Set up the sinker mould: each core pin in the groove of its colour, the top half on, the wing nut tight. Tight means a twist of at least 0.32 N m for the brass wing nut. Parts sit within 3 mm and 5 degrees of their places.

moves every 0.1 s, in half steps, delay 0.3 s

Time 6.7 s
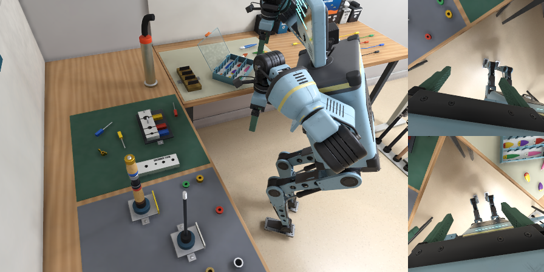C546 R564643509499600499536501593110e595625569 L551665426500600500536500593110e590633364

hold
B502501502
B506505506
B511510513
B517515519
B523519525
B528524531
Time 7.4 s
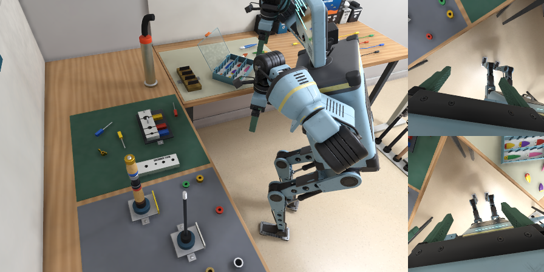C546 R561643507499600499535501594110e591625567 L550665423499600500534500594110e589633361

B531527536
B534531540
B538534543
B540536546
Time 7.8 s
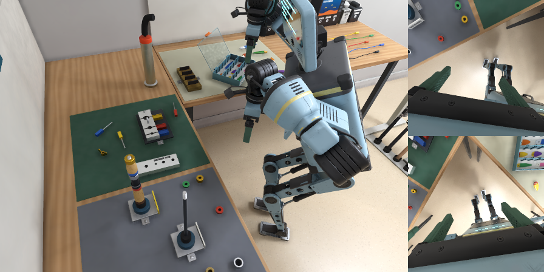C546 R544643493499600499526501597110e569625555 L541665409500600500526500597110e586633351

B542537548
B542538549
B543539550
B542538549
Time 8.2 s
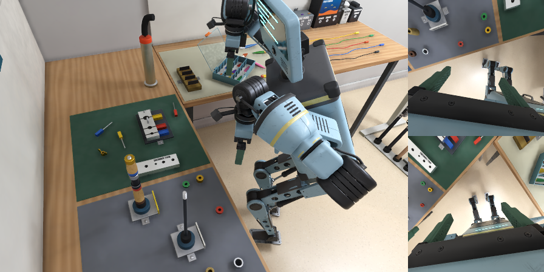C546 R522643468500600499512501599110e538625534 L530665385500600500512500599110e584633334

B542538548
B540536546
B537533542
B533529538
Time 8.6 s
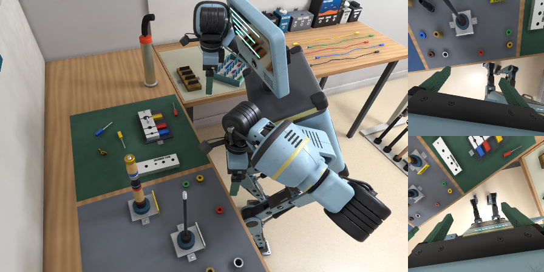C546 R503643439500600499497501600110e508625507 L524665358500600500497500600110e584633316

B529526534
B525522529
B520517523
B516513517
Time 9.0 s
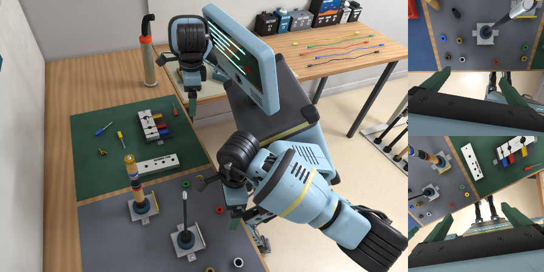C546 R490643414500600499485501599110e488625482 L521665335500600500485500599110e586633301

B510508511
hold
hold
hold
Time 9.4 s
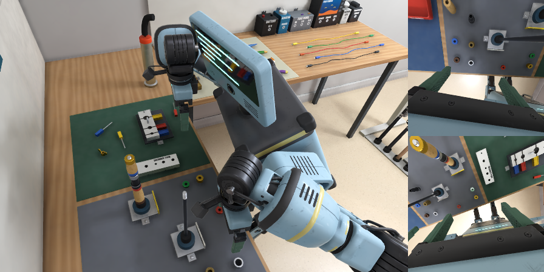C546 R485643401500600499479501598110e479625469 L520665325500600500479500598110e587633295

hold
hold
R497514518502508499460
R496526541502518499460
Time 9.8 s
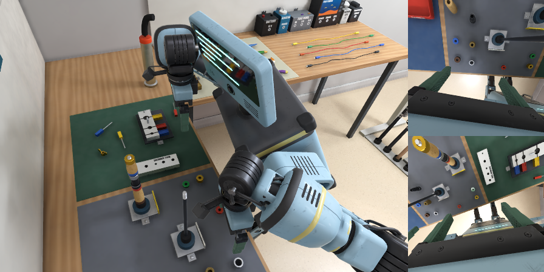C546 R486643402500600499480501598110e479625469 L521665326500600500479500598110e588633295

R491540563500528500460
R489552576500536500460
R488558583502538499460e480524597
R489558585502538499465e488524599
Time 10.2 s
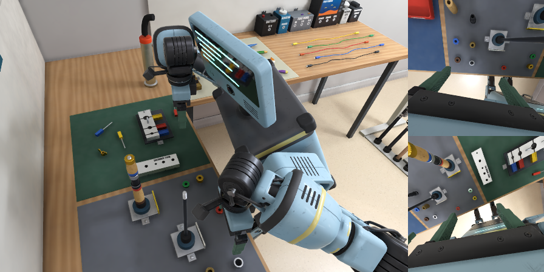C546 R485648410500600500492500600075e476627478 L521665325500600500479500598110e587633295

R488558586500540500500
R488558586500540500500
R489558585500538500500
R489556585500538500500e515534593
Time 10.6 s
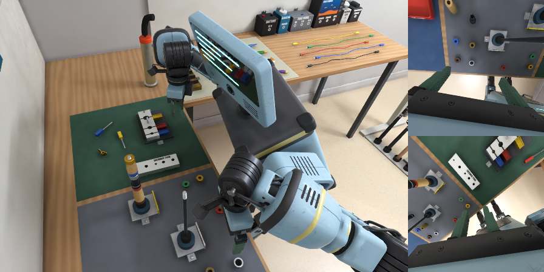C546 R482661428500600500522500598026e472633500 L521665325500600500479500598110e587633295

R489556585502540499500e521536592
R489556585502540499500e526540589
R488558583500538500500e532544588
R486558584500538500500e538548585
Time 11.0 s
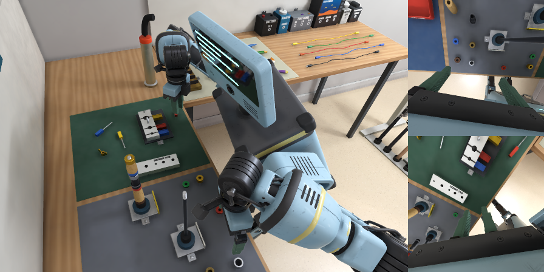C546 R479674447500600500550500587026e475641520 L521665325500600500479500598110e587633295

R488558586500538500500e546550582
R489558585501538502500e551550577
R488556583501540502500e558548572
R488556583502540499500
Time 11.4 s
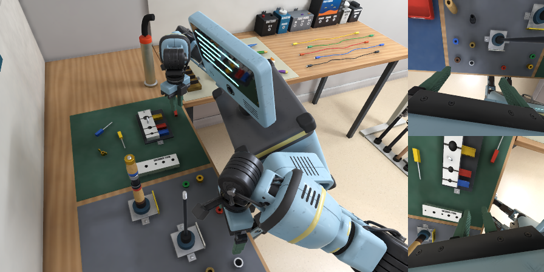C546 R477687466500600499573500569026e483652540 L521665325500600500479500598110e587633295

R488558583502538499500
R488560583500538500500
R490564575500536500500
R492566562501528502500
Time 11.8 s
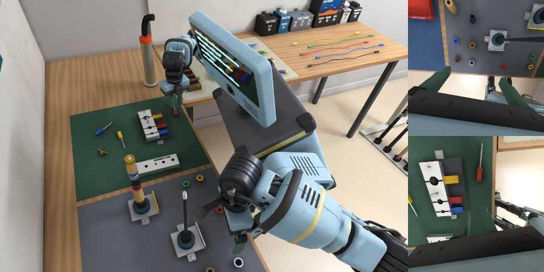C546 R474700484500600500590500544026e497663555 L521665325500600500479500598110e587633295

R494558538501518502500
R497546518
R499524505500502500500
R500508500
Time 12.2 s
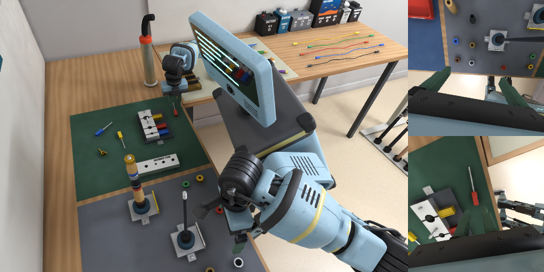C546 R472714498500600500597500523026e510672563 L521665325500600500479500598110e587633295

hold
hold
R498512501
R498524504500502500500
R499528503
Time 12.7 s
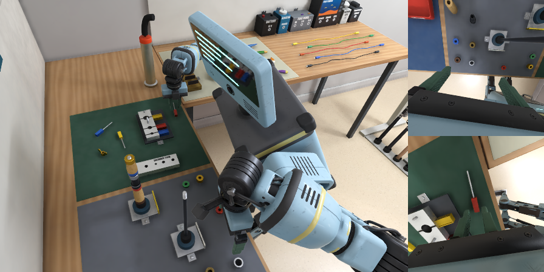C546 R472717498500600500597500522026e511673564 L521665325500600500479500598110e587633295

R499526503
R498520501
R500516500
R500510500
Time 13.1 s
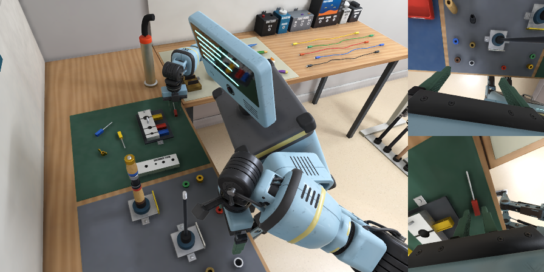C546 R472722499500600500598500522026e512674564 L521665325500600500479500598110e587633295

R500504500
hold
hold
R500500500500500500474
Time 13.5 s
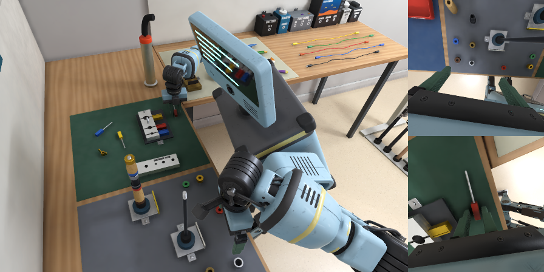C546 R472725499500600500598500522026e512675564 L521665325500600500479500598110e587633295

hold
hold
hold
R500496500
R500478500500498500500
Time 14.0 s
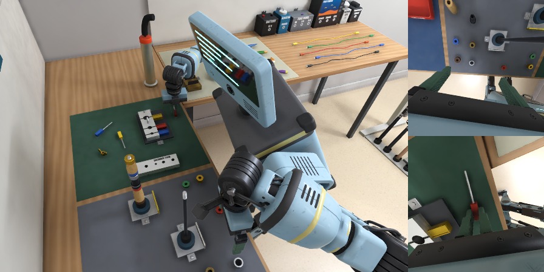C546 R472725499500600500598500522012e512675564 L521665325500600500479500598110e587633295

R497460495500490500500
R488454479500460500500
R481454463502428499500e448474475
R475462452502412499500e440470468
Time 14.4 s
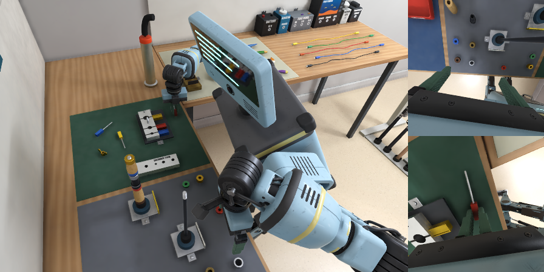C546 R472722499500600500597500523013e511674564 L521665325500600500479500598110e587633295

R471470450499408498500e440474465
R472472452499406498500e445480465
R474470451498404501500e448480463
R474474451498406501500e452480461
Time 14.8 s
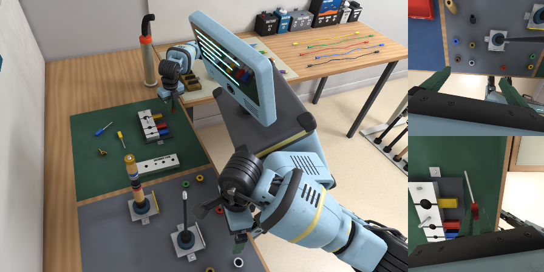C546 R467713490500600501571499570012e499668557 L521665325500600500479500598110e587633295

R474480451500408500500e453482458
R476504454500414500500
R480530461500426500500
R488542479500456500500
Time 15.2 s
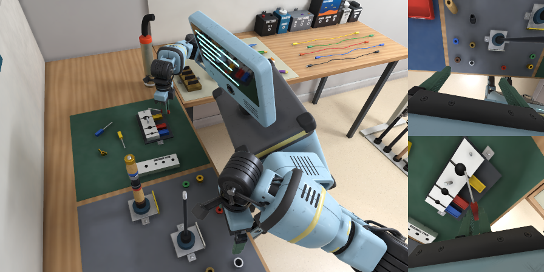C546 R461707479500600500508500600012e488664549 L521665325500600500479500598110e587633295

R496540493498484501500
R500524500
hold
hold
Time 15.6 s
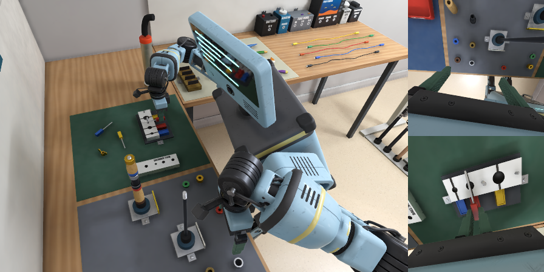C546 R457714473500600500464500593012e483667544 L521665325500600500479500598110e587633295

R500504500
R500510500
R500514500
R499514498
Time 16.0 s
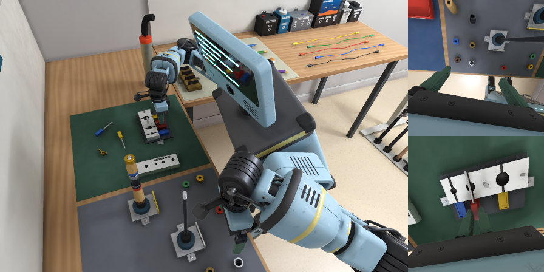C546 R458715473500600500464500593012e483668545 L521665325500600500479500598110e587633295

R497510499
R496506498
R497506499
R500506500
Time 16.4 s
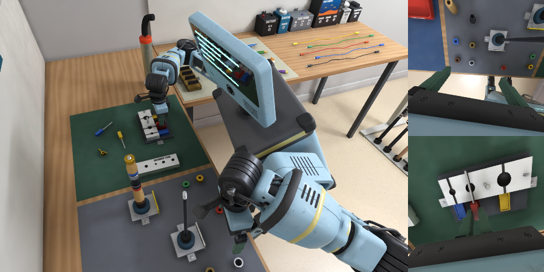C546 R457718473500600500464500593012e483669545 L521665325500600500479500598110e587633295

R501504502
R503504501
hold
R503502501
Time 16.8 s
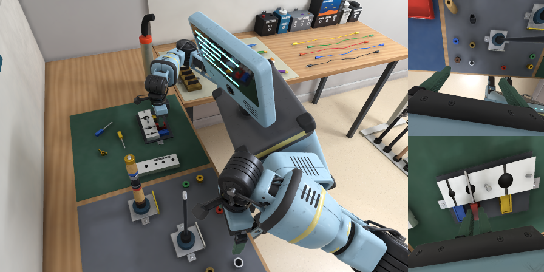C546 R457719472500600500464500593012e483669545 L521665325500600500479500598110e587633295

hold
hold
hold
R500500500500500500514
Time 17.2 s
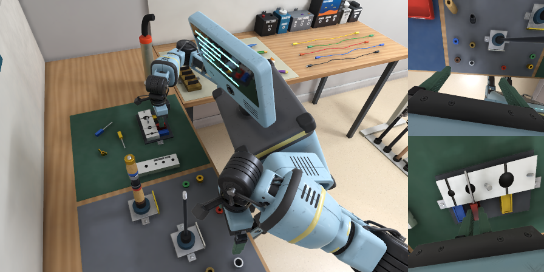C546 R458720473500600500464500593012e483670545 L521665325500600500479500598110e587633295

hold
hold
hold
R500490500
R498470501
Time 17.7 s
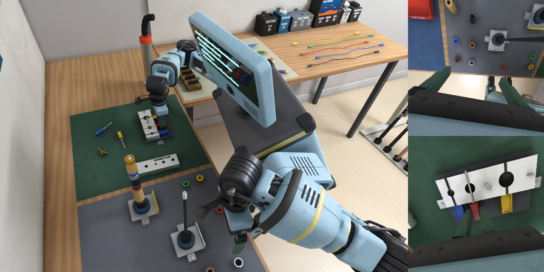C546 R458720473500600500464500593026e483670545 L521665325500600500479500598110e587633295

R486452496500512500500e495476491
R466440490500532500500e483468475
R442450483502554499500e474472467
R422476478500574500500e466484457
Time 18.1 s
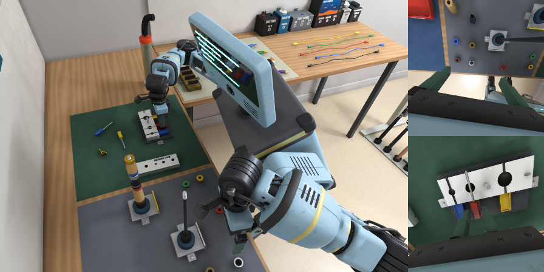C546 R456714473500600500468500595026e483667544 L521665325500600500479500598110e587633295

R411496475500586500500e463490452
R409506474500588500500e463492448
R406508474501588502500e464490442
R408506473501588502500
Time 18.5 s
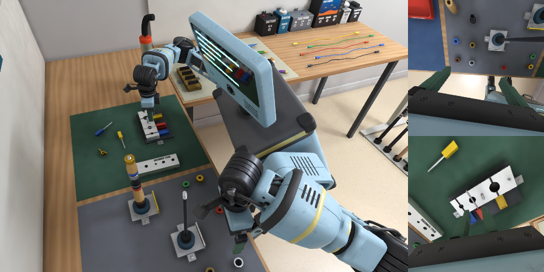C546 R441707468501600500519500598026e476662535 L521665325500600500479500598110e588632294

R414514476501584502500
R422532478501574502500
R445546486499552503500
R473544493499526503500
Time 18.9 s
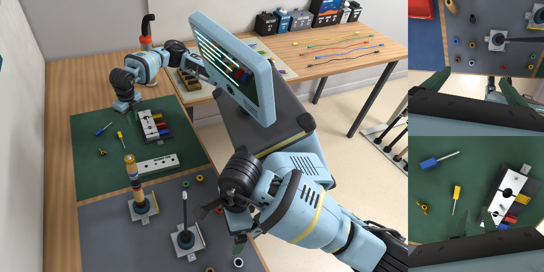C546 R423708463501600500570499571026e468661522 L521665325500600500479500598110e587633295

R493532500
R500516500500502500500
R500504500
hold
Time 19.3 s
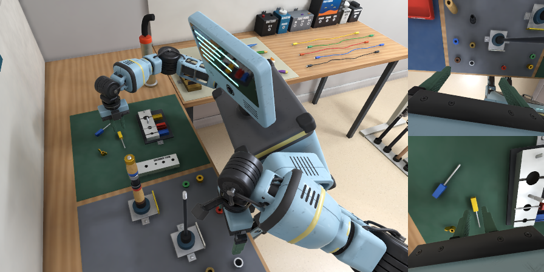C546 R414716460501600500589500545026e465665517 L521665325500600500479500598110e587633295

hold
R497516499
R496532500
R497534499
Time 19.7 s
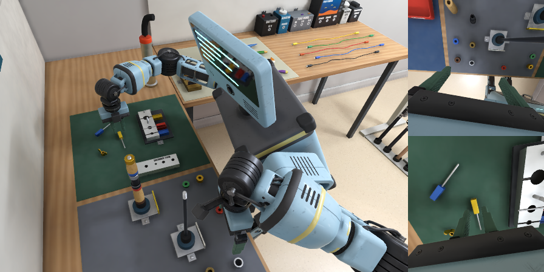C546 R414718460501600500590499544026e465665516 L521665325500600500479500598110e587633295

R500528500
R500516500
hold
hold
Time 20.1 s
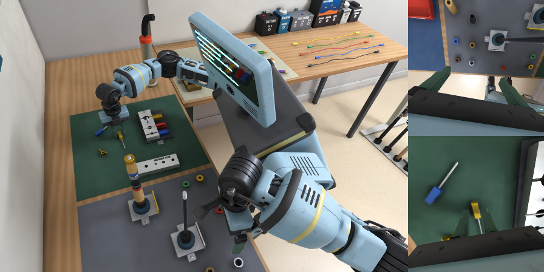C546 R413725460501600500590499545026e465668516 L521665325500600500479500598110e587633295

R500500500500500500473
hold
hold
hold
R500496500
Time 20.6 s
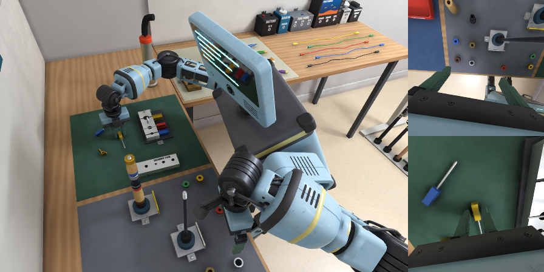C546 R413725460501600500590499544013e465669516 L521665325500600500479500598110e587633295

R502478499500502500500
R506456503500508500500
R525444520500532500500e518468527
R547442537500558500500
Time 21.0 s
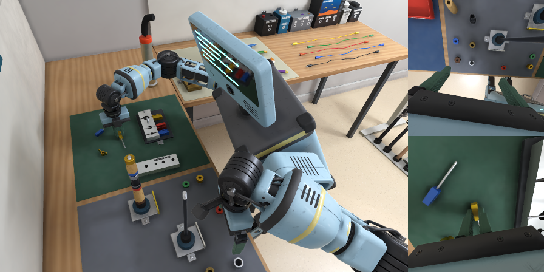C546 R413723460501600500590499544012e465668516 L521665325500600500479500598110e587633295

R564454551500580500500
R573468555500592500500
R577476557502596499500
R578476559502598499500e557488571
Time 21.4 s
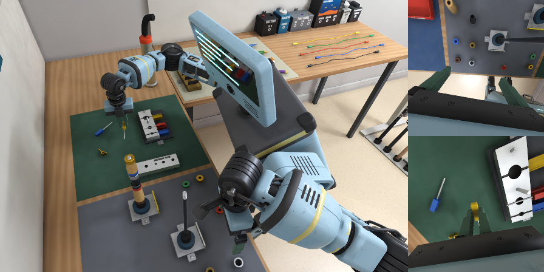C546 R422711467500600500600500506012e471662527 L521665325500600500479500598110e587633294

R578476559502598499500
R577480557501596497500
R568506549499586498500
R556536541500570500500
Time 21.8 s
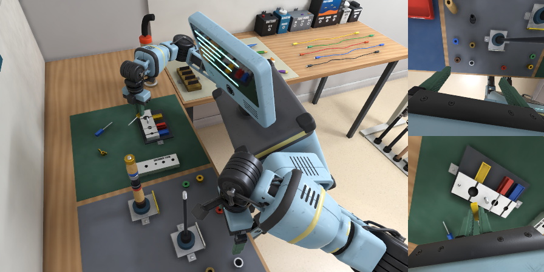C546 R441705481500600500572500431012e483661542 L521665325500600500479500598110e587633295

R533546525502542499500
R512540509502516499500
R500526500500504500500
hold
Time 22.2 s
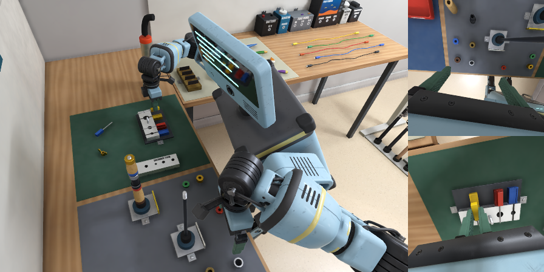C546 R451711489500600500538500407012e492665552 L521665325500600500479500598110e587633295

R500500500
hold
hold
R500500500
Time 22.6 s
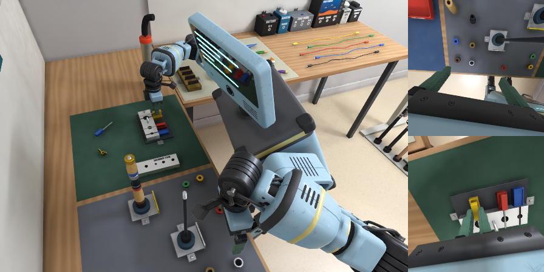C546 R451714489500600500536500407012e493666553 L521665325500600500479500598110e587633295

R498504501
R497510502e500498500
R497514502e499498498
R498516501
R497514499
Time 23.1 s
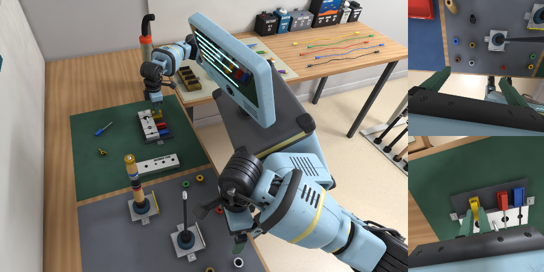C546 R451716489500600500536500407012e493666553 L521665325500600500479500598110e587633295

R496506498
R496504498
R499506498
R500506500
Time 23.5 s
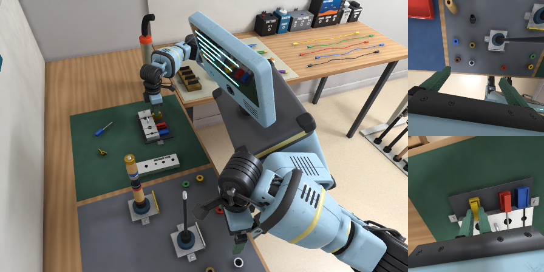C546 R450718489500600500536500407012e492667553 L521665325500600500479500598110e587633295

R501506502
R504504502
R503502501
hold
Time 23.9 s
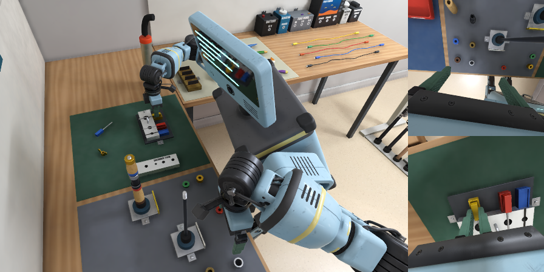C546 R450719489500600500536500407012e492667553 L521665325500600500479500598110e587633295

hold
R500500500500498500514
hold
hold
hold
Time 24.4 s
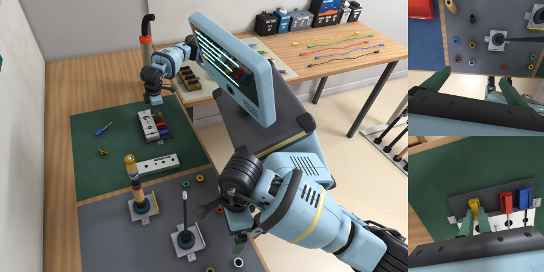C546 R450719489500600500536500407014e493667553 L521665325500600500479500598110e587633295

R500498500
R500480500
R494458497
R470446488500492500500
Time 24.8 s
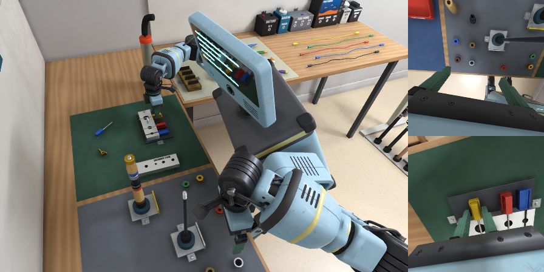C546 R450719489500600500537500407026e493667553 L521665325500600500479500598110e587633295

R442446476500482500500e458470460
R420468466499474498500e446474446
R408492461500470500500e439482436
R405506460500470500500e443488434
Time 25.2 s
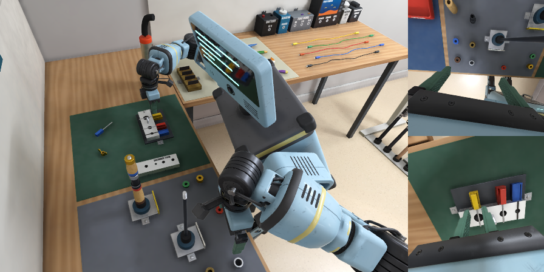C546 R444709486500600500543500410026e488663548 L521665325500600500479500598110e587633295

R406510462500470500500
R405512460501470502500
R404512459499470503500
R402510460498468501500
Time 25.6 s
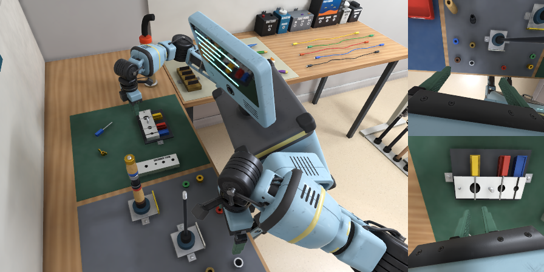C546 R424708478501600500562499421026e475660534 L521665325500600500479500598110e587633295

R406512462500470500500
R417516465501474502500
R425520470499476503500
R440526477499482503500
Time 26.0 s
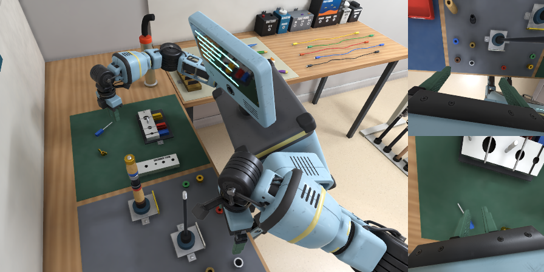C546 R403710469501600500578499438026e465662513 L521665325500600500479500598110e587633295

R464534486501488502500
R481530495501494502500
R493516500
R497504499
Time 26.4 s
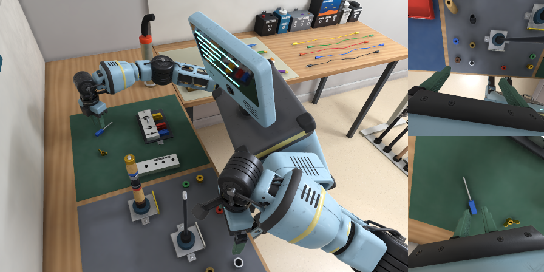C546 R391716463501600500586499449026e460666495 L521665325500600500479500598110e587633295

hold
hold
R498516504
R496532505
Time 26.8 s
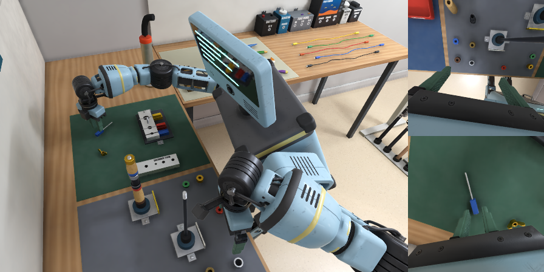C546 R390718463500600500586500450026e460667494 L521665325500600500479500598110e587633295

R496536505
R498528501
R500514500
hold
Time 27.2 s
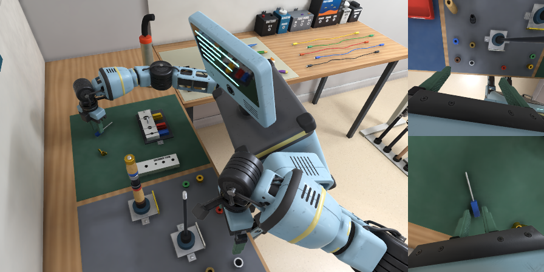C546 R389724464500600500586500450026e460670494 L521665325500600500479500598110e587633295

hold
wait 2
R500500500500500500473
hold
hold
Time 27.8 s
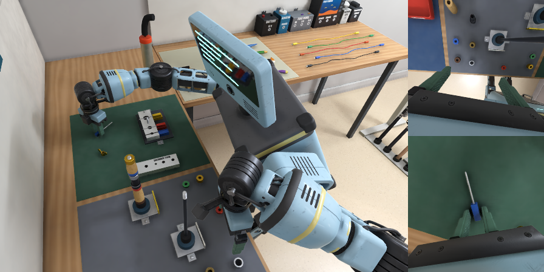C546 R389725464500600500586500450026e459671494 L521665325500600500479500598110e587633295

hold
R503488501
R504466500500496500500
R519458501500480500500
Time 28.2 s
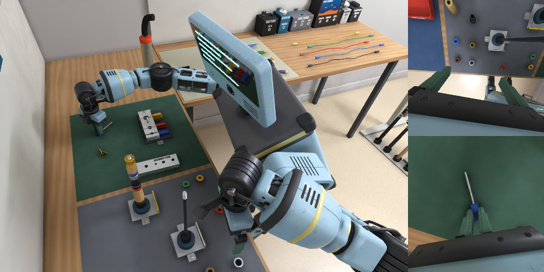C546 R389725464500600500586500450012e459671494 L521665325500600500479500598110e587633295

R543470498500456500500
R558482501500442500500
R570486501499430498500e521482576
R588488500499414498500e525484575
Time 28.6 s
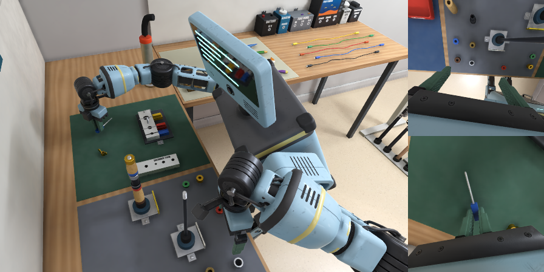C546 R394718464500600500594500465012e461667501 L521665325500600500479500598110e587633295

R598490498499402498500e531490577
R604492500499398498500
R603488498499398498500
R604492500501396497500
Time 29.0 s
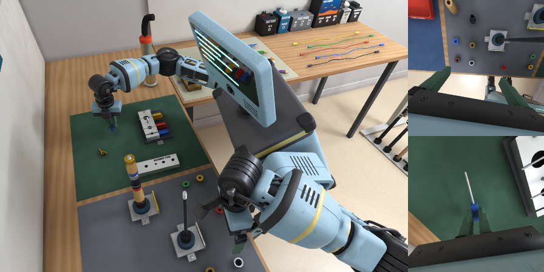C546 R415715464499600500593501536012e466664518 L521665325500600500479500598110e587633295

R603492498501396497500
R601492499499398498500e526498540
R603492498499398498500e525496534
R601492499501400497500e521498527
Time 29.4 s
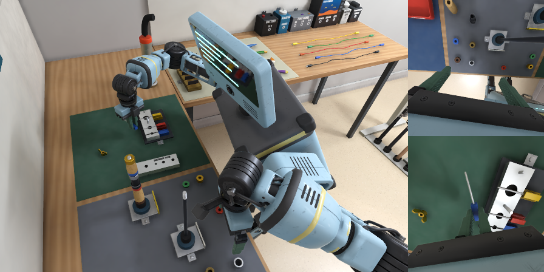C546 R434714464499600500550500586012e472664530 L521665325500600500479500598110e587633295

R588502500501412497500e517502520
R562508499499436498500e512504516
R534514499501464497500
R513508499
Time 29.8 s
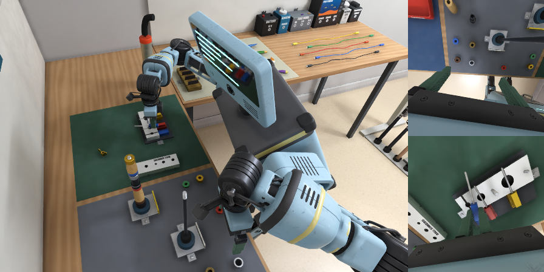C546 R455712464499600500479500598012e477664537 L521665325500600500479500598110e587633295

hold
R500500500500500500500
hold
R500502500
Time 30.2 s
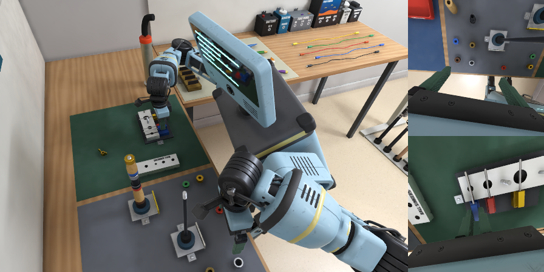C546 R460714464500600500464500593012e478665538 L521665325500600500479500598110e587633295

R504510500
R504514500
R502514499
R499514498
R497510499
R497506499
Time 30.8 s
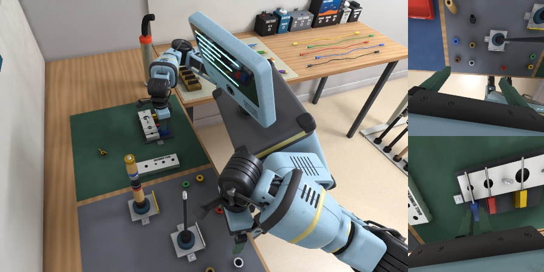C546 R461716464500600500464500593012e477666538 L521665325500600500479500598110e587633295

R499504498
R500504500
R503504501
R504504502
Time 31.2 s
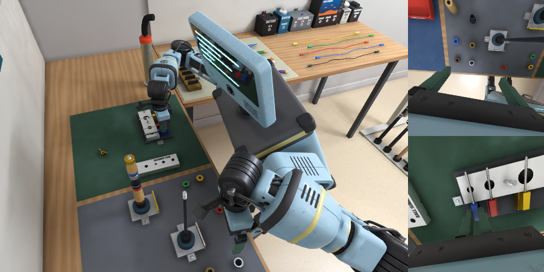C546 R460718463500600500464500593012e477667538 L521665325500600500479500598110e587633295

R503504501
hold
hold
hold
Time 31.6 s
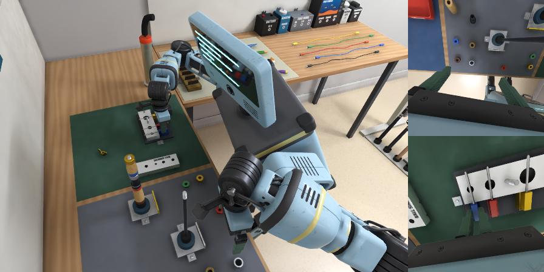C546 R461719464500600500464500593012e477667538 L521665325500600500479500598110e587633295

R500500500500500500514
hold
hold
hold
R500490500
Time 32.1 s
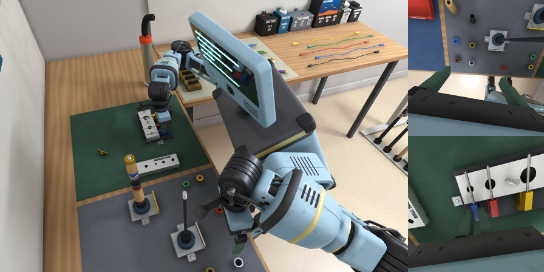C546 R461720463500600500464500593020e477667538 L521665325500600500479500598110e587633295

R499472498
R498460480
R497460446
R495468420500502500500e457468426
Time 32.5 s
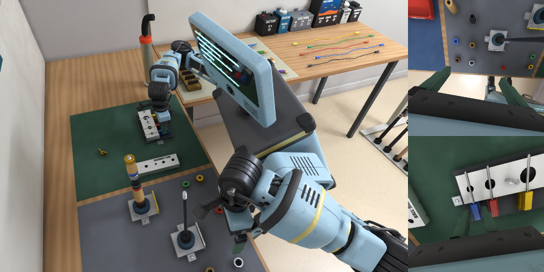C546 R461718463500600500464500593026e477666538 L521665325500600500479500598110e587633295

R492478407
R493484405500502500500
R495486404500502500500
R495486404
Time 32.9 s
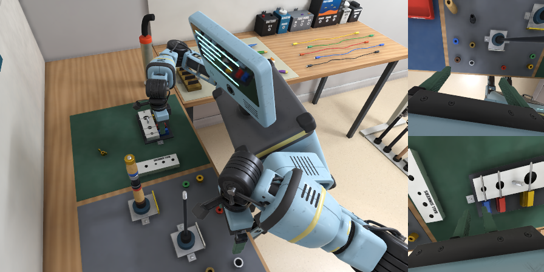C546 R460710450500600500465500594026e469660524 L521665325500600500479500598110e587633295

R494490406498502501500e479484408
R495498420e487486426
R497506446e492496447
R497510471
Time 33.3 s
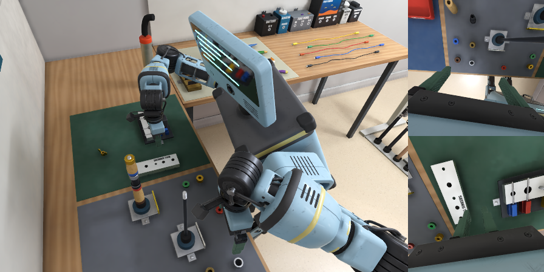C546 R459707429500600501466499594026e463657503 L521665325500600500479500598110e587633295

R498508489
R499502498500502500500
R500500500
R500500500
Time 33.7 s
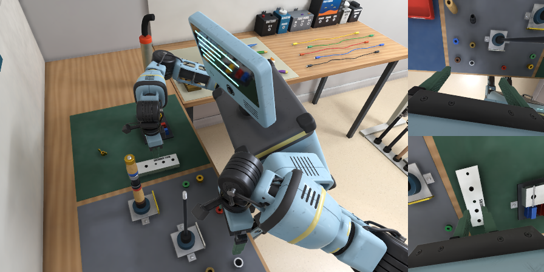C546 R458708419500600500466500594026e462657495 L521665325500600500479500598110e587633295

R500500500500500500540
R500500500500500500540
R500500500500500500538
hold
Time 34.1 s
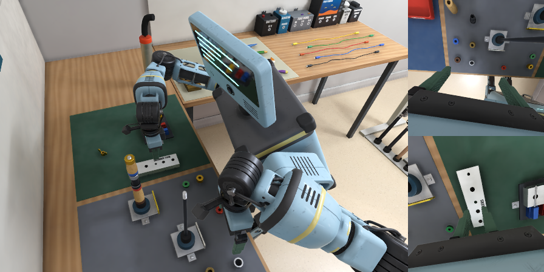C546 R458708419500600500467500594028e462657495 L521665325500600500479500598110e587633295

hold
hold
R500508500
R498526501
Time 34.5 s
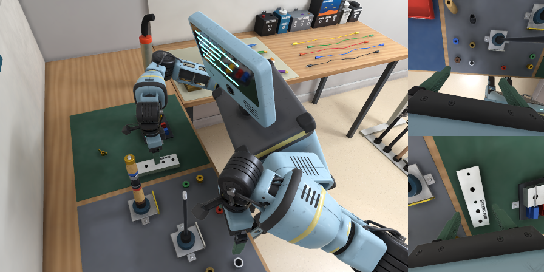C546 R458708419500600500467500594073e462657495 L521665325500600500479500598110e587633295

R498544501
R497552499
R499550498
R502538499
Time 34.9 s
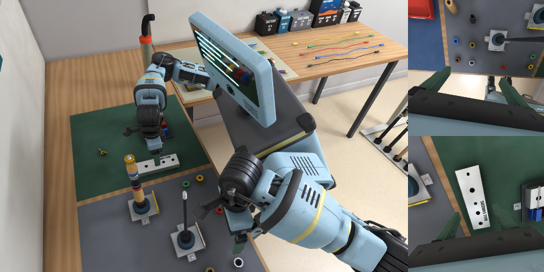C546 R458713419500600501467499595073e461660495 L521665325500600500479500598110e587633295

R502530499
R500524500
R498518501
R500510500
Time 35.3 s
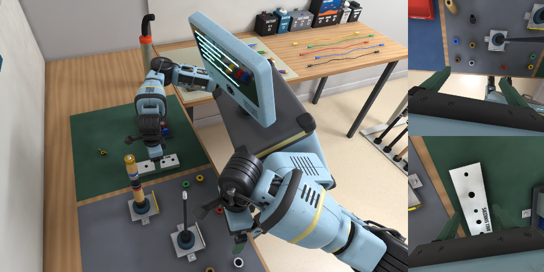C546 R458722418500600501467500594073e460665495 L521665325500600500479500598110e587633295

R500502500
hold
hold
hold
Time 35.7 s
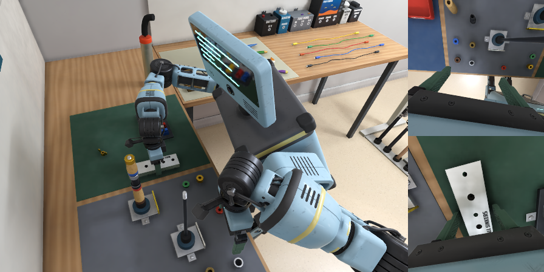C546 R458725419500600501467499594073e460666495 L521665325500600500479500598110e587633295

R500500500500500500460
R500500500500500500460
R500500500500500500460
R500500500500500500490
R500498500500500500490
R499478503500502500490
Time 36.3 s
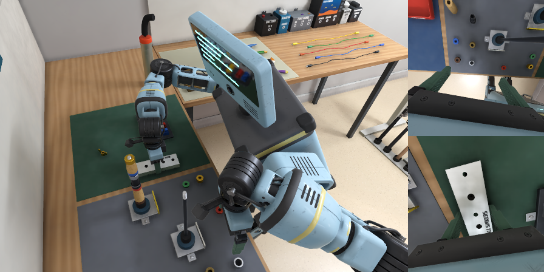C546 R458725419500600501467499594056e460666495 L521665325500600500479500598110e587633295

R498456508500508500500
R493446539498530501500e511466540
R486448575500556500500e519468572
R482454596500572500500e526474589
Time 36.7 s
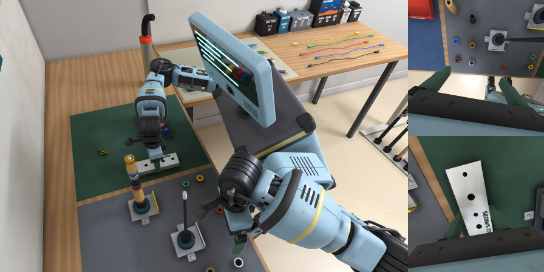C546 R457721419500600501470499595056e460664496 L521665325500600500479500598110e587633295

R479464600500576500500e531484589
R479466600500576500500e537488592
R482468601500576500500e542492589
R480466602503576501500e546492582
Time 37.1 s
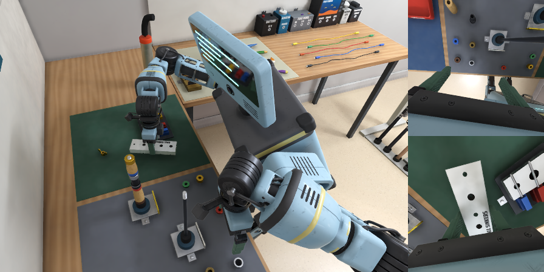C546 R454711438500600500519500598056e466659514 L521665325500600500479500598110e587633295

R480468602503576501500e548494574
R479470600500576500500e550498570
R481478594500572500500e548504562
R487498570502554499500e535508544
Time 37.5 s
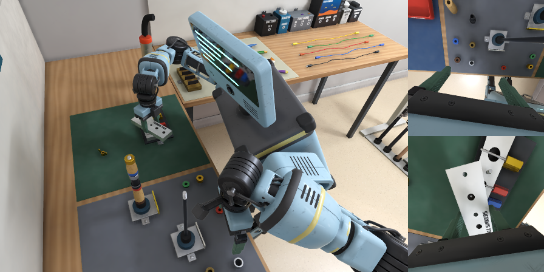C546 R449705461500600500571500571056e475657532 L521665325500600500479500598110e587633295

R494520538502530499500e519512524
R496520514501510502500
R499506503501502502500
hold
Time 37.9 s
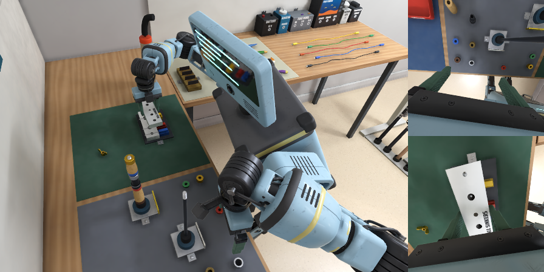C546 R446705476501600500593499537056e483659543 L521665325500600500479500598110e587633295

hold
R489500493
R480502489
R482504492
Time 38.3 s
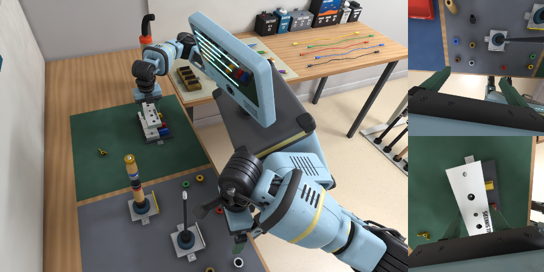C546 R446706476500600500593500536056e483660543 L521665325500600500479500598110e587633295

R488504495
R495508499
R500514500
R502522499
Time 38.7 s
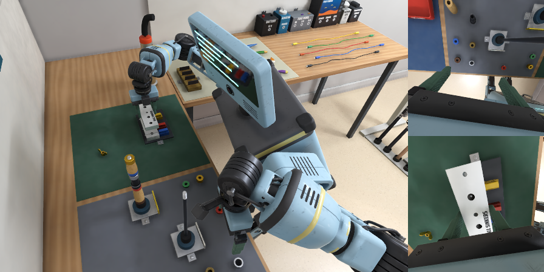C546 R442708475500600500593500536056e481660541 L521665325500600500479500598110e587633295

R500524500
R500522500
R500518500
R501508497
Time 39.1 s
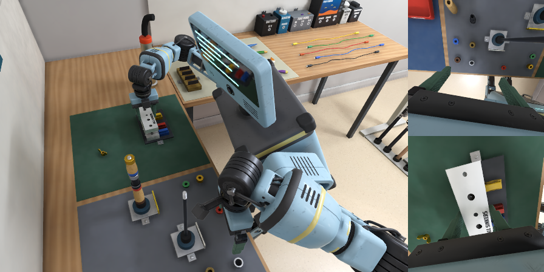C546 R442712475500600500593500536056e481662541 L521665325500600500479500598110e587633295

hold
hold
R497504499
R496502500
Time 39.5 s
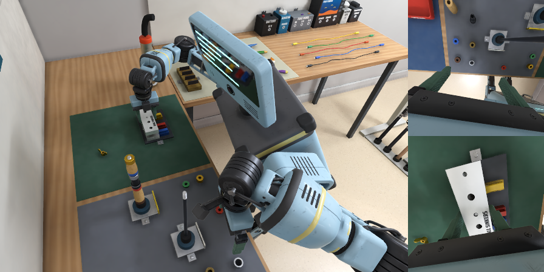C546 R442714475500600501593500536056e480663541 L521665325500600500479500598110e587633295

R497502499
R500502500
R503502498
R504504495
R501504495
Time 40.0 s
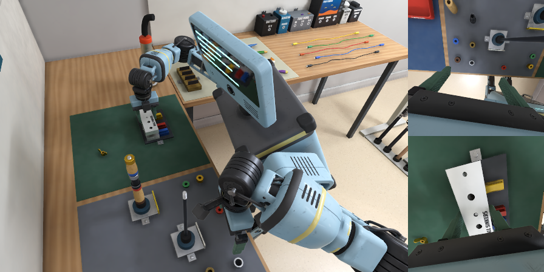C546 R442714475500600500593500536056e480663541 L521665325500600500479500598110e587633295

R499504494
R500504500
R502504503
R501504502
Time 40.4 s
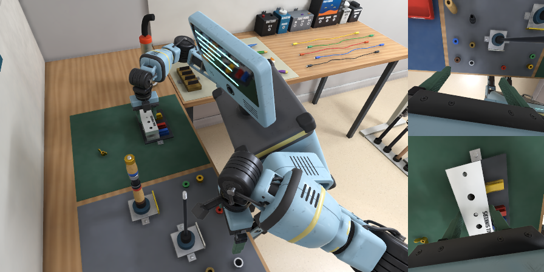C546 R442714475500600501593500536056e480663541 L521665325500600500479500598110e587633295

R500506500
R499506498
hold
hold
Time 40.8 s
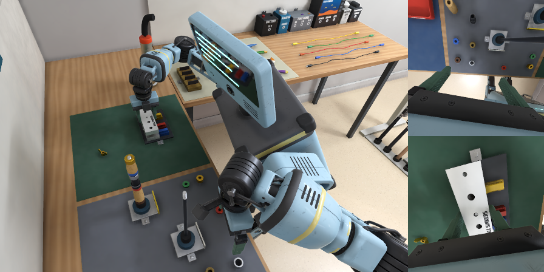C546 R442714475500600500593500536056e481663541 L521665325500600500479500598110e587633295

R496504500
R494502501
R496502500
R500502500
R503502498
R507504496e504492502
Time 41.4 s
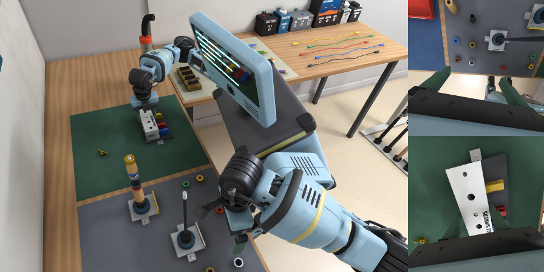C546 R442714475500600500593499536056e480663541 L521665325500600500479500598110e587633295

R503504494
R498504492
R499504498
R503504505
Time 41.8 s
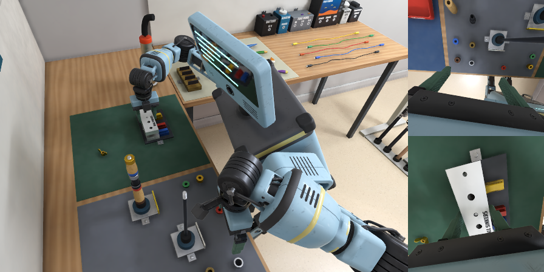C546 R442714475499600500593500536056e481662541 L521665325500600500479500598110e587633295

R502504503
R500506500
R498498497
hold
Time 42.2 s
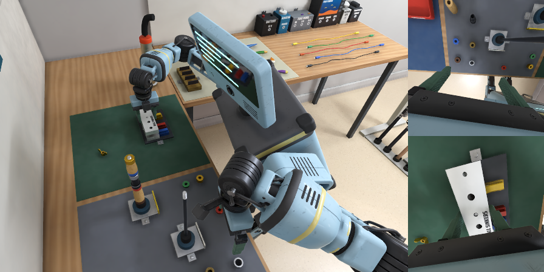C546 R443715475500600500593500536056e481663541 L521665325500600500479500598110e587633295

hold
hold
R499502498
R499508498
R499510498
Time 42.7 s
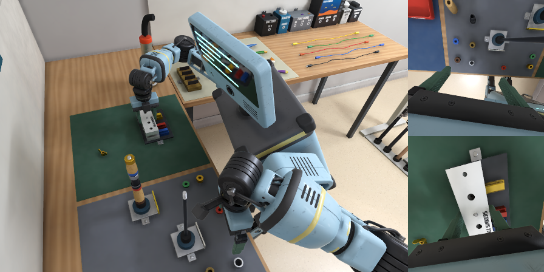C546 R442715475500600500593500536056e481663541 L521665325500600500479500598110e587633295

R499508498
R499506498
R499506498
hold
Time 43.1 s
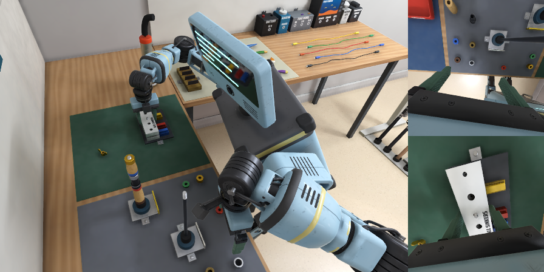C546 R442717475500600501593500536056e480664541 L521665325500600500479500598110e587633295

hold
hold
R499504498500500500514
hold
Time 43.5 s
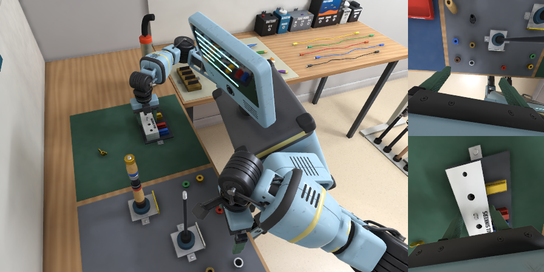C546 R442718475500600500593500536056e481664541 L521665325500600500479500598110e587633295

hold
hold
R501488502
R500464500
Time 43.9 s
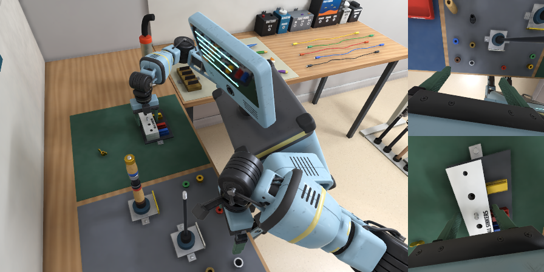C546 R442718474500600499593500536070e480664541 L521665325500600500479500598110e587633295

R487446486501492502500
R465438465500482500500
R446454446500474500500
R431484434500468500500e449484421
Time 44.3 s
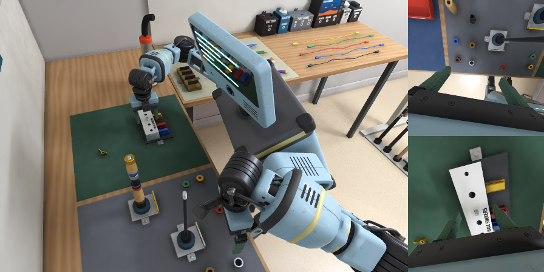C546 R441711474500600500592500538070e480662540 L521665325500600500479500598110e587633295

R426508428500464500500e449492412
R425520426500464500500
R426524425500464500500
R425524423498462501500
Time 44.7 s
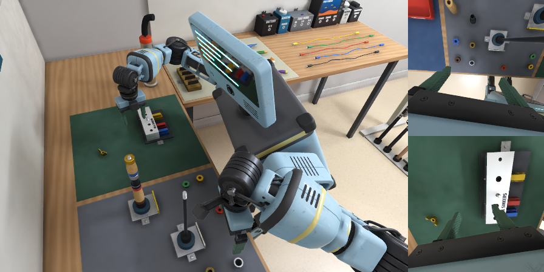C546 R427706460501600500581500559070e470658523 L521665325500600500479500598110e587633295

R425524426499464503500
R428526431499466503500
R441528442499470503500
R458530460501480502500
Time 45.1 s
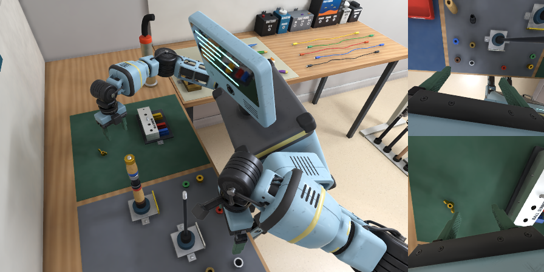C546 R409712441501600500559499580070e461661501 L521665325500600500479500598110e587633295

R476524479501488502500
R489514493
hold
hold
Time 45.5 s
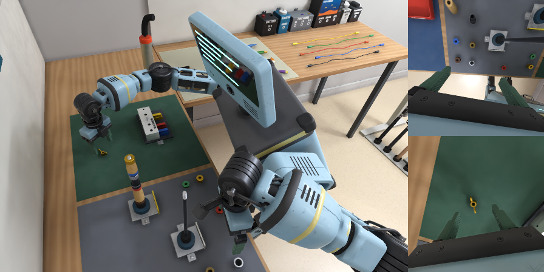C546 R402717434500600501548499588070e460666484 L521665325500600500479500598110e587633295

hold
R498510501500498500464
R497522502500496500500
R498528501
R498526501500498500500
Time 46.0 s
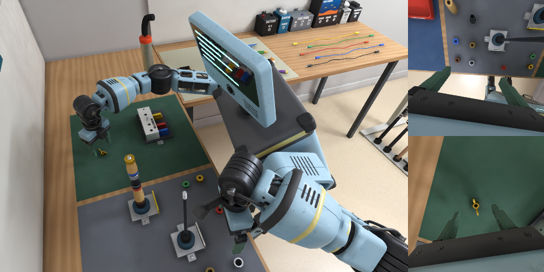C546 R401718434500600500547500588063e460666483 L521665325500600500479500598110e587633295

R500524500
R500522500
hold
R500504500
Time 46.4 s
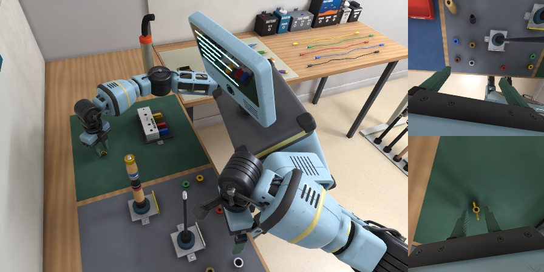C546 R401724434500600501545500589034e459669484 L521665325500600500479500598110e587633295

hold
hold
R500500500500500500466
hold
hold
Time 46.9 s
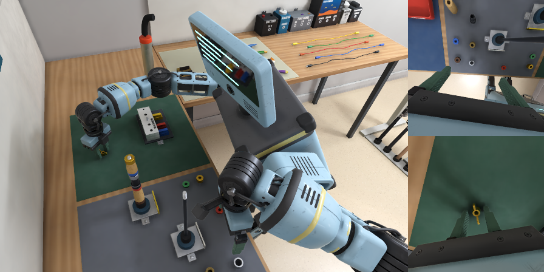C546 R401725434500600500546500589034e459670484 L521665325500600500479500598110e587633295

hold
R501488502
R504468502
R517454518500496500500
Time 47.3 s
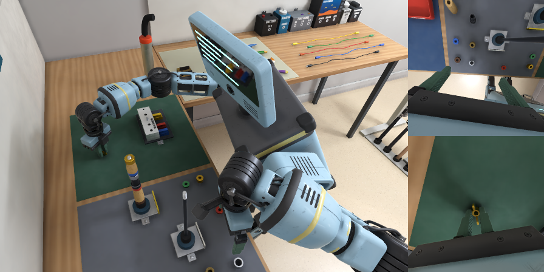C546 R401725434500600501545500589016e459670484 L521665325500600500479500598110e587633295

R539454540500492500500
R559462558499490498500e513470601 Le498500501
R570470568499488498500e522474610
R572474572499488498500
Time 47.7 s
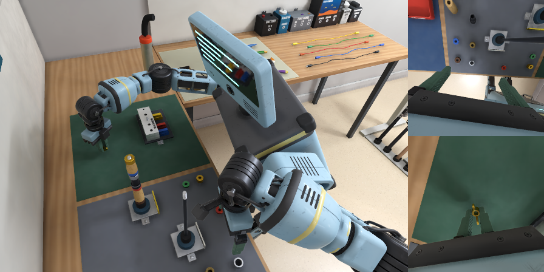C546 R407716440499600500542500591016e460665492 L521665325500600500479500598110e587633295

R572474572502488499500
R573476571502486499500
R572476569501486497500
R572476572501488497500
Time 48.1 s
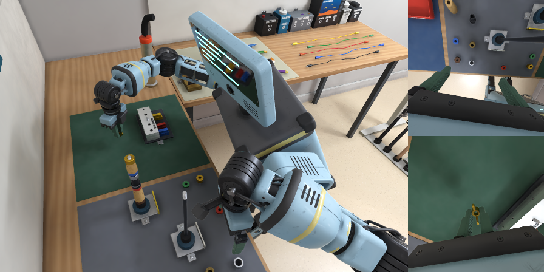C546 R420711453499600500535500594016e466661515 L521665325500600500479500598110e587633295

R571478570499488498500e550498578
R561486562500488500500e548500567
R543500542502492499500e536502546
R526510524501496497500
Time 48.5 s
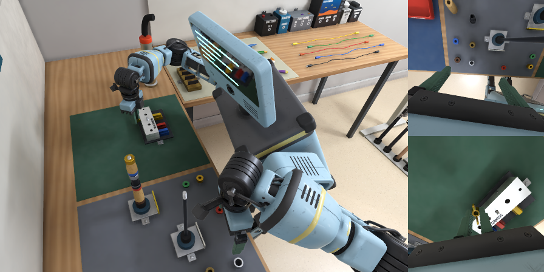C546 R436706469500600500525500597016e475661534 L521665325500600500479500598110e587633295

R509506508
hold
hold
R501508502
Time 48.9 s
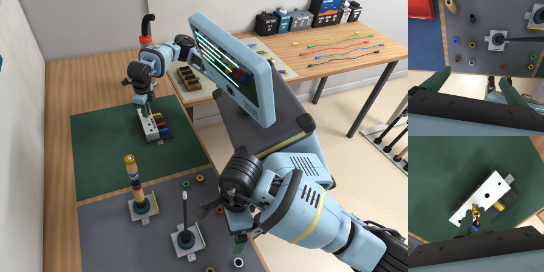C546 R442706475500600500521500598016e481661541 L521665325500600500479500598110e587633295

R503518501
R503520501
R500516500
R500516500
R500518500500506500500
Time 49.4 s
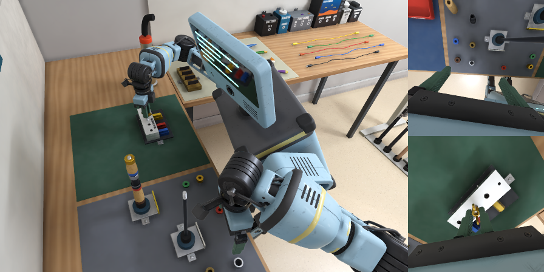C546 R443709475500600500521500598016e481663541 L521665325500600500479500598110e587633295

R500518500500544500500
R499518498499586498500
R499504498500604500500e499494498
R501498497500606500500
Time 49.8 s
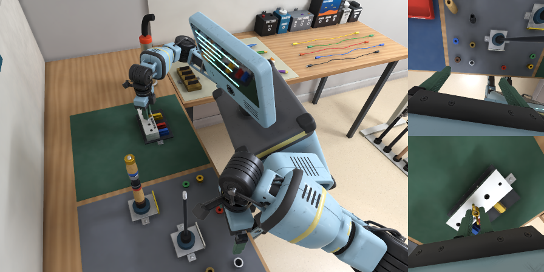C546 R443711475500600500527500596016e481664541 L521665325500600500479500598110e587633295

R501498497500608500500
R501498497500600500500e502492499
R501498497500562500500
R501498497500522500500
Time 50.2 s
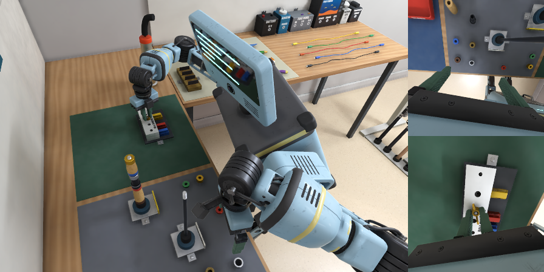C546 R442712475500600500587500550016e481663541 L521665325500600500479500598110e587632294

hold
hold
R501502497
R501504497500506500500
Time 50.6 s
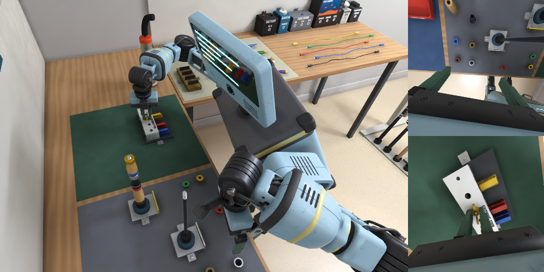C546 R442712475500600500599500513016e481662541 L521665325500600500479500598110e587633295

R501506497500542500500
R501506497500580500500
R501506497500598500500e503492501
R501506497500596500500
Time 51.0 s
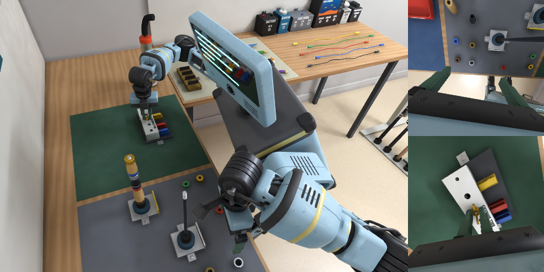C546 R442712475500600500600500491016e481662541 L521665325500600500479500598110e587633295

R502506499500562500500
hold
hold
R502506496
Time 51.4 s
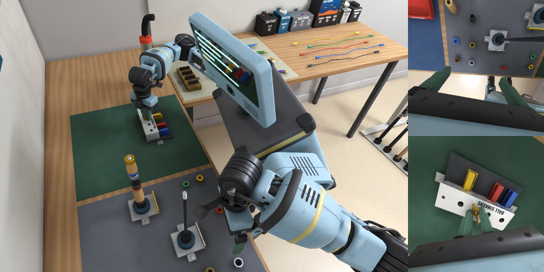C546 R442712475500600499580500440016e481661541 L521665325500600500479500598110e587633295

R502506496500500500540
R502506496500500500540
R502504499500498500535
hold
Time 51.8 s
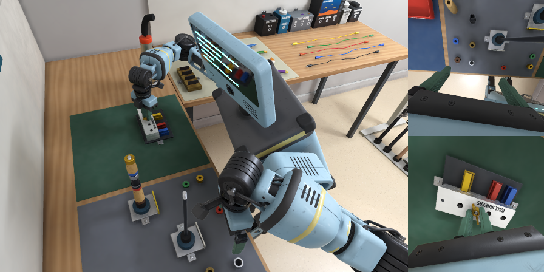C546 R442713475500600499579499439025e481661541 L521665325500600500479500598110e587633295

hold
R498498501
R500498500
R507494496
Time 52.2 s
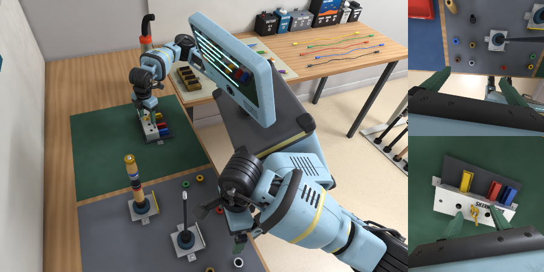C546 R443713475500600499580499440060e481661541 L521665325500600500479500598110e587633295

R518490494
R540492509500490500500
R557498522500480500500
R557500502500476500500
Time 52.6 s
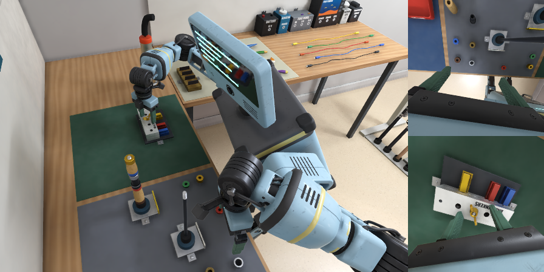C546 R444712474500600499580499440060e482661542 L521665325500600500479500598110e587633295

R543500470500476500500
R513500446502476499500e469486467
R482500441502476499500e457484451
R457500462499476498500e468490461
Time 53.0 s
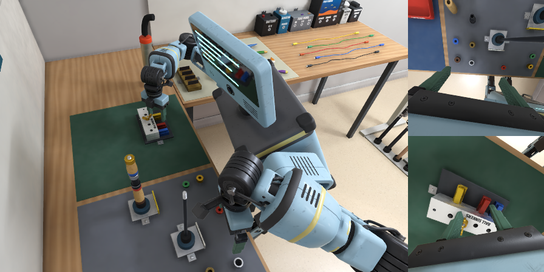C546 R455712474500600499589500454060e485662545 L521665326500600500479500598110e587633295

R447502496499476498500
R458502536498476501500
R479500563499476503500
R508500574500476500500
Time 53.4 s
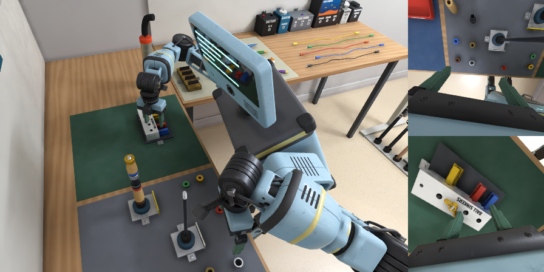C546 R448712467501600500596499470060e478660537 L521665325500600500479500598110e587633295

R534500563500476500500
R549502529500476500500
R552500490500478500500
R535500457502478499500e482486481
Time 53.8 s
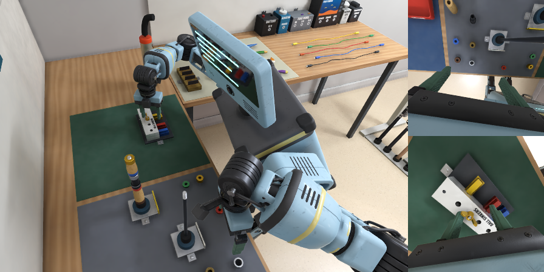C546 R449712480500600499599500489060e486663547 L521665325500600500479500598110e587633295

R509500439502476499500e461482460
R477502449502474499500e459486457
R453502474500476500500
R448500514497478499500
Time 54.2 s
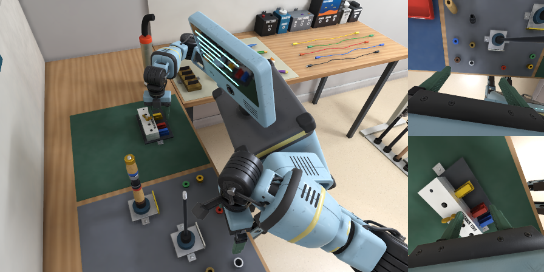C546 R455712472500600500600500509060e484662545 L521665325500600500479500598110e587633295

R454500548497476499500
R478500570500476500500
R506502573501476502500
R534502547501476502500
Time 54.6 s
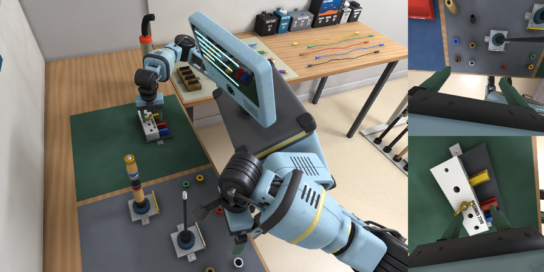C546 R446712475501600500597499525060e482663543 L521665325500600500479500598110e587633295

R553500511500476500500
R548500475502478499500e503488501
R533500449502478499500e474484476
R500500444502476499500e460490463
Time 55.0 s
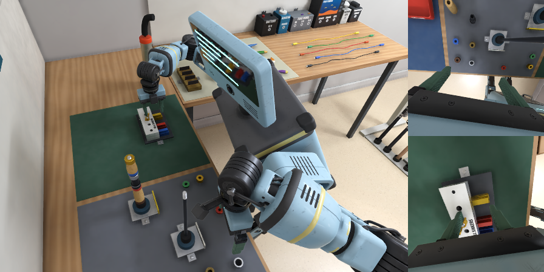C546 R453712484500600499590501544060e490666551 L521665325500600500479500598110e587633295

R468500456499474498500e461490460
R445502493499476498500
R436500526498476501500
R452500553498476501500
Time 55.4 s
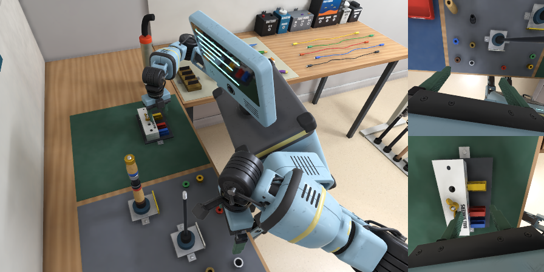C546 R451712474501600500580499560060e484663544 L521665325500600500479500598110e587633295

R478500566500476500500
R515500554500478500500
R543500530500478500500
R554500497501476502500
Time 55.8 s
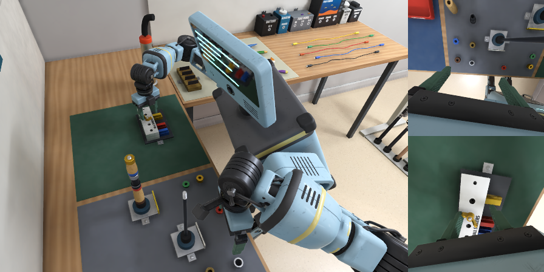C546 R443713484500600500569500572060e486665547 L521665325500600500479500598110e587633295

R550500466502476499500
R524500449502476499500e475484477
R499502438498472497500
R470502448498468497500
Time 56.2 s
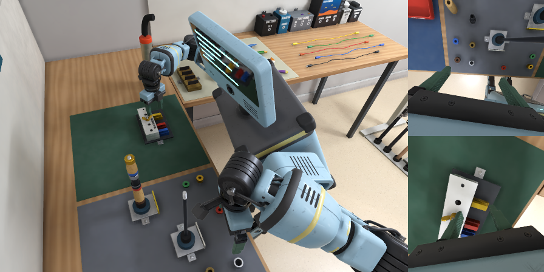C546 R451713486499600501557500582060e490666551 L520665326500600500479500598110e587633295

R442504460494466497500
R425504483491468501500
R494502490501506502500 B500500500
hold
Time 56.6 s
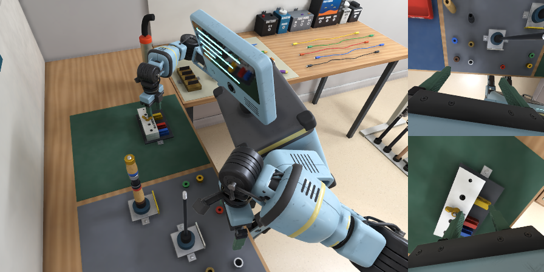C546 R449712485503600504541495591055e485664546 L522664327499600499480500598110e587633295

R496504481499514505497
hold
hold
R492500491490500506500
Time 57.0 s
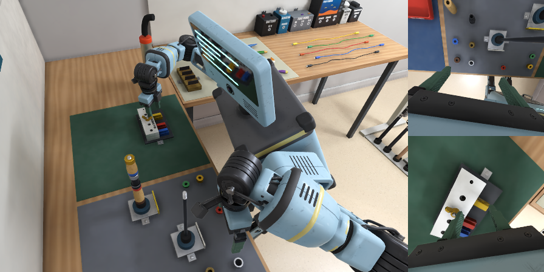C546 R449712485504600507542493590054e486664547 L521665326500600500480500598110e587633295

R494496497484500509500
R494482497486498508500
R495470496491494505500
R497470495497488502500
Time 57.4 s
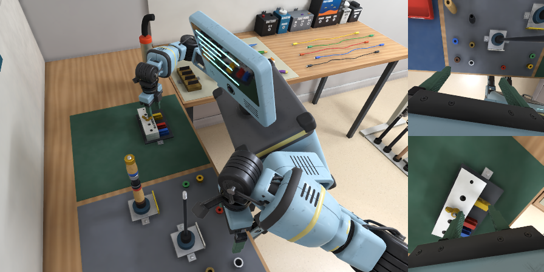C546 R448712485500600501542499591056e488666549 L521665326500600500480500598110e587633295

R498472492498482501500
R493482483498478501500
R484492472500476500500e479488480
R478500462500474500500e470484469
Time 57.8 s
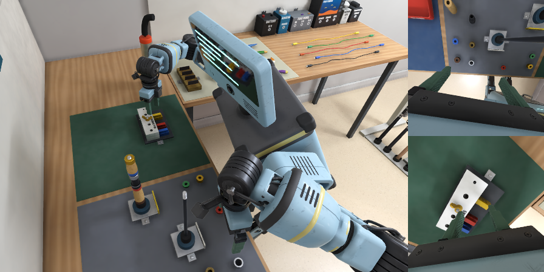C546 R448706484499600499532502595056e489664549 L521665326500600500480500598110e587633295

R476502459500472500500
R480508465500474500500
R484516472500478500500
R491524484500488500500
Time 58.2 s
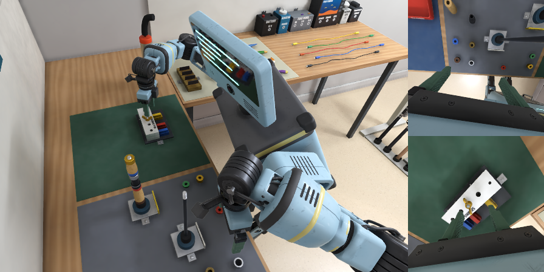C546 R444705477499600499515502599056e483662543 L521665326500600500480500598110e587633295

R496528493
R499526498
R500520500
R500514500
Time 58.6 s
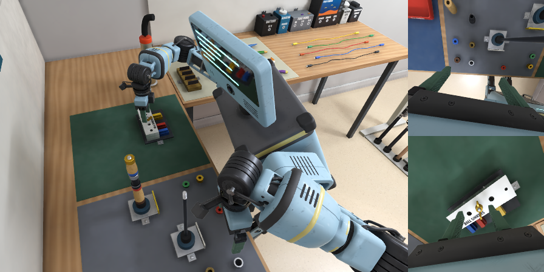C546 R442711473500600499504501600056e480663540 L521665326500600500480500598110e587633295

R500508500
hold
hold
hold
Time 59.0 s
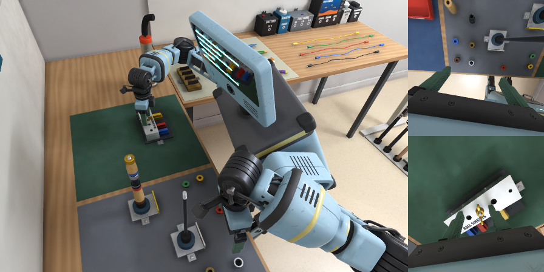C546 R442713473500600499505501600056e480665540 L521665326500600500480500598110e587633295

R502498503500500500482
R504498507502500499500
R503496510
R502498508
R502498503500502500500
hold
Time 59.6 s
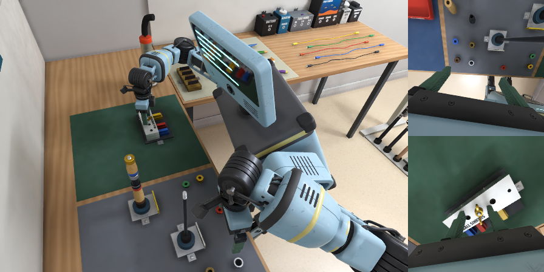C546 R442713475500600499505501600038e480665541 L521665326500600500480500598110e587633295

hold
hold
R500500500500500500462
hold
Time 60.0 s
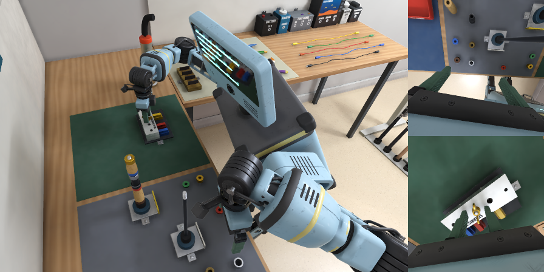C546 R442713475500600499506501600038e481665542 L521665326500600500480500598110e587633295

hold
hold
hold
hold
R501500497500518500500
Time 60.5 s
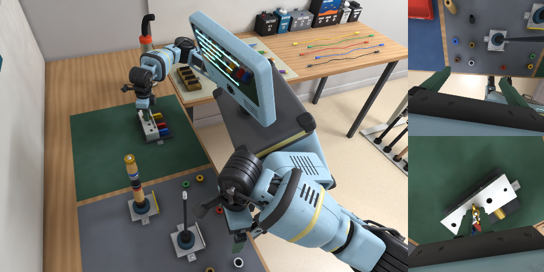C546 R442713475500600500506500600016e481665542 L521665326500600500480500598110e587633295

R501500497500552500500
R499500498500580500500e503490501
R499502498500590500500
R499502498500592500500
R501502497500592500500
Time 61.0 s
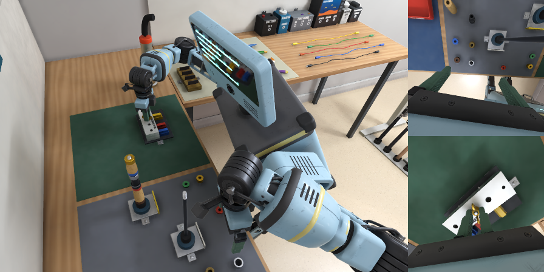C546 R442713475500600500536500593016e481664542 L521665326500600500480500598110e587633295

R501502497498572501500
R501502497500540500500
R501502497500518500500
hold
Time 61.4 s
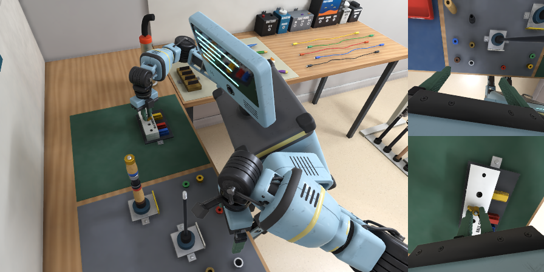C546 R442713475500600500578500563016e481663542 L521665326500600500480500598110e587633295

hold
R501502497500510500523
hold
R500502500
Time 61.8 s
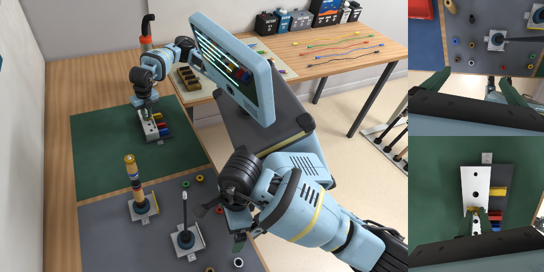C546 R442713475499600500583501556016e481663542 L521665326500600500480500598110e587633295

hold
R501490502
R500472500
R503452501e502476496
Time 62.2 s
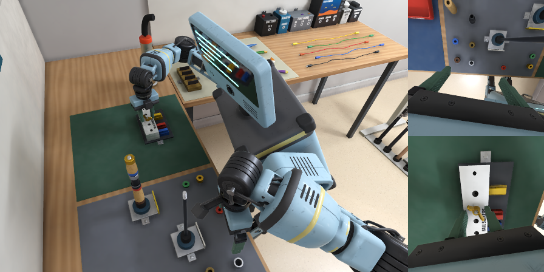C546 R442713475499600500585501553039e481664542 L521665326500600500480500598110e587633295

R506436503e506470499
R516428507e511470503
R527426510
R529434511
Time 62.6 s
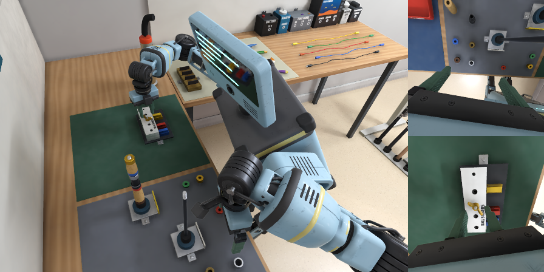C546 R443703475499600500585501553039e482659541 L521665326500600500480500598110e587633295

R524452509
R515472505
R505490501
hold
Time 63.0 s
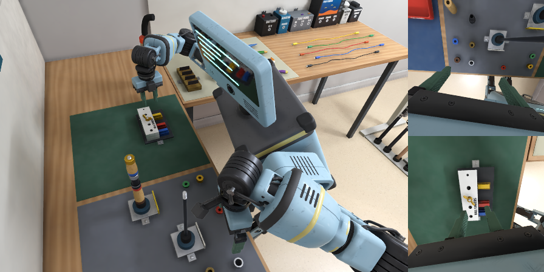C546 R449689478499600500585501553039e485655543 L521665326500600500480500598110e587633295

hold
hold
hold
hold
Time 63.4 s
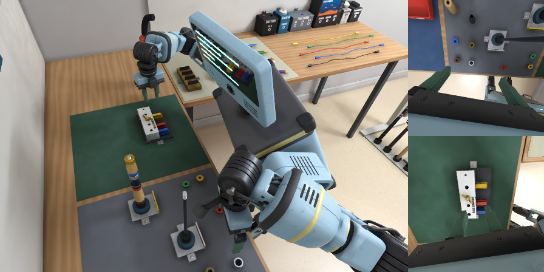C546 R449688478499600500585501553039e485654543 L521665326500600500480500598110e587633295

hold
hold
hold
hold
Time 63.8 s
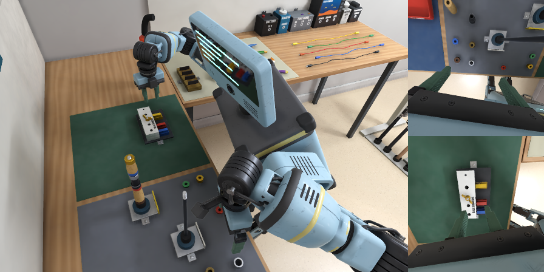C546 R449688478500600500585501553039e485654543 L521665326500600500480500598110e587633295

hold
hold
hold
hold
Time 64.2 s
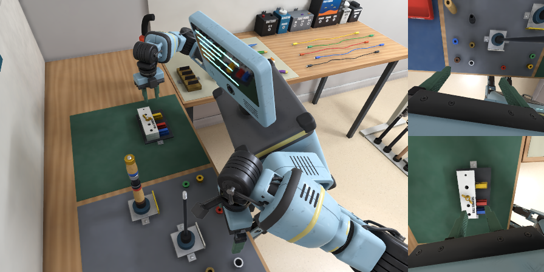C546 R449688478500600500585501553039e485654543 L521665326500600500480500598110e587633295

done
